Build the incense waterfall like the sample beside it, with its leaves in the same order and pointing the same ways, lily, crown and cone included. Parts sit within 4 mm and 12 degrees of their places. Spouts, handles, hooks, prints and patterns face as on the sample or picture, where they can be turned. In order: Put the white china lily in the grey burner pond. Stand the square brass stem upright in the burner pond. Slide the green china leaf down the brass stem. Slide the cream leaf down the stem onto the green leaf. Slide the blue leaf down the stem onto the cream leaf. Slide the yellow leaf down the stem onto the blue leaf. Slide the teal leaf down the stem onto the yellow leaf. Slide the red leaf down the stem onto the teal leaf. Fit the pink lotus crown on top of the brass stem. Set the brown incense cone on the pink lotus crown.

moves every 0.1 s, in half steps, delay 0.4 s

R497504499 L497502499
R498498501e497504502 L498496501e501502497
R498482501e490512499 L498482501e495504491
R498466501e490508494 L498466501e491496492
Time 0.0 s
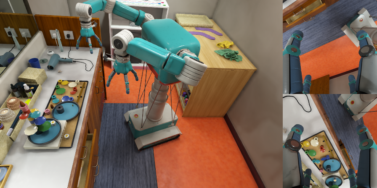C544 R427640490500600500539499408126t500427623i572500623m500572623r428500623e446599558 L486634403499600499461500592126t500573623i573500623m500427623r427500623e552595377

R497456499e495498491 L498454501e490488494
R498452501e498492488 L498452501e486486496
R498456501e500486491 L497456499e489480497
R496462500e500482491 L496462500e492476498
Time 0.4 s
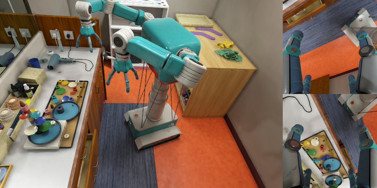C544 R427637490500600500539500408126t500427623i572500623m500572623r428500623e445600557 L486631403499600500461500592126t500573623i573500623m500427623r427500623e552596376

R496466500e501482490 L496462500e490476499
R497474499e500486491 L496472500e492480498
R497490499e500500491 L496488500e492496498
Re501506493 Le495504498
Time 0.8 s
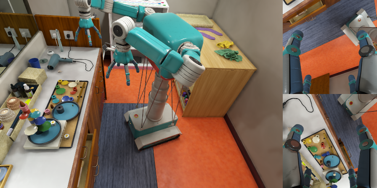C544 R427626490500600499539500408126t500427623i572500623m500572623r428500623e444600555 L486620403499600500461500592126t500573623i573500623m500427623r427500623e549594375

hold
hold
hold
hold
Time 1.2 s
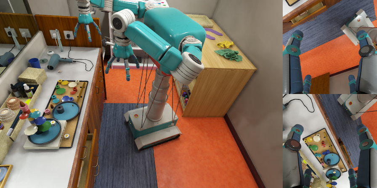C544 R427622490500600500539500408126t500427623i572500623m500572623r428500623e444598553 L486615403499600500461500592126t500573623i573500623m500427623r427500623e547591375

B500500503
B501500510
B502500521
L500504500 B502500532
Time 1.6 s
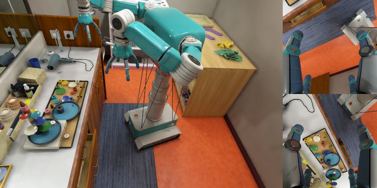C544 R427621490500600500539500408126t500427623i572500623m500572623r428500623e444599552 L486615403499600500461500592126t500573623i573500623m500427623r427500623e546592375

R505500502 L507500501498500501500 B503502539
B504503543
B506505548
B508507555
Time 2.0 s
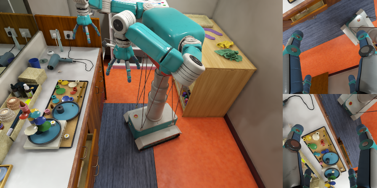C544 R426622485500600500542500409126t500427623i572500623m500572623r428500623e442599550 L488616401500600500457500591126t500573623i573500623m500427623r427500623e549592375

R492500509499500498500 B509510559
B510512570
L466510492 B510509566
B508505562
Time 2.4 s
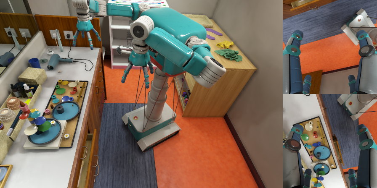C544 R432621466499600500555500416126t500427623i572500623m500572623r428500623e436599536 L506616392499600500445500584126t500573623i573500623m500427623r427500623e567591376

B507504582
R502498503 B512507600
B509504591
B506499580
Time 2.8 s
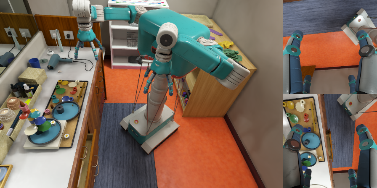C544 R439622442500600501569500428126t500427623i572500623m500572623r428500623e431600511 L526616382500600500431500572126t500573623i573500623m500427623r427500623e585591378

B508500591
B519503607
B514496576
R492498514 B507492567
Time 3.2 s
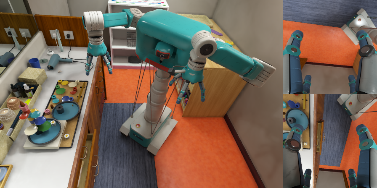C544 R458623415500600501584501445126t500427623i572500623m500572623r428500623e434600481 L555617376500600500416500555126t500573623i573500623m500427623r427500623e612591385

B503495566
B501500561
B501504551
R484518472 L480512468 B502506540
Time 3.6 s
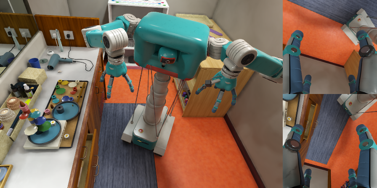C544 R482625383501600503595500468126t500427623i572500623m500572623r428500623e442600450 L585619371500600502405500531126t500573623i573500623m500427623r427500623e641591401

L477516463 B503504532
B502503528
B501505518
R496496514 B500506510
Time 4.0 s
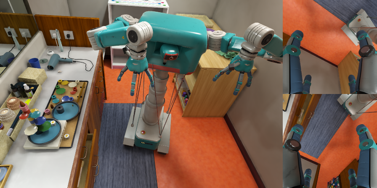C544 R503620382500600499599500486126t500427623i572500623m500572623r428500623e450599431 L608614389500600497401500514126t500573623i573500623m500427623r427500623e658590421

R490508494 L490504490
hold
hold
hold
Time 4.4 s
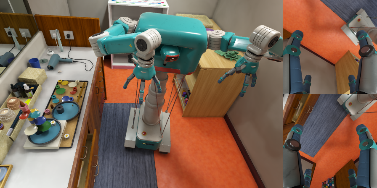C544 R509621378500600500600500492126t500427623i572500623m500572623r428500623e456600422 L613615391500600498400500508126t500573623i573500623m500427623r427500623e663590427

hold
hold
hold
hold
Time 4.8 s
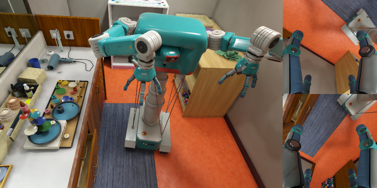C544 R510621376500600500600500493126t500427623i572500623m500572623r428500623e456600421 L614615390500600499400500507126t500573623i573500623m500427623r427500623e663590428

hold
hold
R480512502499504503500t500508500i493500500m500493500r507500500e520488498 L497500502 B500500500
R462524501499508503500t500512500i488500500m500488500r512500500e503484501
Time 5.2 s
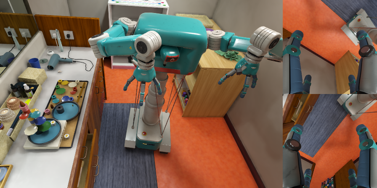C544 R510622376500600500600500493126t500427623i572500623m500572623r428500623e456600421 L613615389500600499400500507126t500573623i573500623m500427623r427500623e663590428

R439538498500512504500t500511500i489500500m500489500r511500500e485482506
R425548497499516507500t500509499i490500499m500490499r510500499e472474516
R413558497498520508500t500506500i489500500m500489500r510500500e467472519
R406566493498520508500t500505500i489500500m500489500r511500500e469494515
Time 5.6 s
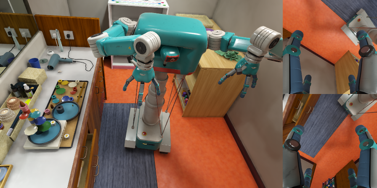C544 R507623376499600500600501491123t500432624i568500624m500568624r432500624e455600421 L614615389500600499400500507126t500573623i573500623m500427623r427500623e663590428

R404568493498520508500t500505500i488500500m500488500r512500500
R405576494498522508500t500506500i489500500m500489500r511500500
R407578495498520508500t500508500i489500500m500489500r511500500
R407580495498520508500t500508500i488500500m500488500r512500500
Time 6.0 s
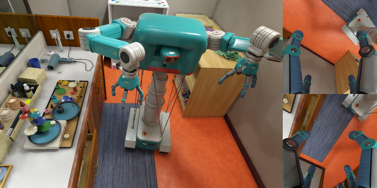C544 R491634375494600500597506478098t500443623i554500623m500554623r445500623e443597427 L613615390500600499400500507126t500573623i573500623m500427623r427500623e663591428

R409582494498520508500t500509500i488500500m500488500r512500500
R412580495498520508500t500508500i489500500m500489500r511500500
R412582495496518509500t500512500i494500500m500494500r506500500
R412582495496518509500t500512500i496500500m500496500r504500500
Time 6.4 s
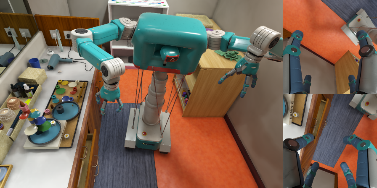C544 R471650373487599500593512464077t500451623i542500623m500542623r458500623e432603432 L613615390500600499400500507126t500573623i573500623m500427623r427500623e663590428

R412582495496520509500t500503500i494500499m500494499r506500499
R412582495496520509500t500511497i480500493m500480493r520500493
R411582493495518507500t500503499i497500499m500497499r504500499
R415580493495518507500t500513496i488500495m500488495r512500495
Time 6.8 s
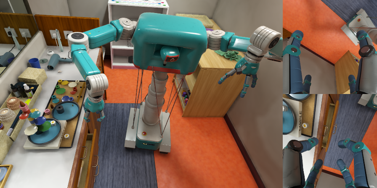C544 R452667372481598500585517451054t500463623i531500623m500531623r469500623e425610436 L613615390500600499400500507126t500573623i573500623m500427623r427500623e663590428

R424574495495516507500t500499501i510500503m500510503r490500503
R434564496495514507500
R447548496496512505500
R463536496498508504500t500498501
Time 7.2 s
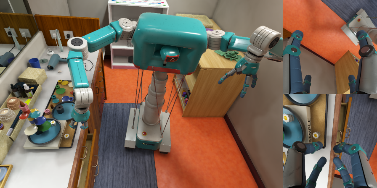C544 R433684371475597501576520438035t500472622i520500621m500520621r480500621e423619439 L613615390500600499400500507126t500573623i573500623m500427623r427500623e663590428

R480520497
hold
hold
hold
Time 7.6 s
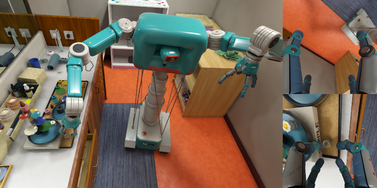C544 R420696370470595501568522430043t500471623i527500623m500527623r472500623e424626439 L613615390500600499400500507126t500573623i573500623m500427623r427500623e663590428

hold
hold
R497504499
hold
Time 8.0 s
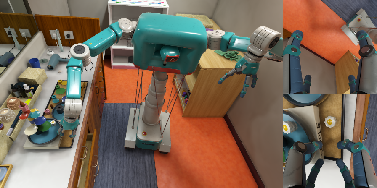C544 R418698370470595501568522430044t500471623i528500623m500528623r471500623e425627439 L613615390500600499400500507126t500573623i573500623m500427623r427500623e663590428

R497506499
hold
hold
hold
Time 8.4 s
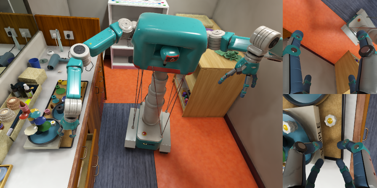C544 R418698370469595501568522430044t500471623i528500623m500528623r471500623e425627439 L613615390500600499400500507126t500573623i573500623m500427623r427500623e663590428

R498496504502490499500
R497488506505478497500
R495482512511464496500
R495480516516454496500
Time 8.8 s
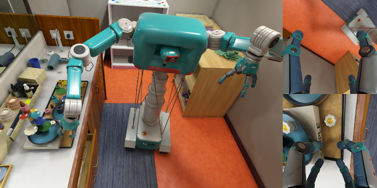C544 R418698370470595501568522430044t500471623i528500623m500528623r471500623e425628439 L613615390500600499400500507126t500573623i573500623m500427623r427500623e663590428

R497486520516446496500
R496490521517440493500e481470515
R495496524517436493500e484472509
R497498523517436493500
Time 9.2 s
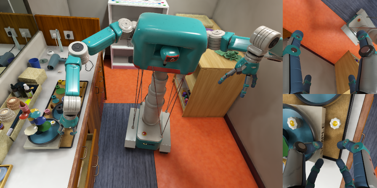C544 R418695372471596500581525446044t500471623i528500623m500528623r471500623e422626441 L613615390500600499400500507126t500573623i573500623m500427623r427500623e663590428

R497502523517436493500
R494506522517434493500
R494510522515434494500
R497514523513436495500
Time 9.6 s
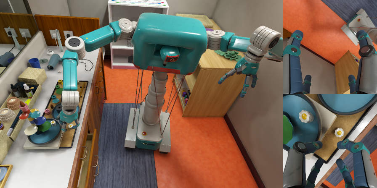C544 R418692377475597500596525490044t500471623i528500623m500528623r471500623e417621445 L613615390500600499400500507126t500573623i573500623m500427623r427500623e663590428

R497516520511442496500
R498520517510450494500
R496520514509462495500
R496518509505472497500
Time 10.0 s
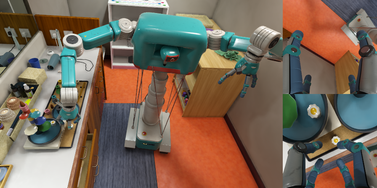C544 R417693382480598500590519539044t500471623i528500623m500528623r471500623e414620449 L613615390500600499400500507126t500573623i573500623m500427623r427500623e663590428

R496512505502484499500
hold
hold
hold
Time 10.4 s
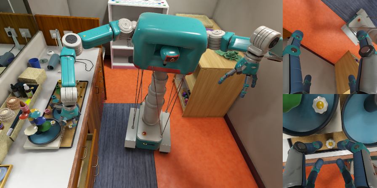C544 R417696385483598500573513568044t500471623i528500623m500528623r471500623e412621452 L613615390500600499400500507126t500573623i573500623m500427623r427500623e663590428

R497520499t500505500i495500500m500495500r505500500
R495536498501500497500
R491544500t500505500i495500500m500495500r505500500
R493542499t500505500i495500500m500495500r505500500
R496532500t500505500i495500500m500495500r505500500
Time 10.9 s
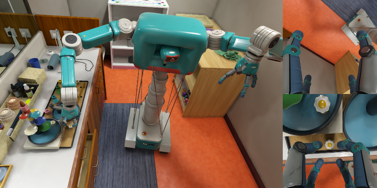C544 R417697386483598500569512571044t500471623i528500623m500528623r471500623e411621453 L613615390500600499400500507126t500573623i573500623m500427623r427500623e663590428

R496522500t500505500i495500500m500495500r505500500
R496512500t500505500i495500500m500495500r505500500
Rt500505500i495500500m500495500r505500500
R497504499t500505500i495500500m500495500r505500500
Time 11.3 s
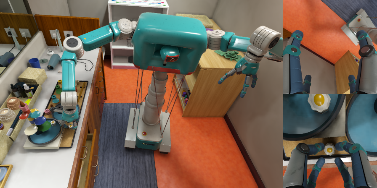C544 R416705386484599500569511571033t500477623i523500623m500523623r477500623e413626451 L613615390500600499400500507126t500573623i573500623m500427623r427500623e663590428

Rt500501500i494500500m500499500r505500500
Rt500502499i497500499m500497499r503500499
Rt500506497i492500496m500491496r507500496
Rt500509495i487500493m500487493r512500493
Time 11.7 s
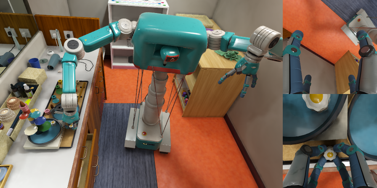C544 R416707386484599500569511571022t500483623i518500623m500518623r482500623e413627451 L613615390500600499400500507126t500573623i573500623m500427623r427500623e663590428

Rt500510495i486500492m500485493r514500493
Rm500486493
Ri487500493r513500494
R497500499
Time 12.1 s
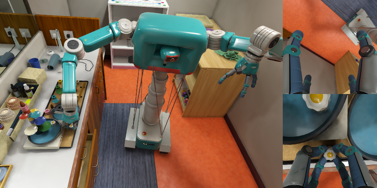C544 R416707386484599500569512571020t500484623i516500624m500517624r484500624e413627451 L613615390500600499400500507126t500573623i573500623m500427623r427500623e663590428

R497482499
R497462502502502499500e495462496
R493448516502512499500
R487442535500524500500
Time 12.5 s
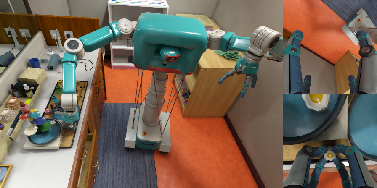C544 R416707386484599500570511571018t500485623i515500623m500516623r485500623e413627451 L613615390500600499400500507126t500573623i573500623m500427623r427500623e663590428

R482456561499542498500
R476476583501556497500
R474496593502560499500
R475508590502560499500
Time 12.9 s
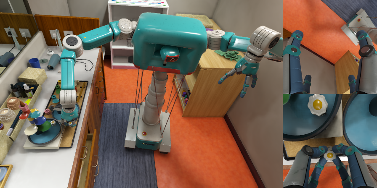C544 R415700387484599501572511568018t500485623i515500623m500516623r485500623e411622453 L613615390500600499400500507126t500573623i573500623m500427623r427500623e663590428

R477516582502554499500
R479520569503548501500
R484520553501536502500
R488516539501526502500
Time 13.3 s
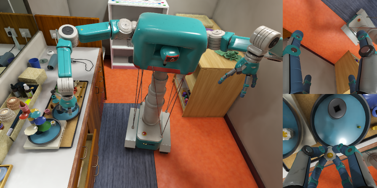C544 R411693403486599507592511537018t500485623i515500623m500516623r485500623e404615465 L613615390500600499400500507126t500573623i573500623m500427623r427500623e663590428

R493510520
R497506506502504499500
hold
hold
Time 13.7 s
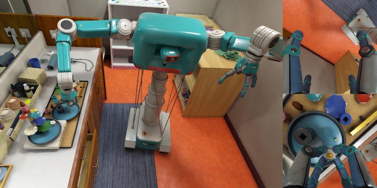C544 R408696419488599512599511503018t500485623i515500623m500516623r485500623e400612475 L613615390500600499400500507126t500573623i573500623m500427623r427500623e663590428

R498504501
R496506505499500498500
R495510507
R495512507499500498500
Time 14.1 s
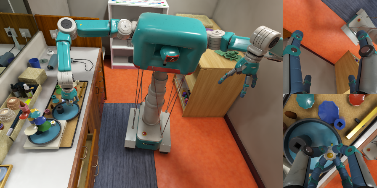C544 R407697421489598514599512497018t500485623i515500623m500516623r485500623e400612476 L613615390500600499400500507126t500573623i573500623m500427623r427500623e663590428

R495510507
R496510509499500498500
R497512506
R497512502
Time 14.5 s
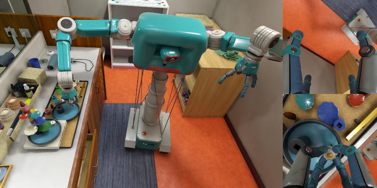C544 R407698422489598513599511497018t500485623i515500623m500516623r485500623e400611477 L613615390500600499400500507126t500573623i573500623m500427623r427500623e663590428

R497512499
R497514499
R498514501
R498514501
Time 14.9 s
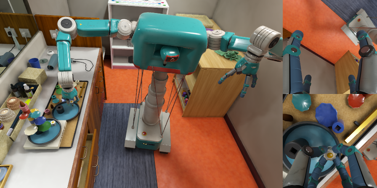C544 R407699424490599513599511497018t500485623i515500623m500516623r485500623e399612478 L613615390500600499400500507126t500573623i573500623m500427623r427500623e663590428

R498514501e501492493
R497514499e502490492
R497512499
R498514501
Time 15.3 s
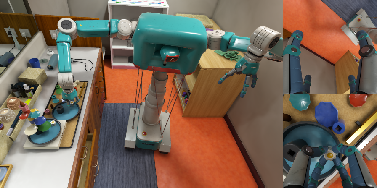C544 R407701424490599513599511497018t500485623i515500623m500516623r485500623e399613478 L613615390500600499400500507126t500573623i573500623m500427623r427500623e663590428

R498512501
hold
hold
Rt500504498i493500497m500493497r507500497
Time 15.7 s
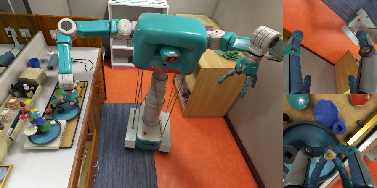C544 R407703424490599513599511497018t500485623i515500623m500516623r485500623e400613476 L613615390500600499400500507126t500573623i573500623m500427623r427500623e663590428

Rt500499500i499500500m500499500r501500500
Rt500498500i501500500m500501500r498500500
Rt500498500i502500500m500503500r497500500
Rt500497500i503500500m500504500r497500500
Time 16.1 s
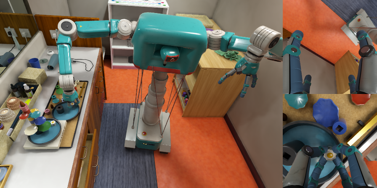C544 R407704424490599513599511497018t500485623i516500623m500516623r485500623e400614476 L613615390500600499400500507126t500573623i573500623m500427623r427500623e663590428

hold
Ri502500500m500502500r498500500
Rt500499500r498500500
Ri501500500
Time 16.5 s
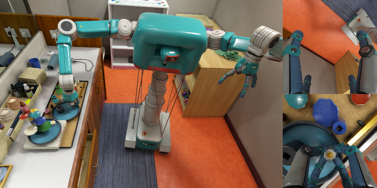C544 R407704424490599513599511497022t500483623i518500623m500518623r483500623e400614476 L613615390500600499400500507126t500573623i573500623m500427623r427500623e663590428

Rt500499500
hold
hold
R499484498t500492500i508500500m500508500r492500500
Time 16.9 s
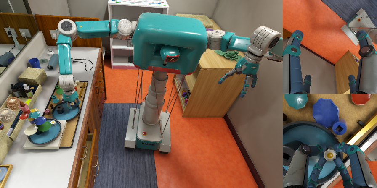C544 R407705424490599513599511497027t500480623i520500623m500520623r480500623e400614476 L613615390500600499400500507126t500573623i573500623m500427623r427500623e663590428

R501464497499500498500t500490500i510500500m500510500r490500500
R501450506497506499500t500492500
R503448521495516498500
R505472553492534498500r498500500
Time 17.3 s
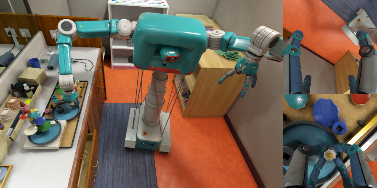C544 R407705424490599513599511497028t500479623i520500623m500521623r479500623e400614476 L613615390500600499400500507126t500573623i573500623m500427623r427500623e663590428

R504500580489550497500
R505516594488556495500
R507518593487556494500
R506516584489552493500
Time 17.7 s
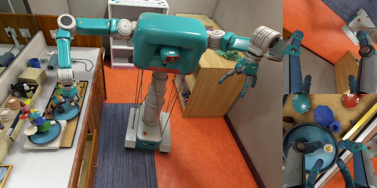C544 R408694426491599511599510491046t500470623i529500623m500530623r470500623e399607481 L613615390500600499400500507126t500573623i573500623m500427623r427500623e663590428

R504514571492544493500
R501512555494534494500
R500510537497524495500
R498506522500514496500
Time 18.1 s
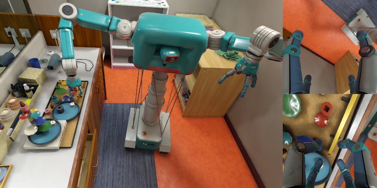C544 R410695444496600505588506453047t500470623i530500623m500530623r470500623e399597495 L613615390500600499400500507126t500573623i573500623m500427623r427500623e663590428

R497504506
hold
hold
hold
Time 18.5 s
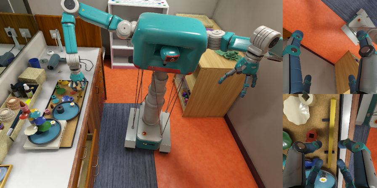C544 R411697456500600500573500431047t500470623i530500623m500530623r470500623e400591502 L613615390500600499400500507126t500573623i573500623m500427623r427500623e663590428

hold
hold
R494504501
hold
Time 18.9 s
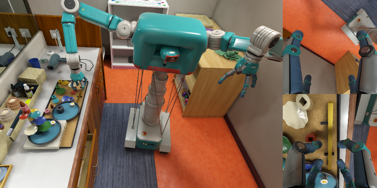C544 R411697457501600500571499430047t500470623i530500623m500530623r470500623e401591503 L613615390500600499400500507126t500573623i573500623m500427623r427500623e663590428

R497502502500500500500
hold
hold
R497520502t500505500i494500500m500495500r505500500
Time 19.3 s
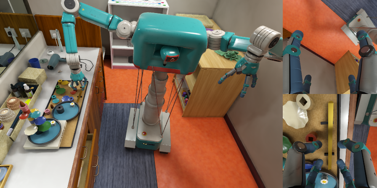C544 R411697457501600500571499430047t500470623i530500623m500530623r470500623e401591503 L613615390500600499400500507126t500573623i573500623m500427623r427500623e663590428

R498538504502502499500
R498546504t500505500i494500500m500495500r505500500
R498544501t500505500i494500500m500495500r506500500
R498534501t500505500i494500500m500495500r506500500
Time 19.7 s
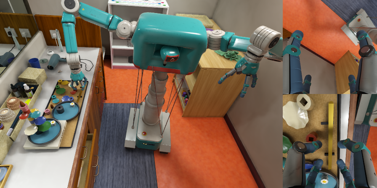C544 R411697457500600500571500430047t500470623i530500623m500530623r470500623e401591503 L613615390500600499400500507126t500573623i573500623m500427623r427500623e663590428

R497524502t500505500i494500500m500495500r506500500
Rt500505500i494500500m500495500r506500500
Rt500505500i494500500m500494500r506500500
R497504499t500505500i494500500m500494500r506500500
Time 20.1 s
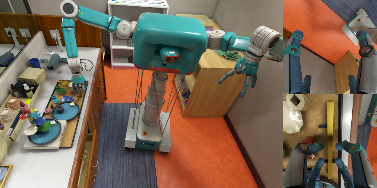C544 R412705458501600501571500429036t500476623i524500624m500525623r475500623e399597499 L613615390500600499400500507126t500573623i573500623m500427623r427500623e663590428

Rt500505500i494500500m500494500r506500500
Rt500505500i493500499m500494499r506500499
Rt500499500i498500499m500494500r501500499
Rt500505497i490500495m500492496r509500495
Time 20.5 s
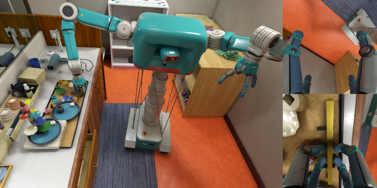C544 R412708458500600500571500429024t500482623i517500624m500519623r482500624e398598498 L613615390500600499400500507126t500573623i573500623m500427623r427500623e663590428

Rt500514492i479500487m500481489r521500488
Rt500522486i470500478m500472479r530500479
Rt500522486i469500477m500472479r531500478
R496498500
R496480500t500520487
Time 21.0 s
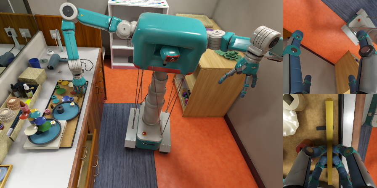C544 R412708458500600500571500429016t500485623i514500624m500514624r485500624e398599498 L613615390500600499400500507126t500573623i573500623m500427623r427500623e663590428

R496458498500498500500
R492442491499490510500
R489438481499480519500
R487450468502470529500
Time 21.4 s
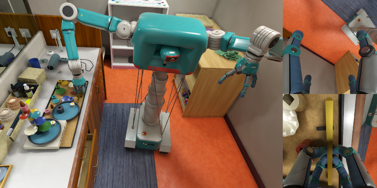C544 R412708458501600501571500429011t500487622i512500623m500512622r488500623e398599498 L613615390500600499400500507126t500573623i573500623m500427623r427500623e663590428

R487468461504464535500
R486476460506460538500
R486476460508460539500
R486476460511462540500
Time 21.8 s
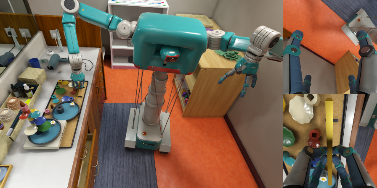C544 R410695455490600500577507437011t500487622i512500623m500512622r488500623e400592502 L613615390500600499400500507126t500573623i573500623m500427623r427500623e663590428

R485478458513464539500
R486480460516466539500
R486480460518466540500e501542437
R486480460523468540500
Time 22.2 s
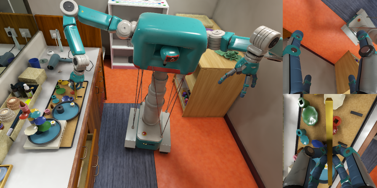C544 R407689446463593499586534463011t500487622i512500623m500512622r488500623e399595498 L613615390500600499400500507126t500573623i573500623m500427623r427500623e663590428

R486478460525470541500
R487480461527472540500
R486480460527474540500
R486480460530478541500i470499478r529499479
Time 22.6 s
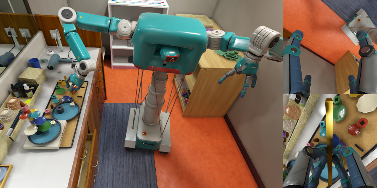C544 R403684437438578496578562491011t500487622i512500623m500512622r488500623e398602489 L613615390500600499400500507126t500573623i573500623m500427623r427500623e663590428

R484480461531480542500
R485482462533482541500i470499479r529499479
R485486462534484540500i470499478r529499479e531512425
R488490463532486537500i471499478r529499479e543484409
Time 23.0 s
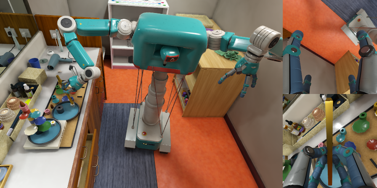C544 R400678428418557495555581521011t500487622i512500623m500512622r488500623e399610478 L613615390500600499400500507126t500573623i573500623m500427623r427500623e663590428

R488492463530490536500i470499478r529499479e550472405
R486496467529492534500i471499478r529499479e556474408
R485502469529494532500i471499478r529499479e556488420
R488506475525498527500i471499478r529499479e550498435
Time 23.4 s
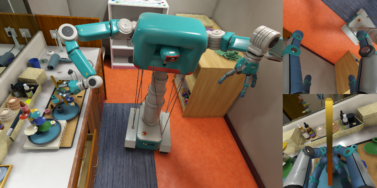C544 R397673420405531495525584548011t500487622i512500623m500512622r488500623e403615467 L613615390500600499400500507126t500573623i573500623m500427623r427500623e663590428

R492510482519500521500i471498478r529498479e544504448
R494508490511500512500i471498479r529498479e530502467
Ri471498479r529498479e517494481
Ri471498479r529498479
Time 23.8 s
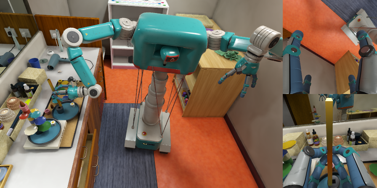C544 R394672412401508494502575566011t500487622i512500623m500512622r488500623e413611450 L613615390500600499400500507126t500573623i573500623m500427623r427500623e663590428

Ri471498479r529498479
Ri471498479r529498479
R497506502i471498479r529498479
R496508505498500501500i471498479r529498479
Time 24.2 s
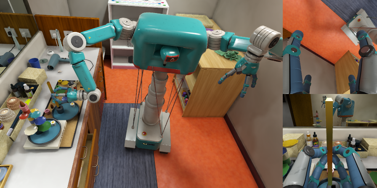C544 R393673410400501494497570572011t500487622i512500623m500512622r488500623e418613444 L613615390500600499400500507126t500573623i573500623m500427623r427500623e663590428

R497510506i471498479r529498479
R496512509498500501500i471498479r529498479
R496512509498500501500i471498479r529498479
R496512509499500503500i471498479r529498479e514498485
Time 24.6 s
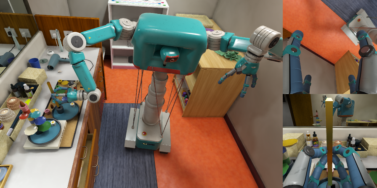C544 R393673411400501494497570572011t500487622i512500623m500512622r488500623e418613444 L613615390500600499400500507126t500573623i573500623m500427623r427500623e663590428

R497512506i471498479r529498479
R498512501498500501500i471498479r529498479
R497514502i471498479r529498479
R498514501i471498479r529498479
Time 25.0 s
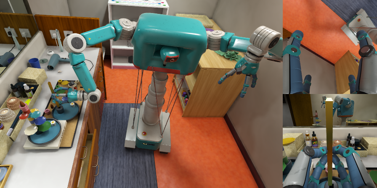C544 R392675412400500494496570571011t500487622i512500623m500512622r488500623e418614444 L613615390500600499400500507126t500573623i573500623m500427623r427500623e663590428

R498514501i471498479r529498479
R498514501i471498479r529498479
R498514501i471498479r529498479
R497514499i471497479r529497479
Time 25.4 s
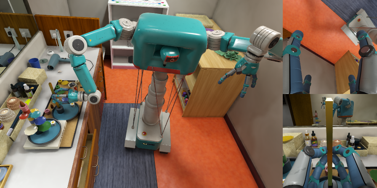C544 R392677413400499494495571570011t500487622i512500623m500512622r488500623e419616443 L613615390500600499400500507126t500573623i573500623m500427623r427500623e663590428

R497512499i471497479r529497479
R498514501i471497479r529497479
R498514501i471497479r529497479
R498514501i471497479r529497479
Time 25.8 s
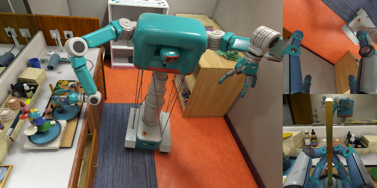C544 R392679413400499494495571571011t500487622i512500623m500512622r488500623e419618442 L613615390500600499400500507126t500573623i573500623m500427623r427500623e663590428

R498514501i471497479r529497479
R498514501i471497479r529497479
R497512499i471497479r529497479
R497514499i471497479r529497479
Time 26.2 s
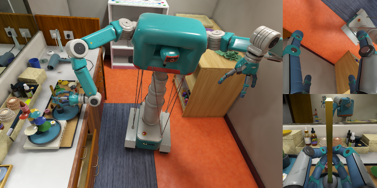C544 R392681413400499494495571571011t500487622i512500623m500512622r488500623e420620442 L613615390500600499400500507126t500573623i573500623m500427623r427500623e663590428

R498514501i471497479r529497479
R498514501i471497479r529497479
R498514501i471497479r529497479
R498514501i471497479r529497479
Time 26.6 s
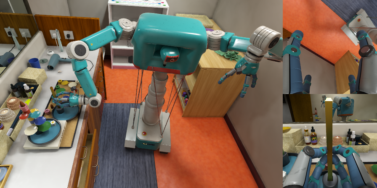C544 R392684413400499494495571571011t500487622i512500623m500512622r488500623e420622441 L613615390500600499400500507126t500573623i573500623m500427623r427500623e663590428

R498510501i471497479r529497479
R498510501i471497478r529497479
R497502499i471497478r529497479 L497500502
Ri471497478r529497479
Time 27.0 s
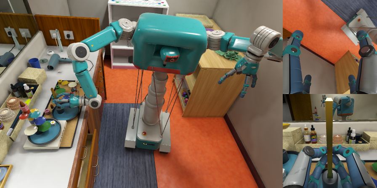C544 R392686413400499494495571570011t500487622i512500623m500512622r488500623e421624441 L613615390500600499400500507126t500573623i573500623m500427623r427500623e663590428

Rt500520486i471497479r529497479
Ri471497479r529497479 L497500502
Ri471497479r529497479
Ri471497479r529497479
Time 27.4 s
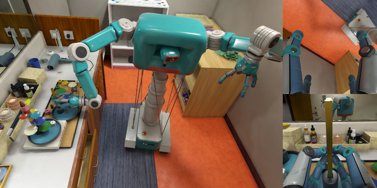C544 R392686413400499494495571571011t500487622i512500623m500512622r488500623e421624441 L614615390500600499400500507126t500573623i573500623m500427623r427500623e663590428

R498504501t500511494i484498491m500485491r516498491
Rt500500501i499500500m500499500r501500500
Rt500499500i501500500m500501500r499500500
Rt500498500i502500500m500502500r498500500
Rt500497499i503500499m500503499r497500499
Rt500492499i510500499m500508499r492500499
Rt500488500i513500499m500512500r488500500
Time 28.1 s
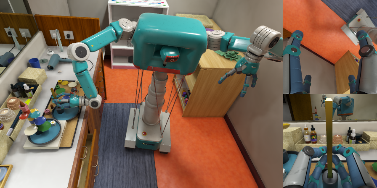C544 R392686413400499494495571570014t500486623i513500624m500514623r486500623e421624441 L614615390500600499400500507126t500573623i573500623m500427623r427500623e663590428

Rt500491500
Rt500496501i505500501m500506501r495500501
Rm500502501
R508504502499500498500
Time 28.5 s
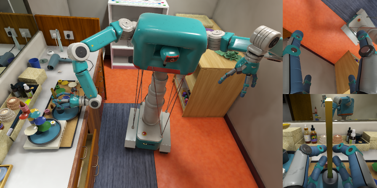C544 R392686413400499494495571570025t500480622i519500623m500518622r481500622e421624441 L614615390500600499400500507126t500573623i573500623m500427623r427500623e663590428

R529504507t500501500i499500500e520490479
R546506520491502492500e525482475
R549510541480504481500e515474482
R531512558470508471500e494468501
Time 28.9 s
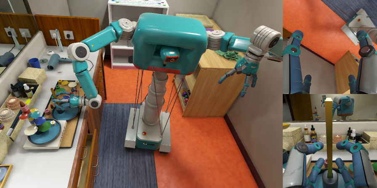C544 R393686413400499494495571570039t500474623i526500623m500526623r474500623e421624441 L613615390500600499400500507126t500573623i573500623m500427623r427500623e663590428

R503514565461514464500
R480516562458518462500
R467518555458522462500
R461518552459526464500
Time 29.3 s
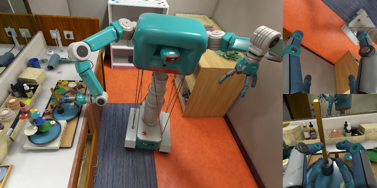C544 R402687419400508495503578563039t500474623i526500623m500526623r474500623e423622439 L614615390500600499400500507126t500573623i573500623m500427623r427500623e663590428

R458518551461530464500
R458518551462532466500
R458518551465536467500
R458518551468538468500
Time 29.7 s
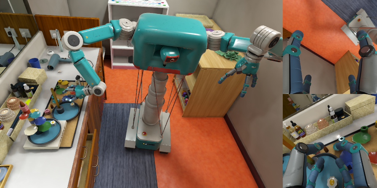C544 R399690432406534503533588534038t500474623i526500623m500526624r474500623e412615450 L613615390500600499400500507126t500573623i573500623m500427623r427500623e663590428

R457518550470542471500
R457520550473544472500
R456520552475546473500
R459518549479546475500
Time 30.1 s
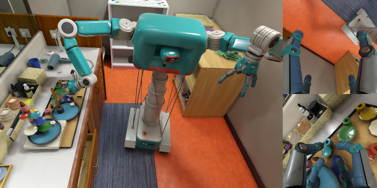C544 R391694443420558513558581498038t500474623i526500623m500526624r474500623e403608468 L613615390500600499400500507126t500573623i573500623m500427623r427500623e663590428

R463518544484542479500
R470516536488536484500
R477514524493528488500
R484510516496518493500
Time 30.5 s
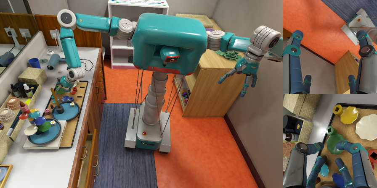C544 R383697455439576523566565461038t500474623i526500623m500526624r474500623e399602483 L613615390500600499400500507126t500573623i573500623m500427623r427500623e663590428

hold
R497504502
hold
hold
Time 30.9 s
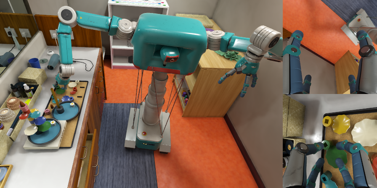C544 R378699461454584530559554441038t500474623i526500623m500526624r474500623e399600489 L613615390500600499400500507126t500573623i573500623m500427623r427500623e663590428

hold
hold
R498508501
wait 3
Rt500484501i494500500m500494501r492500500
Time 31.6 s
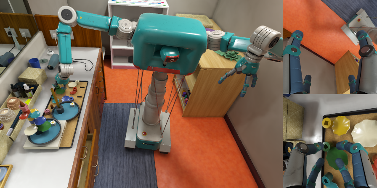C544 R377699462454584530559554440038t500474623i526500623m500526624r474500623e399600489 L614615390500600499400500507126t500573623i573500623m500427623r427500623e663590428

Rt500480502m500488496
Rt500479502m500488496r492500500
Rt500486501m500488495r492500500
Rt500489500m500489494r493500500
Rt500491500m500489494
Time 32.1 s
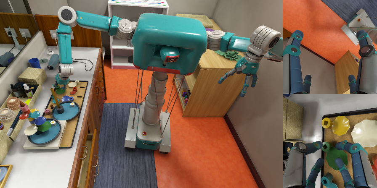C544 R377700462454584530559554440044t500467624i524500624m500524624r471500624e399600489 L614615390500600499400500507126t500573623i573500623m500427623r427500623e663590428

Rt500492500m500489493
Rt500494500m500490493
Rt500494500m500490492
Rt500494500m500491492
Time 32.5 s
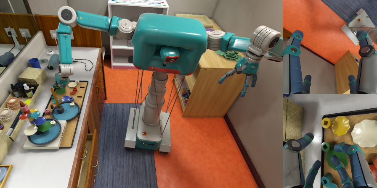C544 R377700462454584530559554440048t500448625i520500623m500509618r462500624e399600489 L614615390500600499400500507126t500573623i573500623m500427623r427500623e663590428

Rt500494500m500491492
Rt500494499m500492491
R497506502t500491498m500490487
R490518506501502497500t500491498m500491487
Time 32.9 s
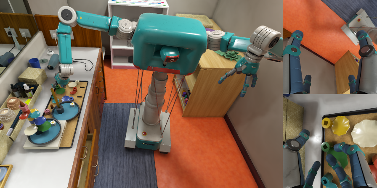C544 R377700462454584530559554440045t500439625i520500623m500497609r461500623e399600489 L614615390500600499400500507126t500573623i573500623m500427623r427500623e663590428

R481530511t500494498m500493488
R477538513502502499500m500496491
R479536512m500498493
R484530509m500500494
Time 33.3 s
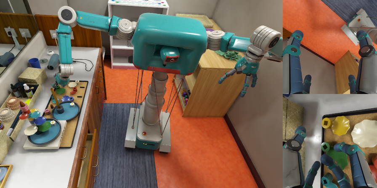C544 R377700462454584530559554440044t500430624i520500623m500487597r461500623e399600489 L614615390500600499400500507126t500573623i573500623m500427623r427500623e663590428

R488522507m500500494
Rm500501495
Rm500501496
hold
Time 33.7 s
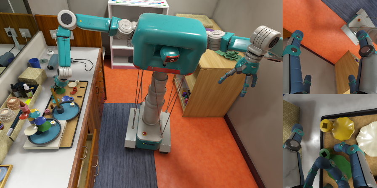C544 R373706465455584531558554439043t500426623i520500623m500482586r461500623e398603487 L613615390500600499400500507126t500573623i573500623m500427623r427500623e663590428

hold
Ri492500500r511500500
hold
Ri492500500r512500500
Ri491500499r509500500
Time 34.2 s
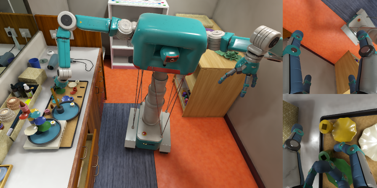C544 R373708465455584531558554439044t500426623i520500623m500483580r461500623e398605486 L614615390500600499400500507126t500573623i573500623m500427623r427500623e663590428

Ri492500498
hold
Ri490500496r507500498
Ri488500496r510500497
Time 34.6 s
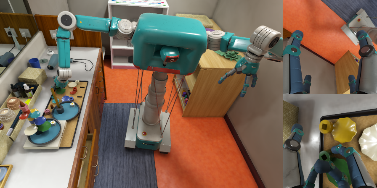C544 R373708465455584531558554439044t500426623i513500624m500483579r471500624e398605486 L614615390500600499400500507126t500573623i573500623m500427623r427500623e663590428

Ri488500495r513500495
Ri486500493r517500494
Ri485500491
hold
R497504502
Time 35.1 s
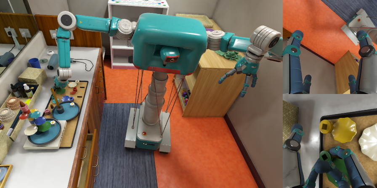C544 R373708465455584531558554439044t500426623i508500624m500483579r473500624e398605486 L614615390500600499400500507126t500573623i573500623m500427623r427500623e663590428

R497486502
R497464499
R504442491499496498500
R512426481499490498500
R525416467500480496500
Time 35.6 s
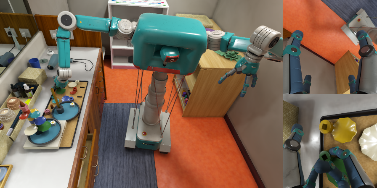C544 R373708465455584531558554439044t500426623i508500624m500483579r473500624e398605486 L614615390500600499400500507126t500573623i573500623m500427623r427500623e663590428

R536416454499474494500
R542416449497470495500
R543418446498468497500
R545416445498468497500
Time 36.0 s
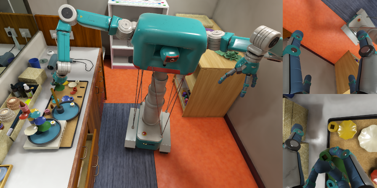C544 R374696463454584529561553441044t500426623i508500624m500483579r473500624e399598493 L613615390500600499400500507126t500573623i573500623m500427623r427500623e663590428

R545418445498470497500
R544420443499468498500
R542426440500466500500
R536440426499462503500
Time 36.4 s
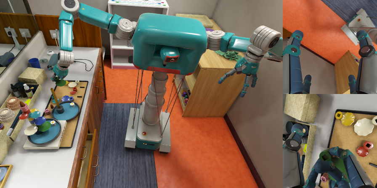C544 R383676452452586517574550455044t500426623i508500624m500483579r473500624e401592502 L613615390500600499400500507126t500573623i573500623m500427623r427500623e663590428

R531456416499460503500
R519482416499464503500
R508504422499468503500e502500435
R503512436499474503500
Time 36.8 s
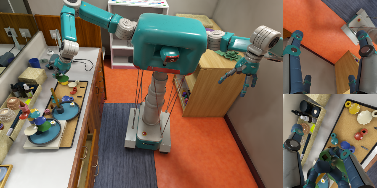C544 R393659439450586504583550475044t500426623i508500624m500483579r473500624e401590503 L614615390500600499400500507126t500573623i573500623m500427623r427500623e663590428

R499510454498482504500
R497512479499492503500
hold
hold
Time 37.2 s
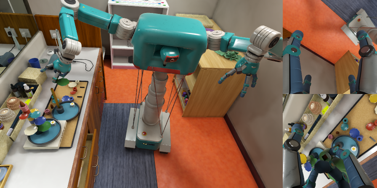C544 R397653421448585490585552498044t500426623i508500624m500483579r473500624e401590494 L613615390500600499400500507126t500573623i573500623m500427623r427500623e663590428

R498502501499500498500
R498504501
R491506500
R481508499500498500500
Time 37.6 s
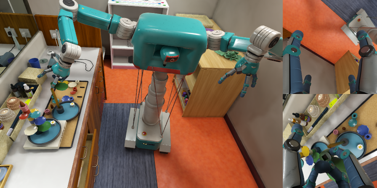C544 R397654415447584486584554504044t500426623i508500624m500483579r473500624e401591489 L613615390500600499400500507126t500573623i573500623m500427623r427500623e663590428

R478508498
R481510499501498497500
R488514500
R494520501
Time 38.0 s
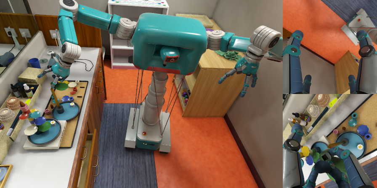C544 R397654415447584485584554504044t500426623i508500624m500483579r473500624e401591489 L614615390500600499400500507126t500573623i573500623m500427623r427500623e663590428

R497522499
R497524499500500500500
R497534499
R496548500
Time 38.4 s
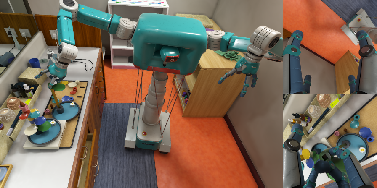C544 R393656415448584485585553505044t500426623i508500624m500483579r473500624e401591490 L613615390500600499400500507126t500573623i573500623m500427623r427500623e663590428

R496560500
R497566499
R498568501
R498568501
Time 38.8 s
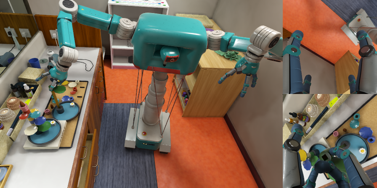C544 R393661415448584485584553506044t500426623i508500624m500483579r473500624e401592488 L614615390500600499400500507126t500573623i573500623m500427623r427500623e663590428

R498568501
R498568501
R500568500e505516465
R500566500
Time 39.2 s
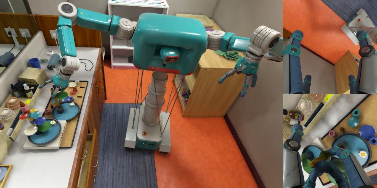C544 R393674415448584485584553506044t500426623i508500624m500483579r473500624e400596484 L614615390500600499400500507126t500573623i573500623m500427623r427500623e663590428

R499554498
R498542501
R498524501
hold
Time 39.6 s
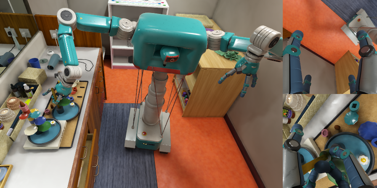C544 R393688415448584485584553506044t500426623i508500624m500483579r473500624e401601478 L613615390500600499400500507126t500573623i573500623m500427623r427500623e663590428

hold
hold
Ri508500500r490500500
Rr488500500
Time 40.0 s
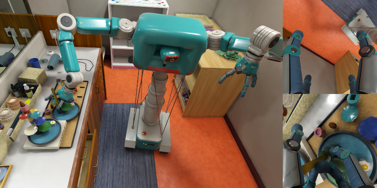C544 R393696415448584485584553505044t500426623i508500624m500483579r474500624e401605474 L613615390500600499400500507126t500573623i573500623m500427623r427500623e663590428

hold
Ri508500500r488500499
Ri506500500r495500499
Rr498500499
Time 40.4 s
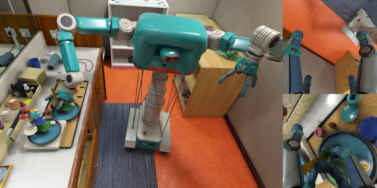C544 R393696415448584485584553505044t500426623i510500624m500483579r471500624e401605474 L614615390500600499400500507126t500573623i573500623m500427623r427500623e663590428

Rr501500500
Rr501500500
hold
hold
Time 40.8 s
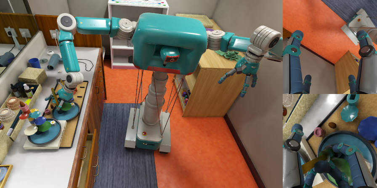C544 R393696415448584485585553505044t500426623i518500624m500483579r459500623e401605474 L614615390500600499400500507126t500573623i573500623m500427623r427500623e663590428

R510492510
R526476522
R541460539
R546454552499504498500
R535466558496520489500
R519486558493538479500
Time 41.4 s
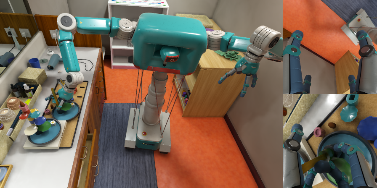C544 R394695416448584485585553505044t500426623i520500624m500483579r460500623e401604475 L613615390500600499400500507126t500573623i573500623m500427623r427500623e663590428

R502504552492550474500
R492514546492556474500
R490518543495558475500
R489518541496560477500
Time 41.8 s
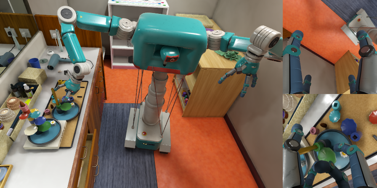C544 R403686426450585487586551499044t500426623i520500624m500483579r460500623e400598484 L614615390500600499400500507126t500573623i573500623m500427623r427500623e663590428

R489518541498560480500
R490520543502562483500
R489520541505562484500
R489518541505562485500
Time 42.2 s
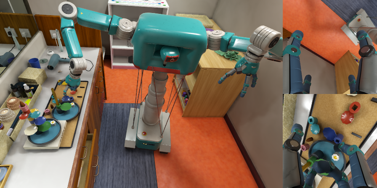C544 R404687437463593499586534462044t500426623i520500624m500483579r460500623e399596491 L613615390500600499400500507126t500573623i573500623m500427623r427500623e663590428

R489518541507560489500
R490518543511562491500
R490520543512562493500
R487520542516560496500
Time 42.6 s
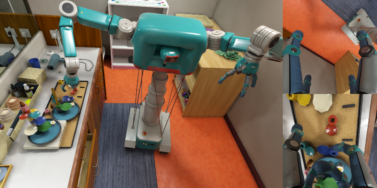C544 R402691446478597513563524426044t500426623i520500624m500483579r460500623e399595493 L614615390500600499400500507126t500573623i573500623m500427623r427500623e663590428

R487518542519560496500
R489518541520560498500
R490520543522558502500
R489520541524556505500e501500493
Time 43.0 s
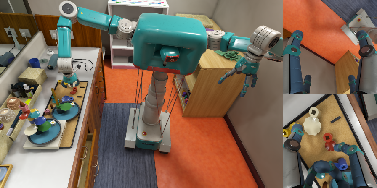C544 R401694455494596526525527407044t500426623i520500624m500483579r460500623e399596494 L614615390500600499400500507126t500573623i573500623m500427623r427500623e663590428

R488518536524552505500e501498490
R490516531521544504500
R491514526518534504500
R493512520514524504500
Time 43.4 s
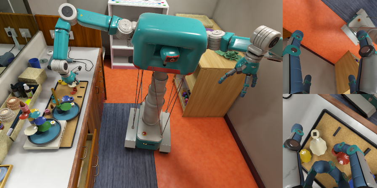C544 R399697465509591540484541410044t500426623i520500624m500483579r460500623e399599492 L614615390500600499400500507126t500573623i573500623m500427623r427500623e663590428

R494508510508512502500
hold
hold
R499520507499498498500
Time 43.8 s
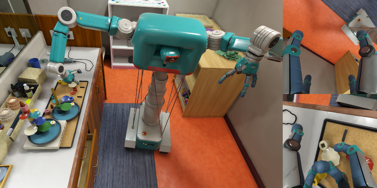C544 R398699472521585549454553428044t500426623i520500624m500483579r460500623e399601488 L614615390500600499400500507126t500573623i573500623m500427623r427500623e663590428

R503534517499496498500
R506538522
R505536520500498500500
R503528514
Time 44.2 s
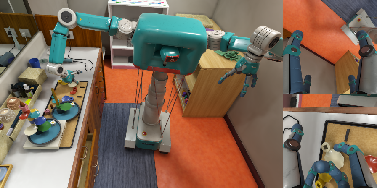C544 R398699473523583551450555433044t500426623i520500624m500483579r460500623e399602488 L614615390500600499400500507126t500573623i573500623m500427623r427500623e663590428

R501522511
hold
hold
hold
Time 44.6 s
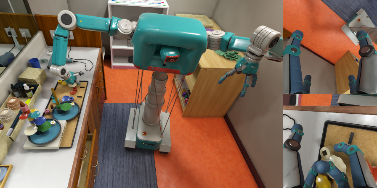C544 R400706477522583551451555432044t500426623i520500624m500483579r460500623e398604487 L614615390500600499400500507126t500573623i573500623m500427623r427500623e663590428

hold
Ri492500500r508500500
Rr511500500
Ri492500500r511500500
Ri490500498r511500500
Rr508500500
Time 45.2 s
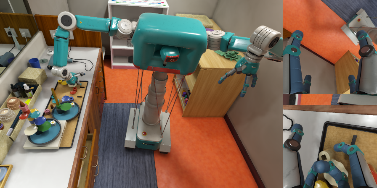C544 R400708478522583551452554431044t500426623i520500624m500483579r460500623e398605487 L614615390500600499400500507126t500573623i573500623m500427623r427500623e663590428

hold
Ri491500496r508500498
Ri490500496r512500497
Rr515500496
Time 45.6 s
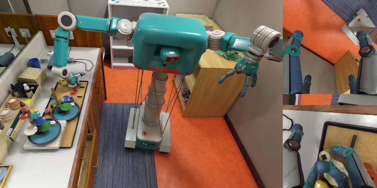C544 R400708478522583551452554431044t500426623i511500624m500483579r471500623e398605487 L614615390500600499400500507126t500573623i573500623m500427623r427500623e663590428

Rr516500495
Rr517500493
Rr516500494
hold
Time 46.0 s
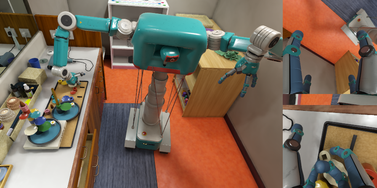C544 R400708478522583551452554431044t500426623i509500624m500483579r473500624e398605487 L614615390500600499400500507126t500573623i573500623m500427623r427500623e663590428

hold
R497504499
hold
hold
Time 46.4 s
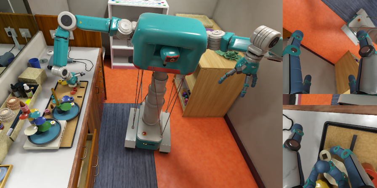C544 R400708478522583551452554432044t500426623i510500625m500483579r475500624e398605487 L614615390500600499400500507126t500573623i573500623m500427623r427500623e663590428

hold
Ri492500495r502500499
Rr503500498
Rr504500497
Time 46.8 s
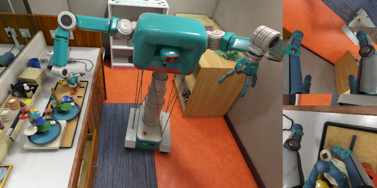C544 R401708478522583551452554431044t500426623i511500625m500483579r476500624e398605487 L614615390500600499400500507126t500573623i573500623m500427623r427500623e663590428

Rr508500496
R496504500i493500496r511500495
Rr514500495
hold
hold
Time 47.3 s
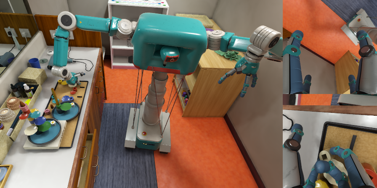C544 R401708478522583551452554431044t500426623i509500624m500483579r473500624e398605487 L614615390500600499400500507126t500573623i573500623m500427623r427500623e663590428

hold
R496484500
R496460498
R496438489498496501500
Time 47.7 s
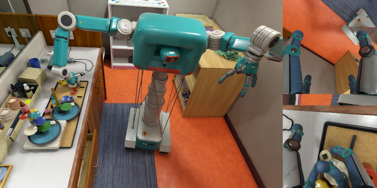C544 R400708478522583551452554431044t500426623i511500624m500483579r476500622e398605487 L614615390500600499400500507126t500573623i573500623m500427623r427500623e663590428

R494424473497490499500
R493418451497482499500
R491418432496476500500
R491416423496474500500
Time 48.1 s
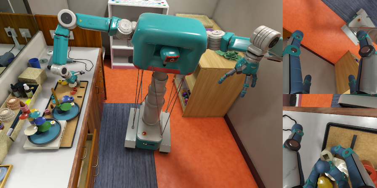C544 R400703478522583551452554431044t500426623i512500624m500483579r476500622e398602489 L613615390500600499400500507126t500573623i573500623m500427623r427500623e663590428

R492416422496472500500
R492418422498472501500
R492418422498472501500
R493418419498472501500
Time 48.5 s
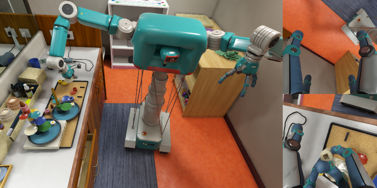C544 R399685468515585551461552424044t500426623i512500624m500483579r476500622e399596494 L613615390500600499400500507126t500573623i573500623m500427623r427500623e663590428

R493418419500470500500
R493424414500470500500e516484438
R493438410500468500500
R491462399503464501500
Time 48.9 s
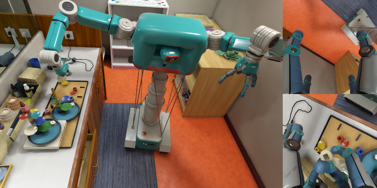C544 R398667451504586550477550416044t500426623i512500624m500483579r476500622e400594490 L613615390500600499400500507126t500573623i573500623m500427623r427500623e663590428

R491490395505462502500
R491516404505466502500
R493532419505472502500
R495534438503478501500
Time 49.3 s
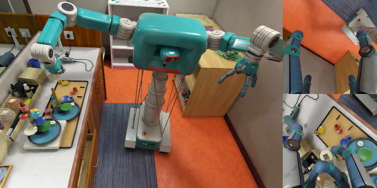C544 R396650433491586550497549413044t500426623i512500624m500483579r476500622e403593477 L614615390500600499400500507126t500573623i573500623m500427623r427500623e663590428

R496528456503484501500
R496516477500492500500
hold
hold
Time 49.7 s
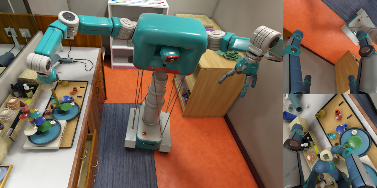C544 R394651412478584549518553417044t500426623i512500624m500483579r476500622e410597457 L614615390500600499400500507126t500573623i573500623m500427623r427500623e663590428

hold
hold
hold
hold
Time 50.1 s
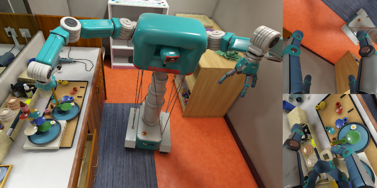C544 R393654407474584548524554419044t500426623i512500624m500483579r476500622e413600452 L614615390500600499400500507126t500573623i573500623m500427623r427500623e663590428

R496500498
hold
hold
hold
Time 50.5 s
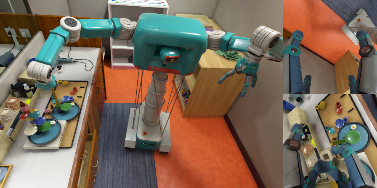C544 R393654407474584548523554419044t500426623i512500624m500483579r476500622e413600452 L613615390500600499400500507126t500573623i573500623m500427623r427500623e663590428

R498508508501502497500
R498510517502504495500
R498512522502506495500
R499512519502504495500
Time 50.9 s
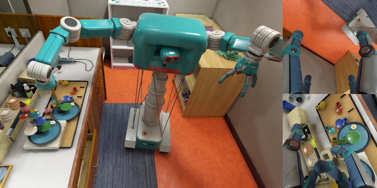C544 R393654407474584548523554419044t500426623i512500624m500483579r476500622e413600452 L613615390500600499400500507126t500573623i573500623m500427623r427500623e663590428

R499516510502502496500
R498518501e506486494
R498520497e506490494
R496522498e503494498
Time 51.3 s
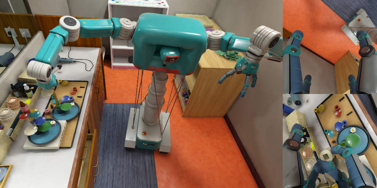C544 R394655410478584550523554419044t500426623i512500624m500483579r476500622e411600454 L613615390500600499400500507126t500573623i573500623m500427623r427500623e663590428

R497532502
R495540503
R497550502
R496556500
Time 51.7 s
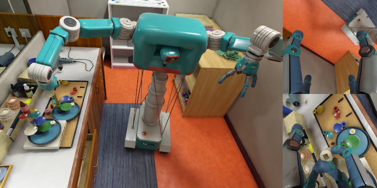C544 R394659411479584551523555419044t500426623i512500624m500483579r477500622e411600454 L614615390500600499400500507126t500573623i573500623m500427623r427500623e663590428

R497560499
R496560498
R496558498
R497558499
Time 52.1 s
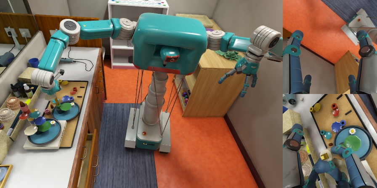C544 R394667412479584551523555419044t500426623i512500624m500483579r477500622e411604453 L614615390500600499400500507126t500573623i573500623m500427623r427500623e663590428

R497558499
R496556498r501500501
R496548498t500496498r502500501
R497536499t500496499i492500495r504500501
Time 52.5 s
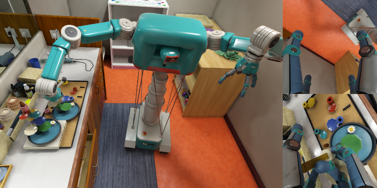C544 R394679412479583551523555420044t500426623i512500624m500483579r477500622e412610451 L614615390500600499400500507126t500573623i573500623m500427623r427500623e663590428

R496520498t500498500r507500500
Rr510500498
Rr512500496
R496506500t500501500
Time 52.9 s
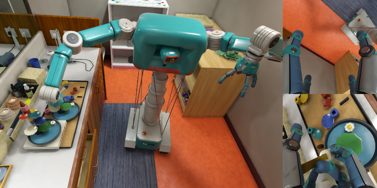C544 R394689412479583551523555419046t500424622i510500624m500483579r474500624e413617449 L614615390500600499400500507126t500573623i573500623m500427623r427500623e663590428

hold
Rt500503501i507500500r490500501
Rt500501499r489500500
Rt500498498i508500500r489500500
R496504498t500494496i508500500r488500499
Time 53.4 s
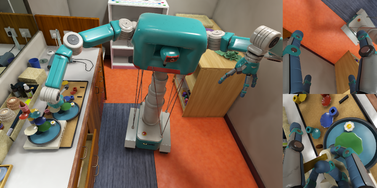C544 R394690412479584551523555419047t500423622i511500623m500483579r475500625e414618449 L614615390500600499400500507126t500573623i573500623m500427623r427500623e663590428

Rt500492496i504500500r494500500
Rt500498500i501500501
Rt500506505r500500501
Rt500512507i499500500r501500500
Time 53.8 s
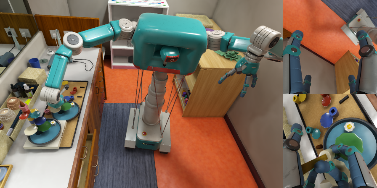C544 R394691412479583551523555419045t500424622i516500623m500483579r467500625e413618449 L614615390500600499400500507126t500573623i573500623m500427623r427500623e663590428

Rt500513506
Rt500507503r501500500
Rt500499498
Rt500489493
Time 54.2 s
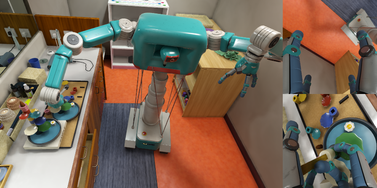C544 R393691412479584551523555419050t500420620i520500624m500483579r461500625e414618449 L614615390500600499400500507126t500573623i573500623m500427623r427500623e663590428

Rt500488492
R498502497t500481488
R509492488e505476493
R521478476t500500501e512466484
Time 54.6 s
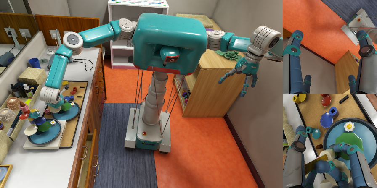C544 R393691412479584551523555419039t500431626i519500623m500483579r462500625e414618449 L614615390500600499400500507126t500573623i573500623m500427623r427500623e663590428

R539464467t500508506
R554458465t500512508r499500499
R570468490t500509505
R580486524498500501500t500506503
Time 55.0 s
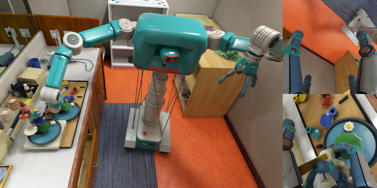C544 R394690411479584551523555419058t500412614i519500623m500483579r462500625e414617448 L613615390500600499400500507126t500573623i573500623m500427623r427500623e663590428

R570512559t500503502i501500500r499500499
R552534583499500503500
R513554592
R476562587500500500500e475494544
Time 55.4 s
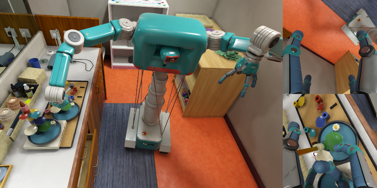C544 R406682406479584551523555419047t500422621i519500623m500483579r461500624e416612446 L614615390500600499400500507126t500573623i573500623m500427623r427500623e663590428

R455560571498500501500
R451552555
R456542541
R466532526500500500500
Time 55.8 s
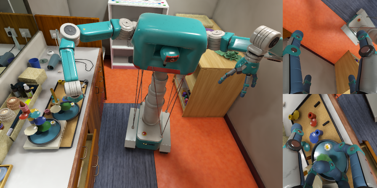C544 R417687421477583550522555419045t500425623i520500623m500483579r461500623e409609456 L614615390500600499400500507126t500573623i573500623m500427623r427500623e663590428

R480518514
R493508504
hold
hold
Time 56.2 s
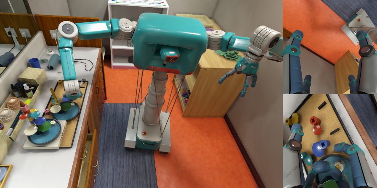C544 R408697434476584549521554419044t500425623i520500623m500483579r461500623e405611464 L613615390500600499400500507126t500573623i573500623m500427623r427500623e663590428

hold
R495518507500496500500
R491532517500494500500
R490538522
R488536519500498500500
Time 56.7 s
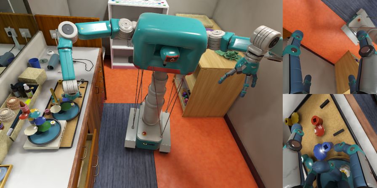C544 R406699436476584549521554419044t500425623i520500623m500483579r461500623e404611465 L614615390500600499400500507126t500573623i573500623m500427623r427500623e663590428

R490528515
R493520508
R494512506
hold
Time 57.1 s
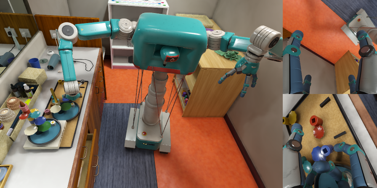C544 R405704439474584549523554419044t500425623i520500623m500483579r461500623e404613465 L613615390500600499400500507126t500573623i573500623m500427623r427500623e663590428

hold
hold
Ri492500501r511500501
hold
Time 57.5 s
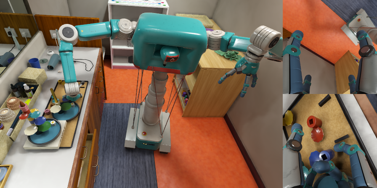C544 R403708441474583549523554419044t500425623i520500623m500483579r461500623e404615466 L614615390500600499400500507126t500573623i573500623m500427623r427500623e663590428

Rr512500500
Ri490500498r510500499
Ri491500498
hold
Ri490500496r507500498
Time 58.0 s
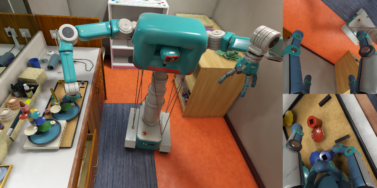C544 R403708441474583549523554419044t500425623i515500624m500483579r469500624e404615466 L614615390500600499400500507126t500573623i573500623m500427623r427500623e663590428

Ri488500495r510500497
Ri489500495r513500496
Rr516500494
hold
Rr517500494
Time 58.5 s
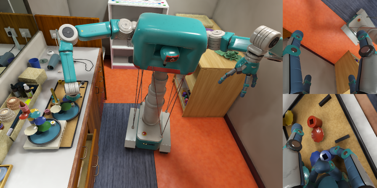C544 R403708441474583549523554419044t500425623i509500624m500483579r473500624e404615466 L614615390500600499400500507126t500573623i573500623m500427623r427500623e663590428

hold
hold
R500506500
hold
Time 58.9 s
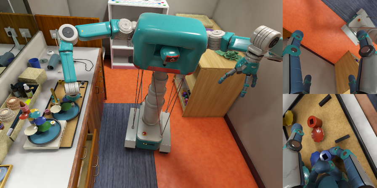C544 R403708441474583549523554419044t500425623i509500624m500483579r474500624e404615466 L614615390500600499400500507126t500573623i573500623m500427623r427500623e663590428

hold
hold
R497504499
hold
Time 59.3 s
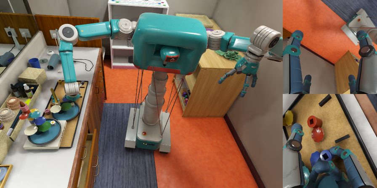C544 R403708441474583549523554419044t500425623i509500625m500483579r475500624e404615466 L614615390500600499400500507126t500573623i573500623m500427623r427500623e663590428

hold
Ri495500497r502500499
Ri493500496r504500499
Rr505500498
Ri493500496r509500497
Rr512500495
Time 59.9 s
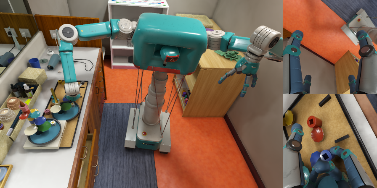C544 R403707441474583549523554419044t500425623i510500625m500483579r475500624e404615466 L614615390500600499400500507126t500573623i573500623m500427623r427500623e663590428

Rr514500495
hold
hold
hold
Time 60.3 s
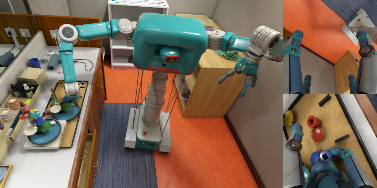C544 R403708441474583549523554419044t500425623i509500624m500483579r473500624e404615466 L614615390500600499400500507126t500573623i573500623m500427623r427500623e663590428

R497482499
R497458499498502501500
R495440498491514505500
R488434495482528508500
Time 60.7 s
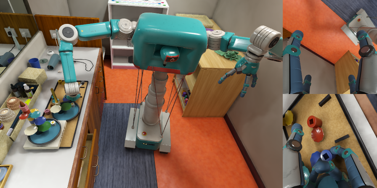C544 R403708441474583549523554419044t500425623i511500625m500483579r476500623e404615466 L614615390500600499400500507126t500573623i573500623m500427623r427500623e663590428

R484442493473540513500
R483454491468550513500
R481462490467556514500
R481464490467558512500
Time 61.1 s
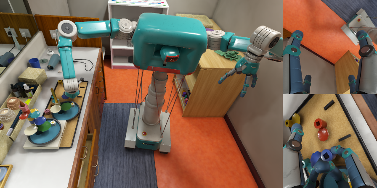C544 R403699441474584547519552417044t500425623i512500625m500483579r477500623e402610469 L614615390500600499400500507126t500573623i573500623m500427623r427500623e663590428

R481464490468560509500
R480464489469560506500
R481464490471560505500
R481464490471560502500
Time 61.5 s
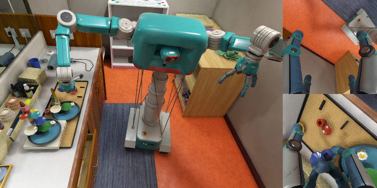C544 R400688439480591536483533407044t500425623i512500625m500483579r477500623e400602479 L614615390500600499400500507126t500573623i573500623m500427623r427500623e663590428

R481464490472560500500
R481464490474562499500
R481464490475564496500
R481464490475562493500
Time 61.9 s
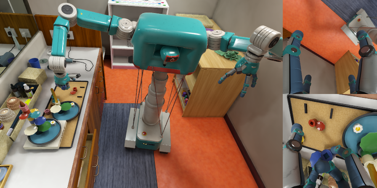C544 R396679436487597522442510419044t500425623i512500625m500483579r477500623e400596488 L613615390500600499400500507126t500573623i573500623m500427623r427500623e663590428

R480464489476562491500
R480464489480562489500
R481466490480562486500
R481466490481562483500
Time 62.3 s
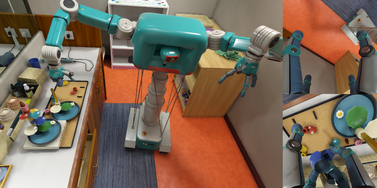C544 R393671434494600506411497454044t500425623i512500625m500483579r477500623e400592496 L613615390500600499400500507126t500573623i573500623m500427623r427500623e663590428

R484470488482562480500e505494534
R488476486483562478500
R493482483483560475500
R495488482485560474500
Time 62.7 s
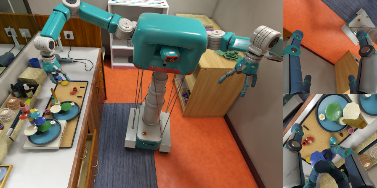C544 R389662431500600491400500500044t500425623i512500625m500483579r477500623e401589502 L613615390500600499400500507126t500573623i573500623m500427623r427500623e663590428

R497492479487560473500
R502496478488558470500
R503500477488558467500
R502502478489556465500
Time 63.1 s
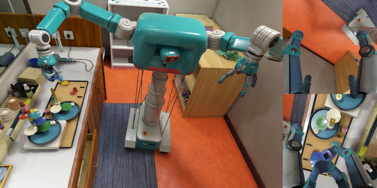C544 R388656428508597476412518543044t500425623i512500625m500483579r477500623e402589506 L613615390500600499400500507126t500573623i573500623m500427623r427500623e663590428

R503502480492550465500
R501502481494542469500
R499502487495532475500
R498504492496522481500
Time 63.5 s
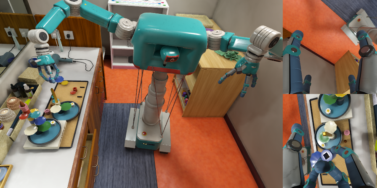C544 R388654422514591461445540573044t500425623i512500625m500483579r477500623e402589507 L614615390500600499400500507126t500573623i573500623m500427623r427500623e663590428

R498504497499512489500
hold
hold
R494506501
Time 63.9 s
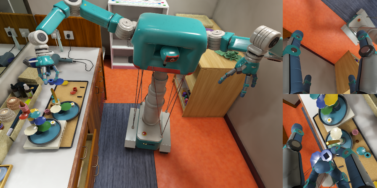C544 R390653418519585451481553583044t500425623i512500625m500483579r477500623e402589507 L613615390500600499400500507126t500573623i573500623m500427623r427500623e663590428

R495506498500500500500
R497508490500504500500
R500508479499510498500
R501510477499512498500
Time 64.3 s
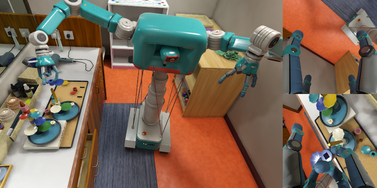C544 R390653417520584449488554583044t500425623i512500625m500483579r477500623e402589507 L614615390500600499400500507126t500573623i573500623m500427623r427500623e663590428

R498510480500510500500
R496510489
R495512496
R494514501
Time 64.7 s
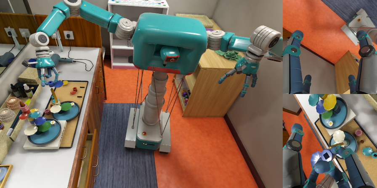C544 R390654414517583448492554584044t500425623i512500625m500483579r477500623e402589506 L614615390500600499400500507126t500573623i573500623m500427623r427500623e663590428

R495516503
R494520501
R494524501
R494532501
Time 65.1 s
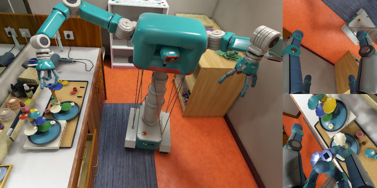C544 R391656412515583447494554584044t500425623i512500625m500483579r477500623e401590504 L614615390500600499400500507126t500573623i573500623m500427623r427500623e663590428

R495542503
R493554504
R492560502
R492562502
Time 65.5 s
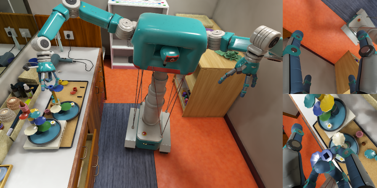C544 R390659412515584447494554584044t500425623i512500625m500483579r477500623e401590503 L613615390500600499400500507126t500573623i573500623m500427623r427500623e663590428

R493562504
R493562504
R490560503502500499500
R490552503
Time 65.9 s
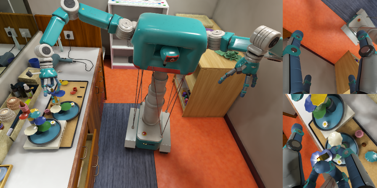C544 R390670412515584447495554584044t500425623i512500625m500483579r477500623e400592499 L613615390500600499400500507126t500573623i573500623m500427623r427500623e663590428

R491540505
R491524505
hold
Rr501500500
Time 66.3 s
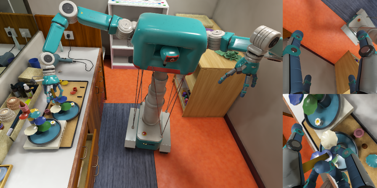C544 R390681413515584448495554584044t500425623i512500625m500483579r477500623e399596494 L613615390500600499400500507126t500573623i573500623m500427623r427500623e663590428

hold
Ri507500501r491500500
Ri508500500r490500499
hold
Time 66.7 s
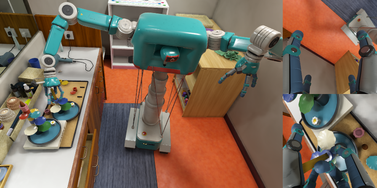C544 R390684413515584447495554584044t500425623i511500625m500483579r476500623e399597493 L614615390500600499400500507126t500573623i573500623m500427623r427500623e663590428

Ri507500501r491500499
Ri503500501r489500499
Ri501500500r493500500
Ri500500499r497500501
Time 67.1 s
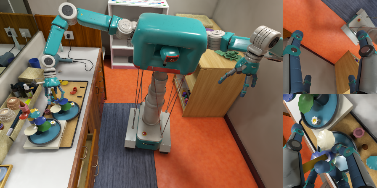C544 R390684413515584447495554584044t500425623i515500624m500483579r469500623e399598493 L614615390500600499400500507126t500573623i573500623m500427623r427500623e663590428

Rr501500501
Ri501500499
hold
hold
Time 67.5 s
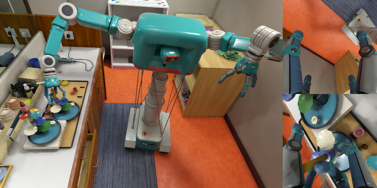C544 R390684413515584448495554584044t500425623i519500624m500483579r459500623e399598493 L614615390500600499400500507126t500573623i573500623m500427623r427500623e663590428

hold
hold
R492506502
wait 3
R480496518
R469480534
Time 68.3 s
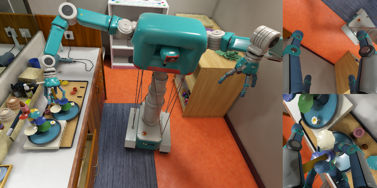C544 R390684413515584448495554584044t500425623i519500623m500483579r460500623e399597493 L614615390500600499400500507126t500573623i573500623m500427623r427500623e663590428

R457468545
R451462548
R451468544
R460478532
R474492519
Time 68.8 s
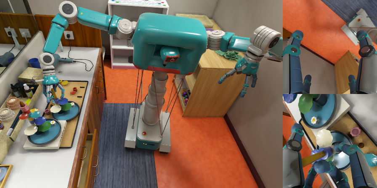C544 R388681416515584448495554584044t500425623i520500623m500483579r460500623e399596496 L613615390500600499400500507126t500573623i573500623m500427623r427500623e663590428

hold
hold
hold
R491516517504496502500t500511501i514500500m500525534r505500500
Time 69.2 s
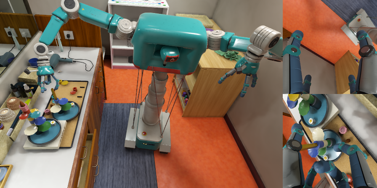C544 R380673424515584448494554584044t500425623i520500623m500483579r460500623e400592502 L614615390500600499400500507126t500573623i573500623m500427623r427500623e663590428

R487524535508492507500t500514500m500550544
R483530556513488511500r505500500
R481536568517482513500t500513499r504500500
R477544582521478516500t500518500i502500500e510484538
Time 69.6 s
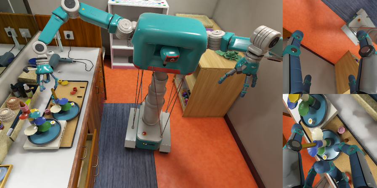C544 R379672425515584448494553584044t500425623i520500623m500483580r460500623e401592503 L614615390500600499400500507126t500573623i573500623m500427623r427500623e663590428

R475550590523476517500t500518500e510486538
R475552594525474516500t500514500
R475552597527472515500t500512500
R474552595528472514500t500503500i495500499m500495499r506500499
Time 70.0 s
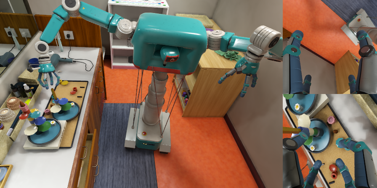C544 R377678437512590458480543588073t500443623i533500623m500529623r466500623e401591505 L614615390500600499400500507126t500573623i573500623m500427623r427500623e663590428

R476550592528472512500t500512497i481500493m500481493r520500493
R478546584524476509500t500503499i498500499m500498499r502500499
R480540571520480507500t500503500i506500501m500506501r494500501
R483534556516484505500
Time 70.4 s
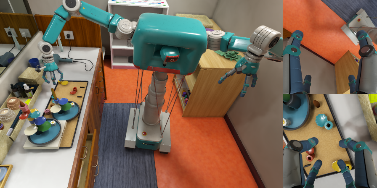C544 R373687458506597478458523588057t500462623i533500623m500532623r467500623e401590508 L614615390500600499400500507126t500573623i573500623m500427623r427500623e663590428

R486526540511488503500
R489516525
R493510511502500499500
hold
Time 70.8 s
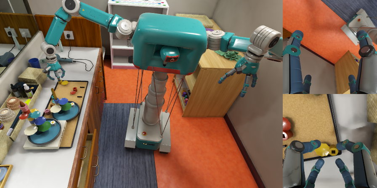C544 R370695474501600495442504581048t500467623i529500622m500528622r471500622e401591507 L614615390500600499400500507126t500573623i573500623m500427623r427500623e663590428

hold
R492522507502500499500t500504500i496500500m500496500r503500500
R492538507r504500500
R492546507t500504500i496500500m500496500r504500500
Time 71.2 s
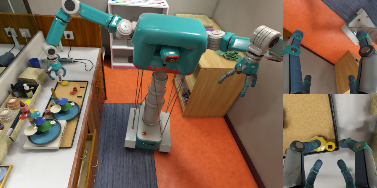C544 R369697478500600499439501579052t500467623i533500623m500532623r467500623e401592506 L614615390500600499400500507126t500573623i573500623m500427623r427500623e663590428

R491544505502500499500t500504500i496500500m500496500r504500500
R492536507t500504500i496500500m500496500r504500500
R492528507t500504500i496500500m500496500r504500500
R491518508t500504500i496500500m500496500r504500500
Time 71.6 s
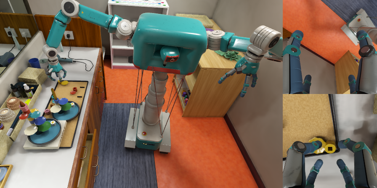C544 R369701479500600500439500579046t500470623i530500623m500530623r470500623e400594504 L614615390500600499400500507126t500573623i573500623m500427623r427500623e663590428

Rt500504500i496500500m500496500r504500500
Rt500504500i496500500m500496500r504500500
Rt500504500i496500500m500496500r504500500
Rt500504500i496500500m500496500r504500500
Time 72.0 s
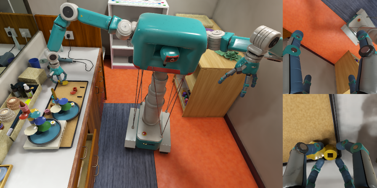C544 R369707479500600501439499579037t500475623i526500623m500525623r474500623e399597501 L614615390500600499400500507126t500573623i573500623m500427623r427500623e663590428

Rt500504500i496500500m500496500r504500500
Rt500504500i496500500m500496500r504500500
Rt500499500i495500500m500501500r504500500
Rt500499500i501500500r505500500
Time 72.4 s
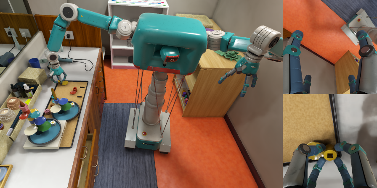C544 R369707479500600501439499579028t500480623i522500623m500521623r479500623e399598500 L614615390500600499400500507126t500573623i573500623m500427623r427500623e663590428

Rt500505498i493500497m500492497r506500497
Rt500511495i485500493m500484493r513500493
Rt500515493i479500489m500479489r519500489
Rm500481490r518500490
Rm500481490
R491496505t500512494
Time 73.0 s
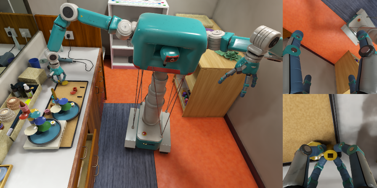C544 R369707479500600501439499579023t500482623i519500623m500519623r483500623e399598500 L614615390500600499400500507126t500573623i573500623m500427623r427500623e663590428

R493476504
R495454496499496498500
R499434482499486498500
R506428462499470498500
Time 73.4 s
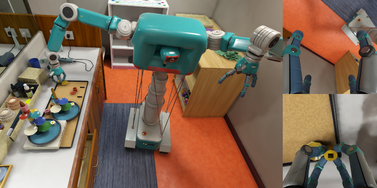C544 R369707479500600501439499579021t500484622i519500623m500518622r484500622e399598500 L613615390500600499400500507126t500573623i573500623m500427623r427500623e663590428

R514430439501452497500
R519436425501442497500
R519436420499440498500r516500491
R520436422499440498500
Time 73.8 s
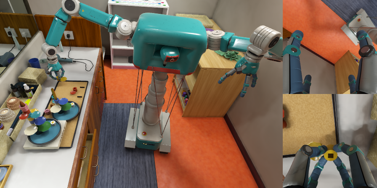C544 R370694476500600500433500574021t500484622i519500623m500518622r484500622e401592506 L613615390500600499400500507126t500573623i573500623m500427623r427500623e663590428

R520436422499438498500
R522438421499438498500
R522438421499440498500
R521436419499440498500
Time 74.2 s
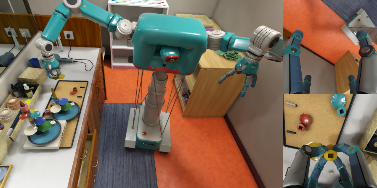C544 R375679459501600500408501539021t500484622i519500623m500518622r484500622e402588509 L613615390500600499400500507126t500573623i573500623m500427623r427500623e663590428

R521436419499438498500
R523438418499438498500
R524444417500438500500
R524460420500440500500
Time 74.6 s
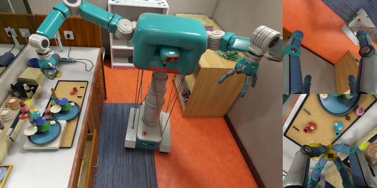C544 R380665442501600500400501494021t500484622i519500623m500518622r484500622e402589505 L613615390500600499400500507126t500573623i573500623m500427623r427500623e663590428

R520484429499446498500i479501489m500480490r515501492e503502445
R515504441499456498500
R511516455499468498500
R506522474500480500500
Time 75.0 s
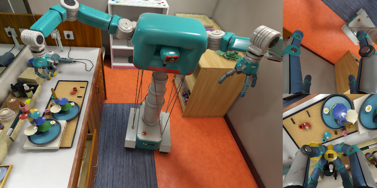C544 R385651424501600500414500450021t500484622i519500623m500518622r484500622e400592495 L614615390500600499400500507126t500573623i573500623m500427623r427500623e663590428

hold
hold
hold
hold
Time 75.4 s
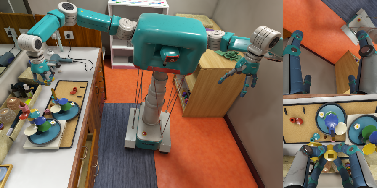C544 R388652413501600500432501427021t500484622i519500623m500518623r484500622e401594483 L614615390500600499400500507126t500573623i573500623m500427623r427500623e663590428

hold
R495504498
Ri479501489r515501493
hold
R497504499
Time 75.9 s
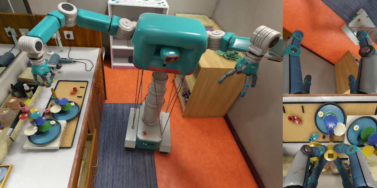C544 R389653412501600500433500425021t500484622i519500623m500518623r484500622e401594482 L613615390500600499400500507126t500573623i573500623m500427623r427500623e663590428

Ri479501488m501480489r515501492
Ri479501488m501480489r515501492
R504506500500496500500i479501488m501480489r515501492
R512508498500494500500i480501489m501480489r515501492
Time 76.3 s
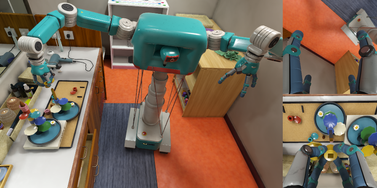C544 R388653412501600500433500425021t500484622i518500623m500518623r484500622e401595482 L613615390500600499400500507126t500573623i573500623m500427623r427500623e663590428

R515508498i480501489m501480489r515501492
R512510498502496499500i480501489r515501492
R504514500i480501489r515501492
R500520500i480501489r515501492
R497522499i480501489r515502492
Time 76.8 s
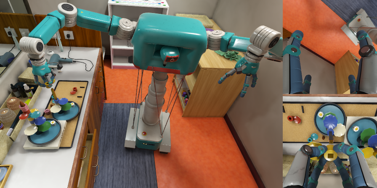C544 R390654412500600500435500424021t500484622i518500623m500518623r484500622e401595482 L613615390500600499400500507126t500573623i573500623m500427623r427500623e663590428

R497522499i480501489r515502492
R497530499i480502489r515502492
R497540499i480502489r515502493
R498550501i480502489r515502493
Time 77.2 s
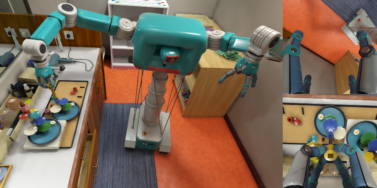C544 R392656412501600500436501423021t500484622i518500623m500518623r484500622e401595482 L613615390500600499400500507126t500573623i573500623m500427623r427500623e663590428

R498556501i480502489r515502493
R497558499i480502488r515502492
R497556499i480502489r515502492
R497546499i480502489r515502492
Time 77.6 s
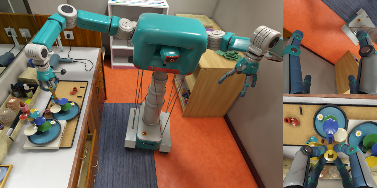C544 R392662412501600500436501423021t500484622i518500623m500518623r484500622e401597481 L614615390500600499400500507126t500573623i573500623m500427623r427500623e663590428

R497534499i480502489r515502492
R498520501i480502489r515502492
Ri480502489r515502492
Ri480502489r515502492
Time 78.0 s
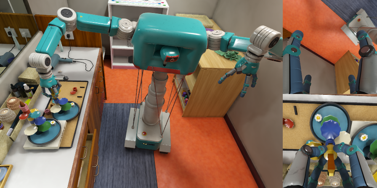C544 R392673412501600500436501423021t500484622i518500623m500518623r484500623e400600479 L613615390500600499400500507126t500573623i573500623m500427623r427500623e663590428

Ri480502489r515502492
Rt500510496i485501493m500484493r511502495
Rt500503499i495501498m500494498r504501499
Rt500499500i501500500m500501500r499500500
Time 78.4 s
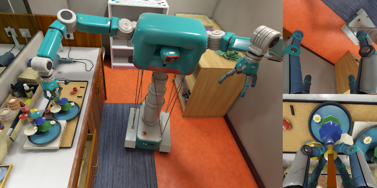C544 R392677412500600500436500423021t500484622i518500623m500518622r484500622e400602478 L614615390500600499400500507126t500573623i573500623m500427623r427500623e663590428

Rt500498500i502500500m500502500r498500500
Rt500497500i503500500m500503500r497500500
Rt500496500i504500500m500504500r496500500
Rt500486500i511500500m500512500r486500500
Rt500483500i511500500r482500500
Rt500484499r482500500
Rr486500499
R495500498t500501500m500502500r496500500
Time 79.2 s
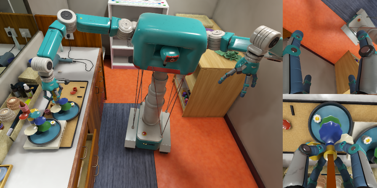C544 R392677412501600500436501423030t500479623i523500623m500522623r480500623e400602479 L614615390500600499400500507126t500573623i573500623m500427623r427500623e663590428

R495482498t500504501r503500501
R497460499r506500501
R498436501
R496418500t500501500
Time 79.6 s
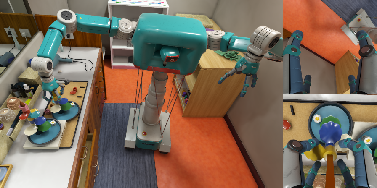C544 R392678412501600500436501423057t500462622i533500623m500532623r462500622e400602478 L614615390500600499400500507126t500573623i573500623m500427623r427500623e663590428

R491402505500496500500
R485392513500492500500
R475394528500484500500
R465414543499476498500
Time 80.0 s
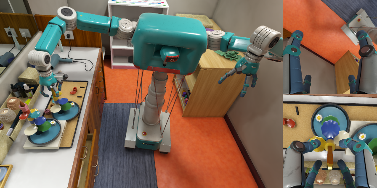C544 R392667412501600500436500423053t500466623i533500623m500533623r466500623e400599480 L614615390500600499400500507126t500573623i573500623m500427623r427500623e663590428

R457480550499470498500
R457552550502468499500
R463598544502474499500
R470612536500478500500
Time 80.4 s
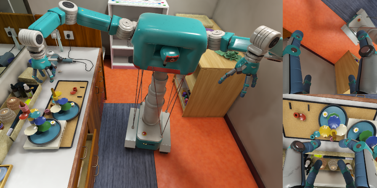C544 R389644416500600500443500418053t500467623i533500623m500533623r467500623e401593486 L614615390500600499400500507126t500573623i573500623m500427623r427500623e663590428

R474616531499480498500
R473614529499482498500
R471616530500482500500
R473614529500482500500
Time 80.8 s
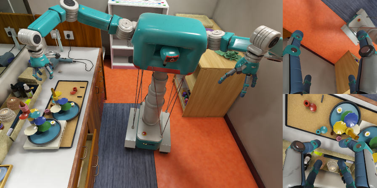C544 R381655427500600500461500408053t500467623i533500623m500533623r467500623e400592493 L613615390500600499400500507126t500573623i573500623m500427623r427500623e663590428

R475602528499484498500e498510492
R477588524501486497500
R480570518500488500500
R484552516501492502500
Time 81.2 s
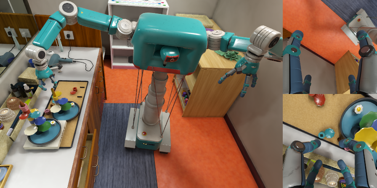C544 R376679434500600500475500403053t500467623i533500623m500533623r467500623e399596493 L613615390500600499400500507126t500573623i573500623m500427623r427500623e663590428

R489528509500496500500
hold
hold
hold
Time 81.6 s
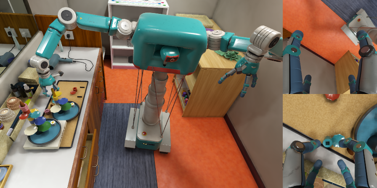C544 R372695438500600500485500401053t500467623i533500623m500533623r467500623e398602488 L613615390500600499400500507126t500573623i573500623m500427623r427500623e663590428

R494520501t500504500i496500500m500496500r504500500
R494536501502500499500t500505500i495500500m500495500r505500500
R494544501t500505500i495500500r505500500
R494542501t500505500i495500500m500495500r505500500
R494534501t500505500i495500500m500495500r505500500
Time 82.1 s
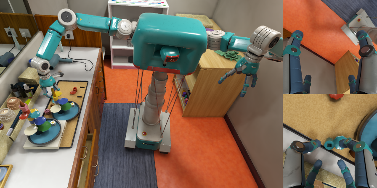C544 R372697439500600500486500401053t500467623i533500623m500533623r467500623e398604488 L614615390500600499400500507126t500573623i573500623m500427623r427500623e663590428

R496524500t500505500i495500500m500495500r505500500
R493514499t500505500i495500500m500495500r505500500
Rt500505500i495500500m500495500r505500500
Rt500505500i495500500m500495500r505500500
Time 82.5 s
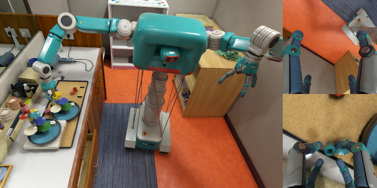C544 R372704439500600500486500401042t500472623i528500623m500528623r472500623e398608485 L613615390500600499400500507126t500573623i573500623m500427623r427500623e663590428

Rt500505500i495500500m500495500r505500500
Rt500505500i495500500m500495500r505500500
Rt500501500i495500500m500499500r505500500
Rt500503498i496500498m500496498r504500498
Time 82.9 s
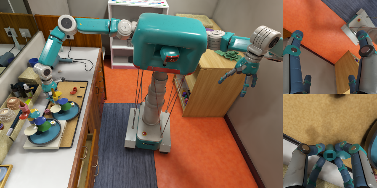C544 R372707439500600500486500401030t500479623i522500623m500522623r478500623e398610484 L614615390500600499400500507126t500573623i573500623m500427623r427500623e663590428

Rt500508496i488500494m500488494r511500494
Rt500513493i482500490m500481490r518500490
Rt500514493i480500489m500480489r519500489
hold
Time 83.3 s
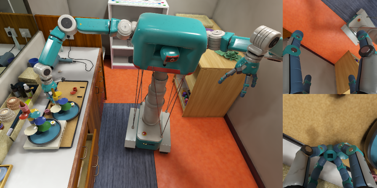C544 R372707439500600500486500401025t500482624i519500624m500520624r482500624e398610484 L614615390500600499400500507126t500573623i573500623m500427623r427500623e663590428

Rr518500490
Rr518500491
hold
R496504500
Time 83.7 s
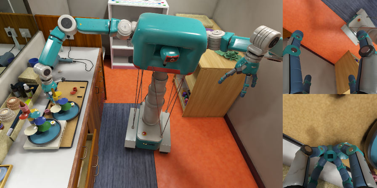C544 R372707439500600500486500401021t500484623i518500623m500518623r483500622e398610484 L614615390500600499400500507126t500573623i573500623m500427623r427500623e663590428

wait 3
R493484499
R495460498
R494438497500498500500
R495422491501494497500
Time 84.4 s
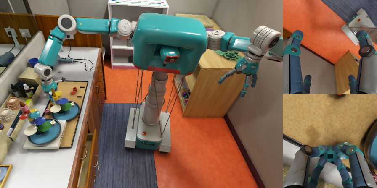C544 R372707440500600500486500401021t500484623i518500623m500518622r483500622e398610484 L614615390500600499400500507126t500573623i573500623m500427623r427500623e663590428

R494406481501488497500
R493396472500484500500
R492392470500480500500
R494390469499480498500
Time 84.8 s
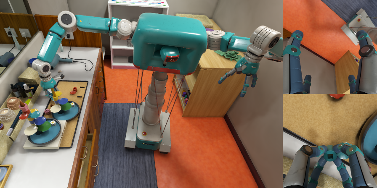C544 R372699439500600500486500401021t500484623i518500623m500518622r483500622e398605487 L614615390500600499400500507126t500573623i573500623m500427623r427500623e663590428

R496392465499476498500
R503398461500472500500
R519416452502460499500
R537438447501448497500
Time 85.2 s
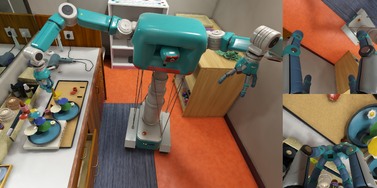C544 R372676434500600500498500400021t500484623i518500623m500518622r483500622e399597491 L614615390500600499400500507126t500573623i573500623m500427623r427500623e663590428

R552468445499440498500e507484480
R560494448499438498500
R557508454500444500500
R547514462500452500500
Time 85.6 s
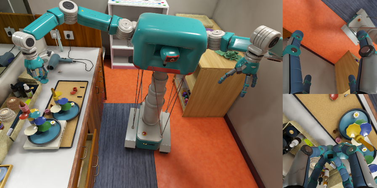C544 R374654425500600500520500402021t500484623i518500623m500518622r483500622e400594490 L614615390500600499400500507126t500573623i573500623m500427623r427500623e663590428

R536512470499464498500
R528510480499474498500
R512506489
R502504496499496498500
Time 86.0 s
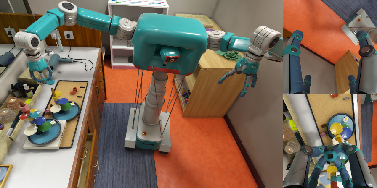C544 R386650414500600500560500420021t500484623i518500623m500518622r483500622e401594483 L614615390500600499400500507126t500573623i573500623m500427623r427500623e663590428

hold
hold
R496508505502506499500
R494514510502510499500
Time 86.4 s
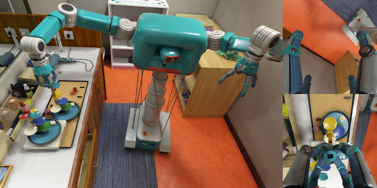C544 R392652410500600500575500434021t500484623i518500623m500518622r483500622e401595480 L614615390500600499400500507126t500573623i573500623m500427623r427500623e663590428

R495516512500510500500
R497516511500508500500
R497518506
R497520502
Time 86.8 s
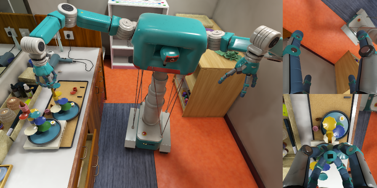C544 R392652410501600500574499433021t500484623i518500623m500518622r483500622e401595481 L614615390500600499400500507126t500573623i573500623m500427623r427500623e663590428

R496522500
R496524500
R497530499
R497540499
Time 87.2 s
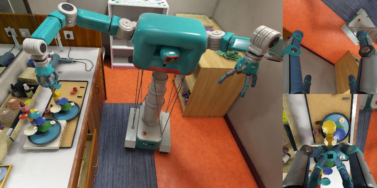C544 R392655412500600500570500429021t500484623i518500623m500518622r483500622e401595482 L614615390500600499400500507126t500573623i573500623m500427623r427500623e663590428

R497550499m501481491r518501491
R497552499
R497546499
R497534499
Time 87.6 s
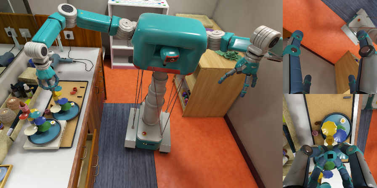C544 R392660412500600500570500429021t500484623i518500623m500518622r483500622e401596482 L614615390500600499400500507126t500573623i573500623m500427623r427500623e663590428

R497520499
hold
R496504500
hold
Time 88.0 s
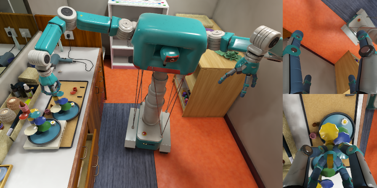C544 R392670412500600500570500429021t500484623i518500623m500518623r483500623e400599480 L613615390500600499400500507126t500573623i573500623m500427623r427500623e663590428

hold
Rt500510495i484501492m501484492r515501493
Rt500504499i494500498m500494498r506500498
Rt500499500i501500500m500501500r499500500
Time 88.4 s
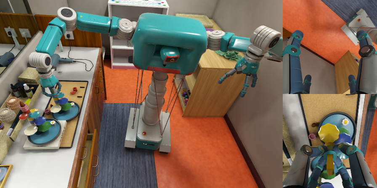C544 R392671412500600500570500429021t500484623i518500623m500518623r483500623e400600480 L614615390500600499400500507126t500573623i573500623m500427623r427500623e663590428

Rt500498500i502500500m500502500r498500500
R497506499t500497500i503500500m500503500r497500500
Rt500496500i504500500m500504500r496500500
Rt500489500i512500500m500512500r489500500
Rt500488500i516500500m500516500r488500500
Rt500490500i516500500m500516500r490500500
Rm500507500
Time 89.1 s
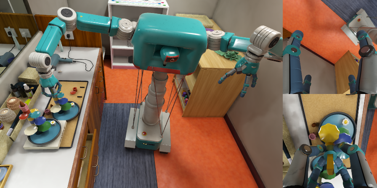C544 R392671412500600500570500429027t500480623i520500623m500520623r480500623e400600480 L614615390500600499400500507126t500573623i573500623m500427623r427500623e663590428

Rm500501500
Ri499500500m500497500
R497500499i496500500
R497484499i495500500
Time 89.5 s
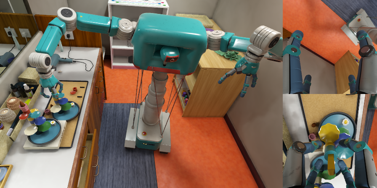C544 R392672412500600500570500429054t500468623i535500623m500535623r469500623e400600480 L614615390500600499400500507126t500573623i573500623m500427623r427500623e663590428

R497462499
R497438502
R496418505500502500500
R499412523500504500500
R503418546500506500500
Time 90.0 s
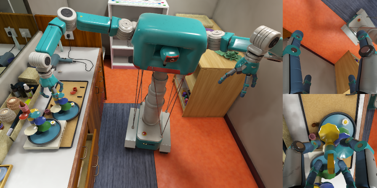C544 R392670412500600500570500429053t500467623i535500623m500534623r467500623e400599480 L613615390500600499400500507126t500573623i573500623m500427623r427500623e663590428

R506476568502508499500
R507544581502508499500
R510586582501510497500
R509596577499510498500
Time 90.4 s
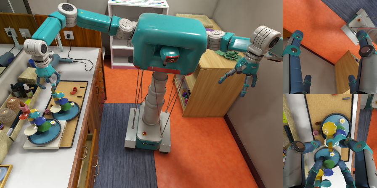C544 R392653414500600500569500428053t500467623i533500623m500534623r467500623e401594485 L614615390500600499400500507126t500573623i573500623m500427623r427500623e663590428

R510600575499508498500
R507600574499508498500
R507598574501508497500
R509596573502508499500
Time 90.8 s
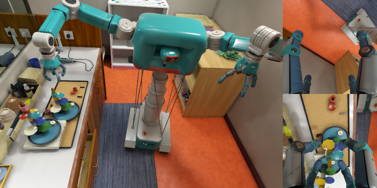C544 R395657430500600501564501423053t500467623i533500623m500534623r467500623e401590499 L613615390500600499400500507126t500573623i573500623m500427623r427500623e663590428

R508588567500508500500
R505578557499508498500
R502562545499506498500
R501546534502504499500
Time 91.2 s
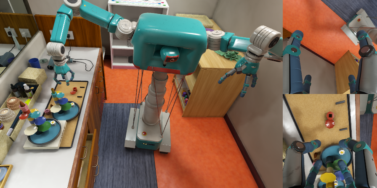C544 R397678446500600500559500419053t500467623i533500623m500534623r467500623e402588506 L613615390500600499400500507126t500573623i573500623m500427623r427500623e663590428

R499526519
hold
hold
hold
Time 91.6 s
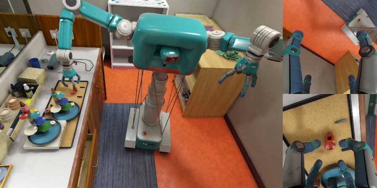C544 R400694459500600500554500416053t500467623i533500623m500534623r467500623e402589506 L613615390500600499400500507126t500573623i573500623m500427623r427500623e663590428

hold
hold
R494504501
hold
R494504501
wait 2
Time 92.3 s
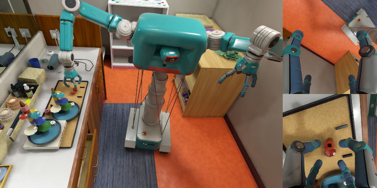C544 R400697461500600501554500416053t500467623i533500623m500534623r467500623e401590506 L614615390500600499400500507126t500573623i573500623m500427623r427500623e663590428

R498520501499500498500t500503500i497500500m500497500r503500500
R498536501t500505500i495500500m500495500r505500500
R497542502t500505500
R496540500t500505500i495500500m500495500r505500500
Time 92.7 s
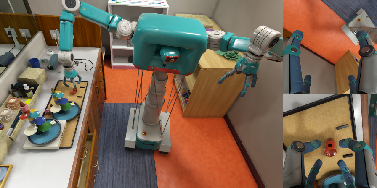C544 R400697461500600501554500416053t500467623i533500623m500534623r467500623e401590506 L614615390500600499400500507126t500573623i573500623m500427623r427500623e663590428

R496532500t500505500i495500500m500495500r505500500
R497522502t500505500m500495500r505500500
R494512501t500505500i495500500m500495500r505500500
R494506501t500505500i495500500m500495500r505500500
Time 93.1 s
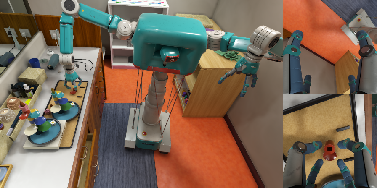C544 R400702461500600500554500416045t500471623i529500623m500530623r471500623e400593503 L613615390500600499400500507126t500573623i573500623m500427623r427500623e663590428

Rt500505500i495500500m500495500r505500500
Rt500505500i495500500m500495500r505500500
Rt500505500i495500500m500495500r505500500
Rt500503500i495500500m500495500r505500500
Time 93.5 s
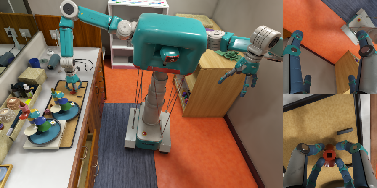C544 R400707461500600500554500416034t500477623i525500623m500525623r476500623e399596500 L614615390500600499400500507126t500573623i573500623m500427623r427500623e663590428

Rt500501499i499500499m500498499r502500499
Rt500506497i492500496m500491496r509500496
Rt500512494i485500492m500484491r516500491
Rt500515493i480500490m500479489r520500489
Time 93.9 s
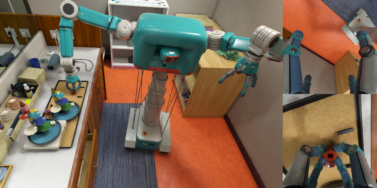C544 R400707461500600500554500416024t500483624i519500623m500520624r481500624e399596500 L614615390500600499400500507126t500573623i573500623m500427623r427500623e663590428

Ri481500490
Rt500513493
R496500500m500480490
R496480500
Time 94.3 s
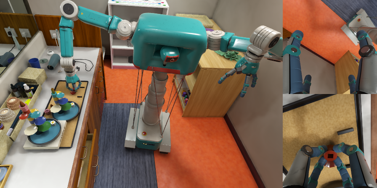C544 R400707461500600500554500416022t500484623i518500623m500519623r483500623e399596500 L613615390500600499400500507126t500573623i573500623m500427623r427500623e663590428

R495456498
R495430487499498498500
R493410472499494498500
R489398453500492500500
R489396440500490500500
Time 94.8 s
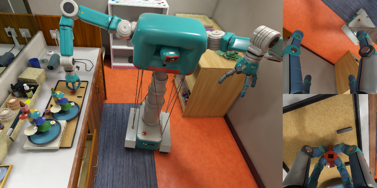C544 R400703461500600500554500416021t500485623i518500622m500519623r483500623e400595501 L613615390500600499400500507126t500573623i573500623m500427623r427500623e663590428

R487394432501490497500
R487394429501488497500
R489394428500488500500
R488396426500488500500
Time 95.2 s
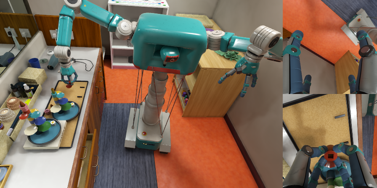C544 R399683453500600499557500418021t500485623i518500622m500519623r483500623e403587508 L614615390500600499400500507126t500573623i573500623m500427623r427500623e663590428

R487408420500488500500
R485426409499486498500
R487466404499486498500
R487506408500486500500
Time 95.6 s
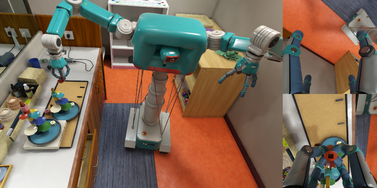C544 R397659438500600500564500424021t500485623i518500622m500519623r484500623e403586507 L613615390500600499400500507126t500573623i573500623m500427623r427500623e663590428

R489528428500488500500
R491532452500492500500i481501490m501480489r518501490e506510453
R495522475
hold
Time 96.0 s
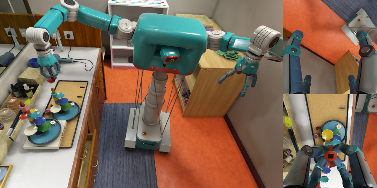C544 R394647419501600499572499431021t500485623i518500622m500519623r484500623e400592493 L614615390500600499400500507126t500573623i573500623m500427623r427500623e663590428

Ri482501490m501480489r518501490
Ri482501490m501480489r518501490
R497504502i481501490m501480489r518501490
R496508505500498500500i482501490m501480489r518501490
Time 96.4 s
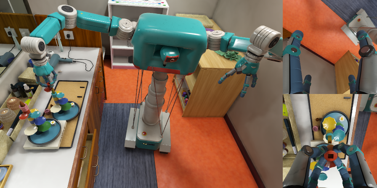C544 R393652410500600500575500434021t500485623i518500622m500519623r483500622e401597481 L614615390500600499400500507126t500573623i573500623m500427623r427500623e663590428

R494514510500496500500i482501490m501480489r518501490
R493516511500496500500i482501490m501480489r518501490
R494514510501496497500i482501491m501480490r518501491
R496516505i482501491m501480490r518501491
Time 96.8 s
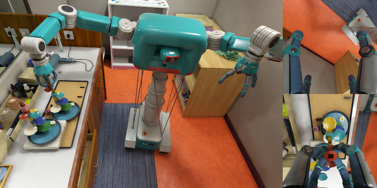C544 R393652410500600500575500434021t500485623i518500622m500519623r483500622e401597481 L614615390500600499400500507126t500573623i573500623m500427623r427500623e663590428

R497520502i482502490m501480489r518502490
R497522499500500500500i482502490m501480489r518502490
R497522499i482502490m501480489r518502490
R497530499i482502490m501480489r518502490
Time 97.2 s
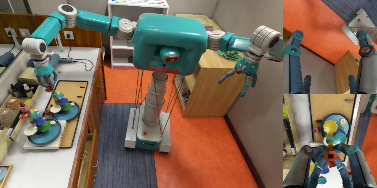C544 R392654412501600500577499437021t500485623i518500622m500519623r483500623e400597483 L614615390500600499400500507126t500573623i573500623m500427623r427500623e663590428

R497538499i482502490m501480489r518502490
R497538499i482502490m501480489r518502490
R497532499i482502490m501480489r518502490
R498520501i482502490m501480489r517502490
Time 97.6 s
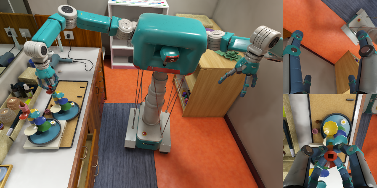C544 R392658412500600500577500437021t500485623i518500622m500519623r484500623e400597483 L614615390500600499400500507126t500573623i573500623m500427623r427500623e663590428

Ri482502491m501480489r517502491
R496506500i482502490m501480489r517502491
Ri482502490m501480489r517502491
Ri482502490m501480489r517502491
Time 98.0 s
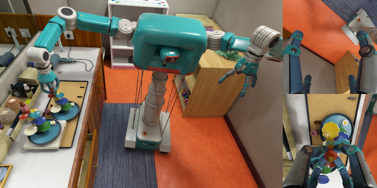C544 R392665412500600500577500437021t500485623i518500622m500519623r484500622e400600482 L614615390500600499400500507126t500573623i573500623m500427623r427500623e663590428

Rt500510495i485502493m501483492r514502493
Rt500504499i494501498m500493498r506501498
Rt500499500i501500500m500501500r499500500
Rt500498500i502500500m500502500r498500500
Rt500497500i503500500m500503500r497500500
Rt500496500i504500500m500504500r496500500
Rt500488500i511500500m500512500r488500500
Rt500488500m500514500r485500500
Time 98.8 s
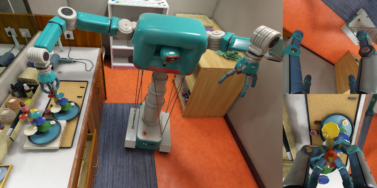C544 R392665412500600500577500437024t500483623i519500623m500520623r482500623e400600482 L614615390500600499400500507126t500573623i573500623m500427623r427500623e663590428

Rm500514500r487500500
Rm500511500r495500500
R497500499m500503500r500500501
R497482499m500496500
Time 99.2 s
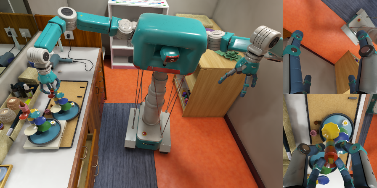C544 R392666412500600500577500437038t500475623i526500623m500526623r475500623e400600482 L614615390500600499400500507126t500573623i573500623m500427623r427500623e663590428

R494462497m500494500r502500500
R474446487497498495500
R452444477494498490500
R432472465489496485500
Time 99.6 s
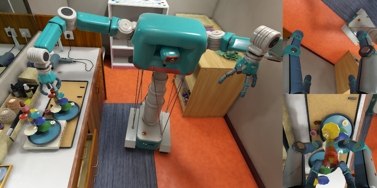C544 R392665412500600500577500437055t500469623i531500623m500537623r468500623e400600482 L613615390500600499400500507126t500573623i573500623m500427623r427500623e663590428

R416506458488496484500
R423546466489496485500
R444590486492498491500
R462618506
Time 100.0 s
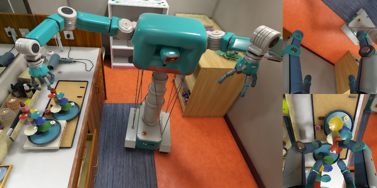C544 R385653409505600496578494438050t500469623i531500623m500532623r469500623e400599480 L614615390500600499400500507126t500573623i573500623m500427623r427500623e663590428

R477626516e491522521
R485620518
R489610518
R489590513
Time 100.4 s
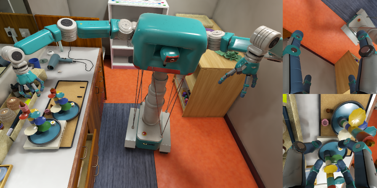C544 R373666404514599490578483440049t500469623i531500623m500532623r469500623e403609468 L614615390500600499400500507126t500573623i573500623m500427623r427500623e663590428

R489568509
R490544503
R490522499
hold
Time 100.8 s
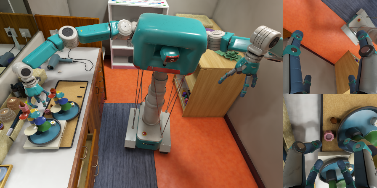C544 R372690408514599490578483440049t500469623i531500623m500532623r469500623e403619468 L614615390500600499400500507126t500573623i573500623m500427623r427500623e663590428

hold
R490502494
hold
R492512493t500505500i496500500m500496500r505500500
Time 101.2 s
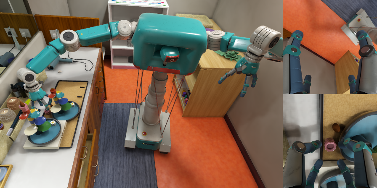C544 R371698410513599489578483440049t500469623i531500623m500532623r469500623e403625468 L614615390500600499400500507126t500573623i573500623m500427623r427500623e663590428

R493526492
R495536491t500505500i496500500m500496500
R497540490t500505500i496500500m500496500r505500500
R495538491t500505500i496500500m500496500r505500500
R493530492t500505500i496500500m500496500
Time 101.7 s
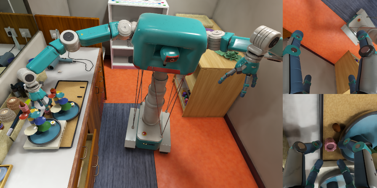C544 R372699410513599490578483440045t500471623i530500623m500530623r471500623e403625468 L614615390500600499400500507126t500573623i573500623m500427623r427500623e663590428

R492518493t500505500i496500500m500496500r505500500
R490510494t500505500i496500500m500496500r505500500
Rt500505500i496500500m500496500r505500500
Rt500505500i496500500m500496500r505500500
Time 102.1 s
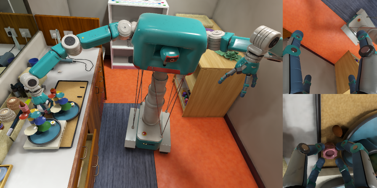C544 R373706409514599490578483440035t500477623i525500623m500525623r477500623e405630465 L614615390500600499400500507126t500573623i573500623m500427623r427500623e663590428

Rt500501500i496500500m500498500r505500500
Rt500501500i499500500m500499500r501500500
Rt500505498i495500498m500493498r506500497
Rt500509496i490500495m500488495r511500494
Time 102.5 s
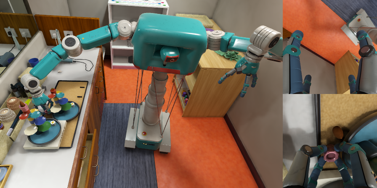C544 R373707409513599489578483440026t500483623i521500623m500522623r481500623e406631465 L614615390500600499400500507126t500573623i573500623m500427623r427500623e663590428

Rt500510495i487500494m500486494r514500493
hold
hold
R490482494
R490454494
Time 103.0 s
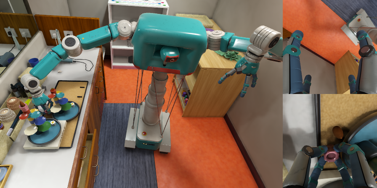C544 R373707409513599490578483440023t500484623i519500623m500521623r483500623e406631465 L613615390500600499400500507126t500573623i573500623m500427623r427500623e663590428

R491424492500498500500e476414534
R494404490499498498500
R496388484499498498500
R497378479
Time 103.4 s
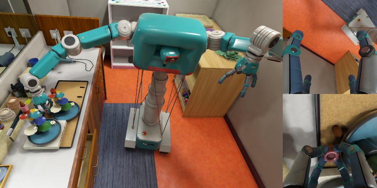C544 R373704409513599490578483440022t500485623i519500623m500521623r483500623e405630466 L613615390500600499400500507126t500573623i573500623m500427623r427500623e663590428

R499374478500496500500
R503374477502494499500
R514378485502488499500
R531390494500480500500
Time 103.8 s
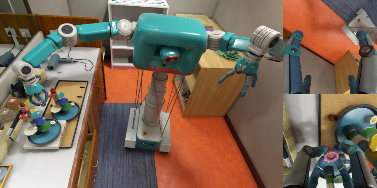C544 R373681406514598489579482441022t500485623i519500623m500521623r483500623e402617470 L613615390500600499400500507126t500573623i573500623m500427623r427500623e663590428

R552438514499470498500e492442551
R565488530499464498500
R558516534501468497500
R541520523501476497500
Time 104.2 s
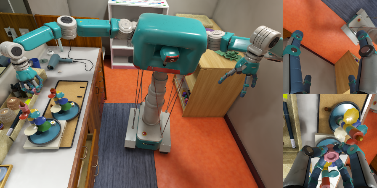C544 R377654403514599490583483447022t500485623i519500622m500521623r483500623e403606469 L613615390500600499400500507126t500573623i573500623m500427623r427500623e663590428

R520516511499486498500
hold
R497504499
hold
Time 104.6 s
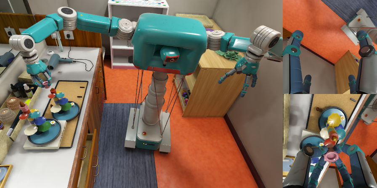C544 R390651409516598494593483467022t500485623i519500622m500521623r483500623e401599479 L613615390500600499400500507126t500573623i573500623m500427623r427500623e663590428

hold
hold
R496504500
R495508503503502501500
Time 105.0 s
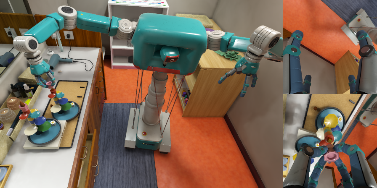C544 R392652410517598494594482471022t500485623i519500622m500521623r483500623e400598482 L613615390500600499400500507126t500573623i573500623m500427623r427500623e663590428

R496510505
R497510506503502501500
R495510507501502502500i488501495m500486494r512501495
R494512506502502503500
R496512505i488501495r512501494
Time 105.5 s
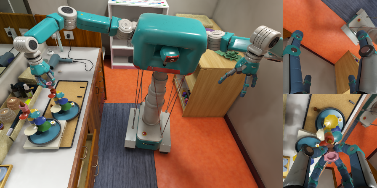C544 R392652410516599495594483470022t500485623i519500622m500521623r483500623e400598482 L614615390500600499400500507126t500573623i573500623m500427623r427500623e663590428

R497512502
R496514500
R497514499
R497514499
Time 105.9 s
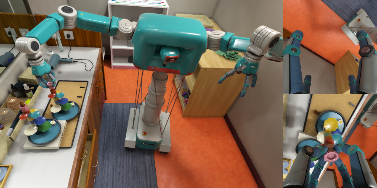C544 R392654412514599496594485469022t500485623i519500622m500521623r483500623e400598483 L614615390500600499400500507126t500573623i573500623m500427623r427500623e663590428

R497514499
R497514499
R496502500500500500500t500508496i488501494r512501494 L497500502
Ri488501495r511501495
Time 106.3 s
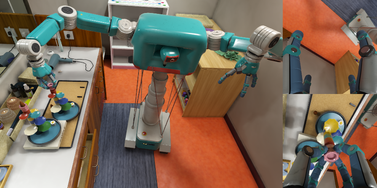C544 R392656412514599496594485468022t500485623i519500623m500521623r483500623e400598483 L613615390500600499400500507126t500573623i573500623m500427623r427500623e663590428

Ri488501494r511501494
Ri488501494r512501494 L497500502
Ri488501494m501486493r512501494
Ri488501495r512501495
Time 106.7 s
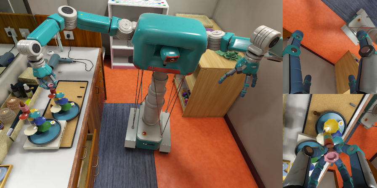C544 R392657412514599496594486468022t500485623i519500623m500520623r484500623e400599483 L614615390500600499400500507126t500573623i573500623m500427623r427500623e663590428

Ri488502495r512502495
R497502499i488502495r512502495
R496498498i488502494m501487494r512502494
R496498498501490497500i488502494m501487494r512502494
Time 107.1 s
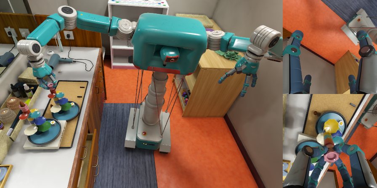C544 R391657412514599496594486468022t500485623i519500622m500520623r483500622e400599483 L614615390500600499400500507126t500573623i573500623m500427623r427500623e663590428

R496500498501476497500i488502494m501487494r512502494
R496502498500468500500i488502495r512502494
R496504498500466500500i488502495r512502494
R497504499500464500500i488502495m501486494r512502494
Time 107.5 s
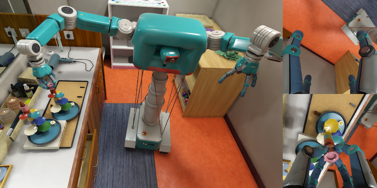C544 R391656412514599496594485469022t500485623i519500622m500520622r483500623e400599483 L614615390500600499400500507126t500573623i573500623m500427623r427500623e663590428

R496504498500464500500i488502495m501486494r512502495
R496502498500466500500i488502495m501486494r512502495
R496502498499466498500i488502494m501487494r512502494
R497502499499466498500i488502494m501487494r512502494
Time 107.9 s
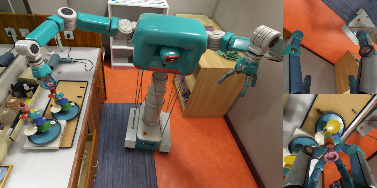C544 R392656412515599500599485492022t500485623i519500622m500520622r484500623e400600481 L614615390500600499400500507126t500573623i573500623m500427623r427500623e663590428

R497504499500466500500i488502494m501486494r512502494
R498504497500464500500i488502495m501486494r512502494
R498502497500464500500i488502495m501487494r512502494
R496506498500476500500i488502495m501487494r512502494
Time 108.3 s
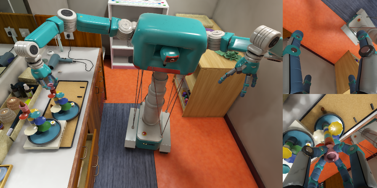C544 R392656411515599503597485518022t500485623i519500622m500520622r483500623e400601479 L614615390500600499400500507126t500573623i573500623m500427623r427500623e663590428

R497510499i488502494m501486494r512502494
R497514499i488502494m501486494r512502494
R496514500i488502494m501487494r512502494
R497514499i488502495m501487494r512502494
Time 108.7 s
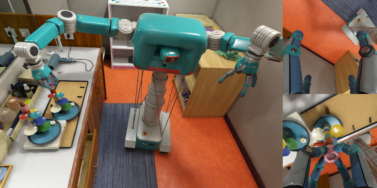C544 R392656411513599507590486542022t500485623i519500622m500520622r484500623e401602477 L614615390500600499400500507126t500573623i573500623m500427623r427500623e663590428

R497514499i488502495m501487494r512502494
R497514499i488502495m501486494r512502494
R497514499i488502494m501487494r512502494
R497514499i488502494m501487494r512502494
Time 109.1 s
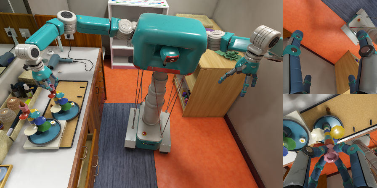C544 R392658411512599507589486544022t500485623i519500622m500520622r484500623e401602477 L614615390500600499400500507126t500573623i573500623m500427623r427500623e663590428

R496502500i488502495m501487495r511502495 L497500502
Rt500507497i488502496m501486495r511502495
Ri488502495m501486494r512502494
Ri488502495m501485494r512502495
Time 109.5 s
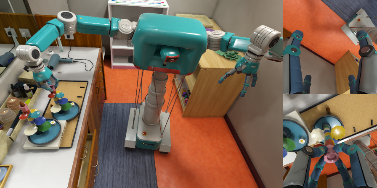C544 R392660411512599507589486543022t500485623i519500622m500520622r484500622e401603477 L614615390500600499400500507126t500573623i573500623m500427623r427500623e663590428

Ri488502494m501486493r512502494
Ri488502494m501486493r512502494
R496504498t500505498i493501497m501491497r507501497
Rt500501500i499500500m500499500r501500500
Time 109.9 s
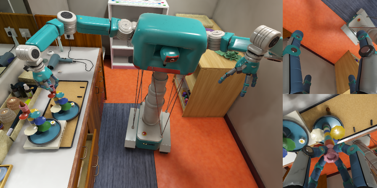C544 R392659411512599507589486544022t500485623i519500622m500521623r483500623e401603477 L614615390500600499400500507126t500573623i573500623m500427623r427500623e663590428

Rt500499500i501500500m500501500r499500500
Rt500497500i502500500m500502500r498500500
Rt500496500i503500500m500503500r497500500
Rt500492500i506500500m500506500r493500500
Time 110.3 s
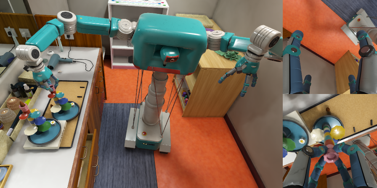C544 R392659411512599507589486543023t500485623i519500622m500521623r483500623e401603477 L614615390500600499400500507126t500573623i573500623m500427623r427500623e663590428

Rt500493500i506500500
Ri503500500m500502500
Rm500499500
Rt500499500
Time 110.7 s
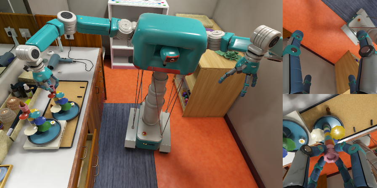C544 R392659411512599507589486543029t500481623i522500623m500523623r480500623e401603476 L614615390500600499400500507126t500573623i573500623m500427623r427500623e663590428

R495496498
R494478497
R490458503
R485446518499502498500
R476454543494504497500
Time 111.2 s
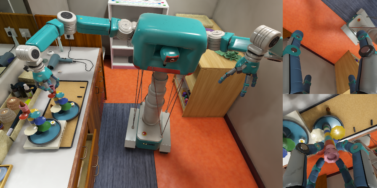C544 R392659411513599507589486543038t500475623i526500623m500526623r475500623e401603476 L614615390500600499400500507126t500573623i573500623m500427623r427500623e663590428

R468484578488506495500
R461520593485506495500 L495500503
R457560578487506494500
R458590544491504496500
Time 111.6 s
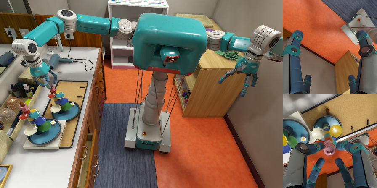C544 R390651412513599507589486543038t500475623i526500623m500526623r475500623e401600478 L614615390500600499400500507126t500573623i573500623m500427623r427500623e663590428

R465610506494502497500
R470616480
R472618467
R473612465
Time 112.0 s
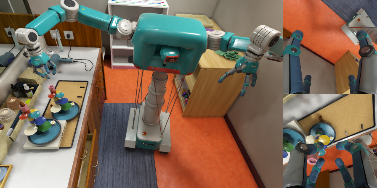C544 R384653429516599496591487540038t500475623i526500623m500526623r475500623e400593496 L614615391500600499400500507126t500573623i573500623m500427623r427500623e663590428

R477600467e501540458
R480584472
R481564479
R485546486501502502500
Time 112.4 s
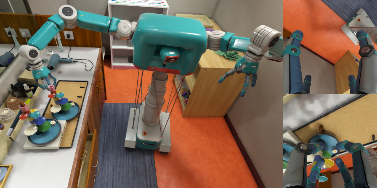C544 R378677428517598494591487540038t500475623i526500623m500526623r475500623e398603489 L614615390500600499400500507126t500573623i573500623m500427623r427500623e663590428

R488522491
R491508496500500500500
R493504499
hold
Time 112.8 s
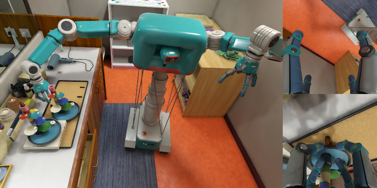C544 R374695422517598494591487540038t500475623i526500623m500526623r475500623e399616478 L614615390500600499400500507126t500573623i573500623m500427623r427500623e663590428

R495510498t500505500i496500501m500496501r505500500
R496524498
R498536497t500505500i496500500m500495500r505500500
R498542497t500505500i494500500m500494500r506500500
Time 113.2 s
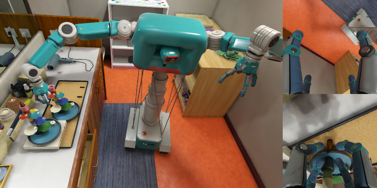C544 R374697421517598493591487539038t500475623i526500623m500526623r475500623e400618477 L614615390500600499400500507126t500573623i573500623m500427623r427500623e663590428

R498538497t500505500i494500500m500494500r505500500
R497530495t500505500i495500500m500494500r506500500
R495522496t500505500i494500500m500494500r506500500
R494512497501500502500t500505500i494500500m500494500r506500500
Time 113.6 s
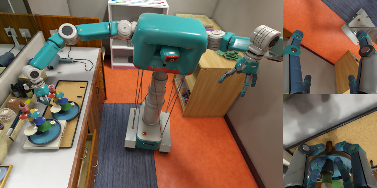C544 R374701421516598494591487539030t500479623i523500623m500522624r479500623e400620476 L614615390500600499400500507126t500573623i573500623m500427623r427500623e663590428

Rt500505500i494500500m500494500r506500500
Rt500502499i494500499r506500499
Rt500503499i496500498m500495498r504500498
Rt500506496i491500495m500490494r509500494
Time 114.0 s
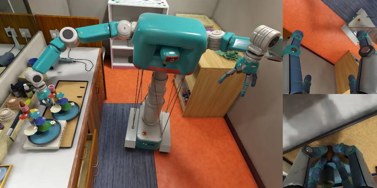C544 R375707421517598494591487539017t500485623i517500624m500516624r485500624e401624475 L614615390500600499400500507126t500573623i573500623m500427623r427500623e663590428

Rt500507496i490500494m500489493r510500494
Ri491500495m500490495
Rt500506497
hold
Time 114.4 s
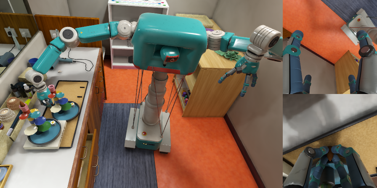C544 R375707421516599494591488539013t500487624i513500624m500513625r488500624e401624475 L614615390500600499400500507126t500573623i573500623m500427623r427500623e663590428

hold
hold
hold
hold
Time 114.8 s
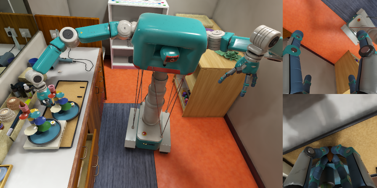C544 R375707421516599494591488539011t500488623i513500623m500513624r488500623e401624475 L614615390500600499400500507126t500573623i573500623m500427623r427500623e663590428

hold
R495486498
R496462500
R496438505
R499424510499500498500
R505408520
R511398531
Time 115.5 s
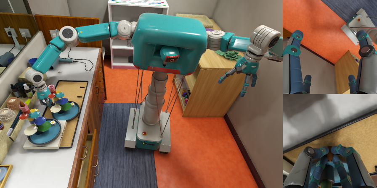C544 R375704421516599494591488539011t500488623i513500623m500513624r488500623e400623476 L613615390500600499400500507126t500573623i573500623m500427623r427500623e663590428

R511394535
R514396536
R517394530
R520394519
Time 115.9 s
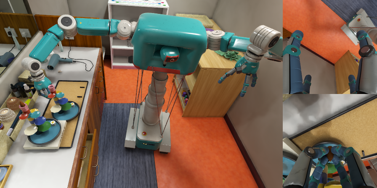C544 R377686424516599493591488539011t500488623i513500623m500513624r488500623e398610483 L613615390500600499400500507126t500573623i573500623m500427623r427500623e663590428

R531410485
R539432450
R536464429
R529490426499502498500
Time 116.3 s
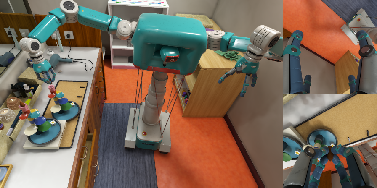C544 R382662431516599493591488539011t500488623i513500623m500513624r488500623e399595496 L614615390500600499400500507126t500573623i573500623m500427623r427500623e663590428

R522502437e500512456
R516504454e504502466
R507504475
hold
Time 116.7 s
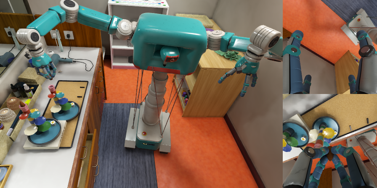C544 R390649420516598493591488539011t500488623i513500623m500513624r488500623e400593494 L614615390500600499400500507126t500573623i573500623m500427623r427500623e663590428

hold
hold
hold
hold
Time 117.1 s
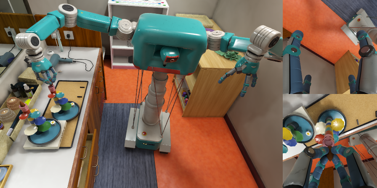C544 R393650412516598493591488539011t500488623i513500623m500513624r488500623e400597486 L614615390500600499400500507126t500573623i573500623m500427623r427500623e663590428

hold
R495504498
hold
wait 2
R496508498500498500500
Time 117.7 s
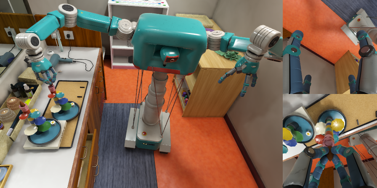C544 R393650412516598493591488539011t500488623i513500623m500513624r488500623e400597486 L614615390500600499400500507126t500573623i573500623m500427623r427500623e663590428

R495514496
R495518496
R496520498
R496518500i492499496m499489495r509499496
R496516500
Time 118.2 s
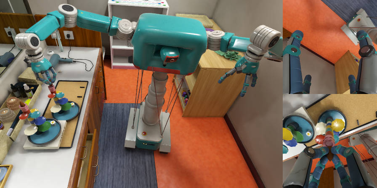C544 R393650412516598493591488539011t500488623i513500623m500513624r488500623e400597485 L614615390500600499400500507126t500573623i573500623m500427623r427500623e663590428

R497512499
R497510499
hold
hold
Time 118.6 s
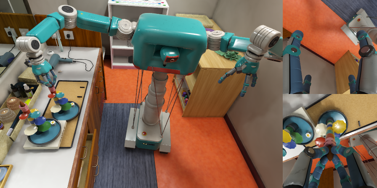C544 R392654412516598493591488539011t500488623i513500623m500512624r488500623e400598485 L614615390500600499400500507126t500573623i573500623m500427623r427500623e663590428

hold
Rt500503499i496499498m500495497r505499498
Rt500499500i499500500m500499500r501500500
Rt500498500i501500500m500501500r498500500
Rt500497500i503500500m500503500r497500500
Rt500496500i504500500m500504500r496500500
Rt500493500i509500500m500509500r492500500
Rt500485500i519500500m500515500r485500500
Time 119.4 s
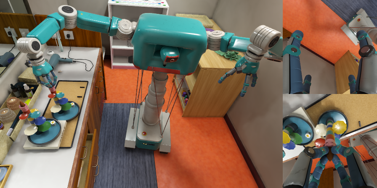C544 R393655412516598493591488540012t500487623i513500623m500513624r488500624e400598485 L614615390500600499400500507126t500573623i573500623m500427623r427500623e663590428

Rt500484500i525500499m500517499r483500499
Ri524500499
Ri510500500
Ri499500501m500503500
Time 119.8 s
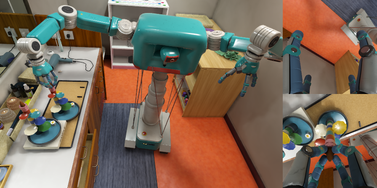C544 R392655412516598493591488539021t500483623i516500623m500517624r483500624e400598485 L614615390500600499400500507126t500573623i573500623m500427623r427500623e663590428

Ri495500501
R495492498i495500501
R491476500i497500500
R490458503
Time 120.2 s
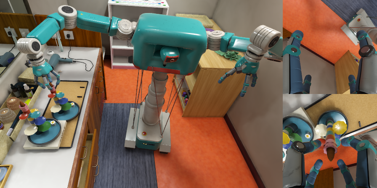C544 R392655412516598493591488539052t500467623i539500622m500533623r468500623e400598484 L614615390500600499400500507126t500573623i573500623m500427623r427500623e663590428

R493440504
R509438508
R537450520
R556464530
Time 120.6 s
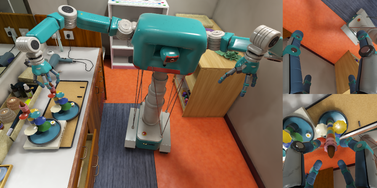C544 R392652412516598493591488539054t500467623i534500623m500534623r466500623e400598485 L614615390500600499400500507126t500573623i573500623m500427623r427500623e663590428

R561476534
R553486529
R542490522
R526494513
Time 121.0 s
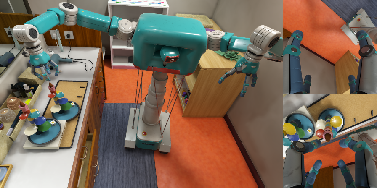C544 R395640414516598493591488540054t500467623i534500623m500534623r466500623e400594488 L614615390500600499400500507126t500573623i573500623m500427623r427500623e663590428

R508500507502500499500
R499504503
hold
hold
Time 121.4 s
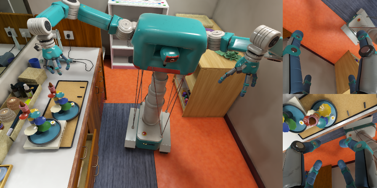C544 R408635420516598493591488539054t500467623i534500623m500534623r466500623e401590496 L614615390500600499400500507126t500573623i573500623m500427623r427500623e663590428

hold
hold
hold
hold
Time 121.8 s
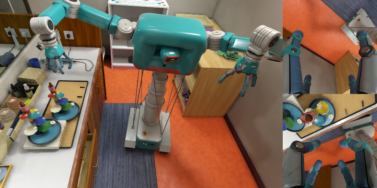C544 R409635421516599493591488539054t500467623i534500623m500534623r466500623e401589497 L614615390500600499400500507126t500573623i573500623m500427623r427500623e663590428

hold
hold
hold
hold
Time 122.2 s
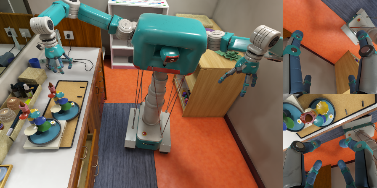C544 R409635421516599494591488539054t500467623i534500623m500534623r466500623e401589497 L614615390500600499400500507126t500573623i573500623m500427623r427500623e663590428

hold
hold
hold
hold
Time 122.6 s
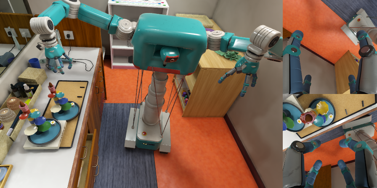C544 R409635421516599494591488539054t500467623i534500623m500534623r466500623e401589497 L614615390500600499400500507126t500573623i573500623m500427623r427500623e663590428

done
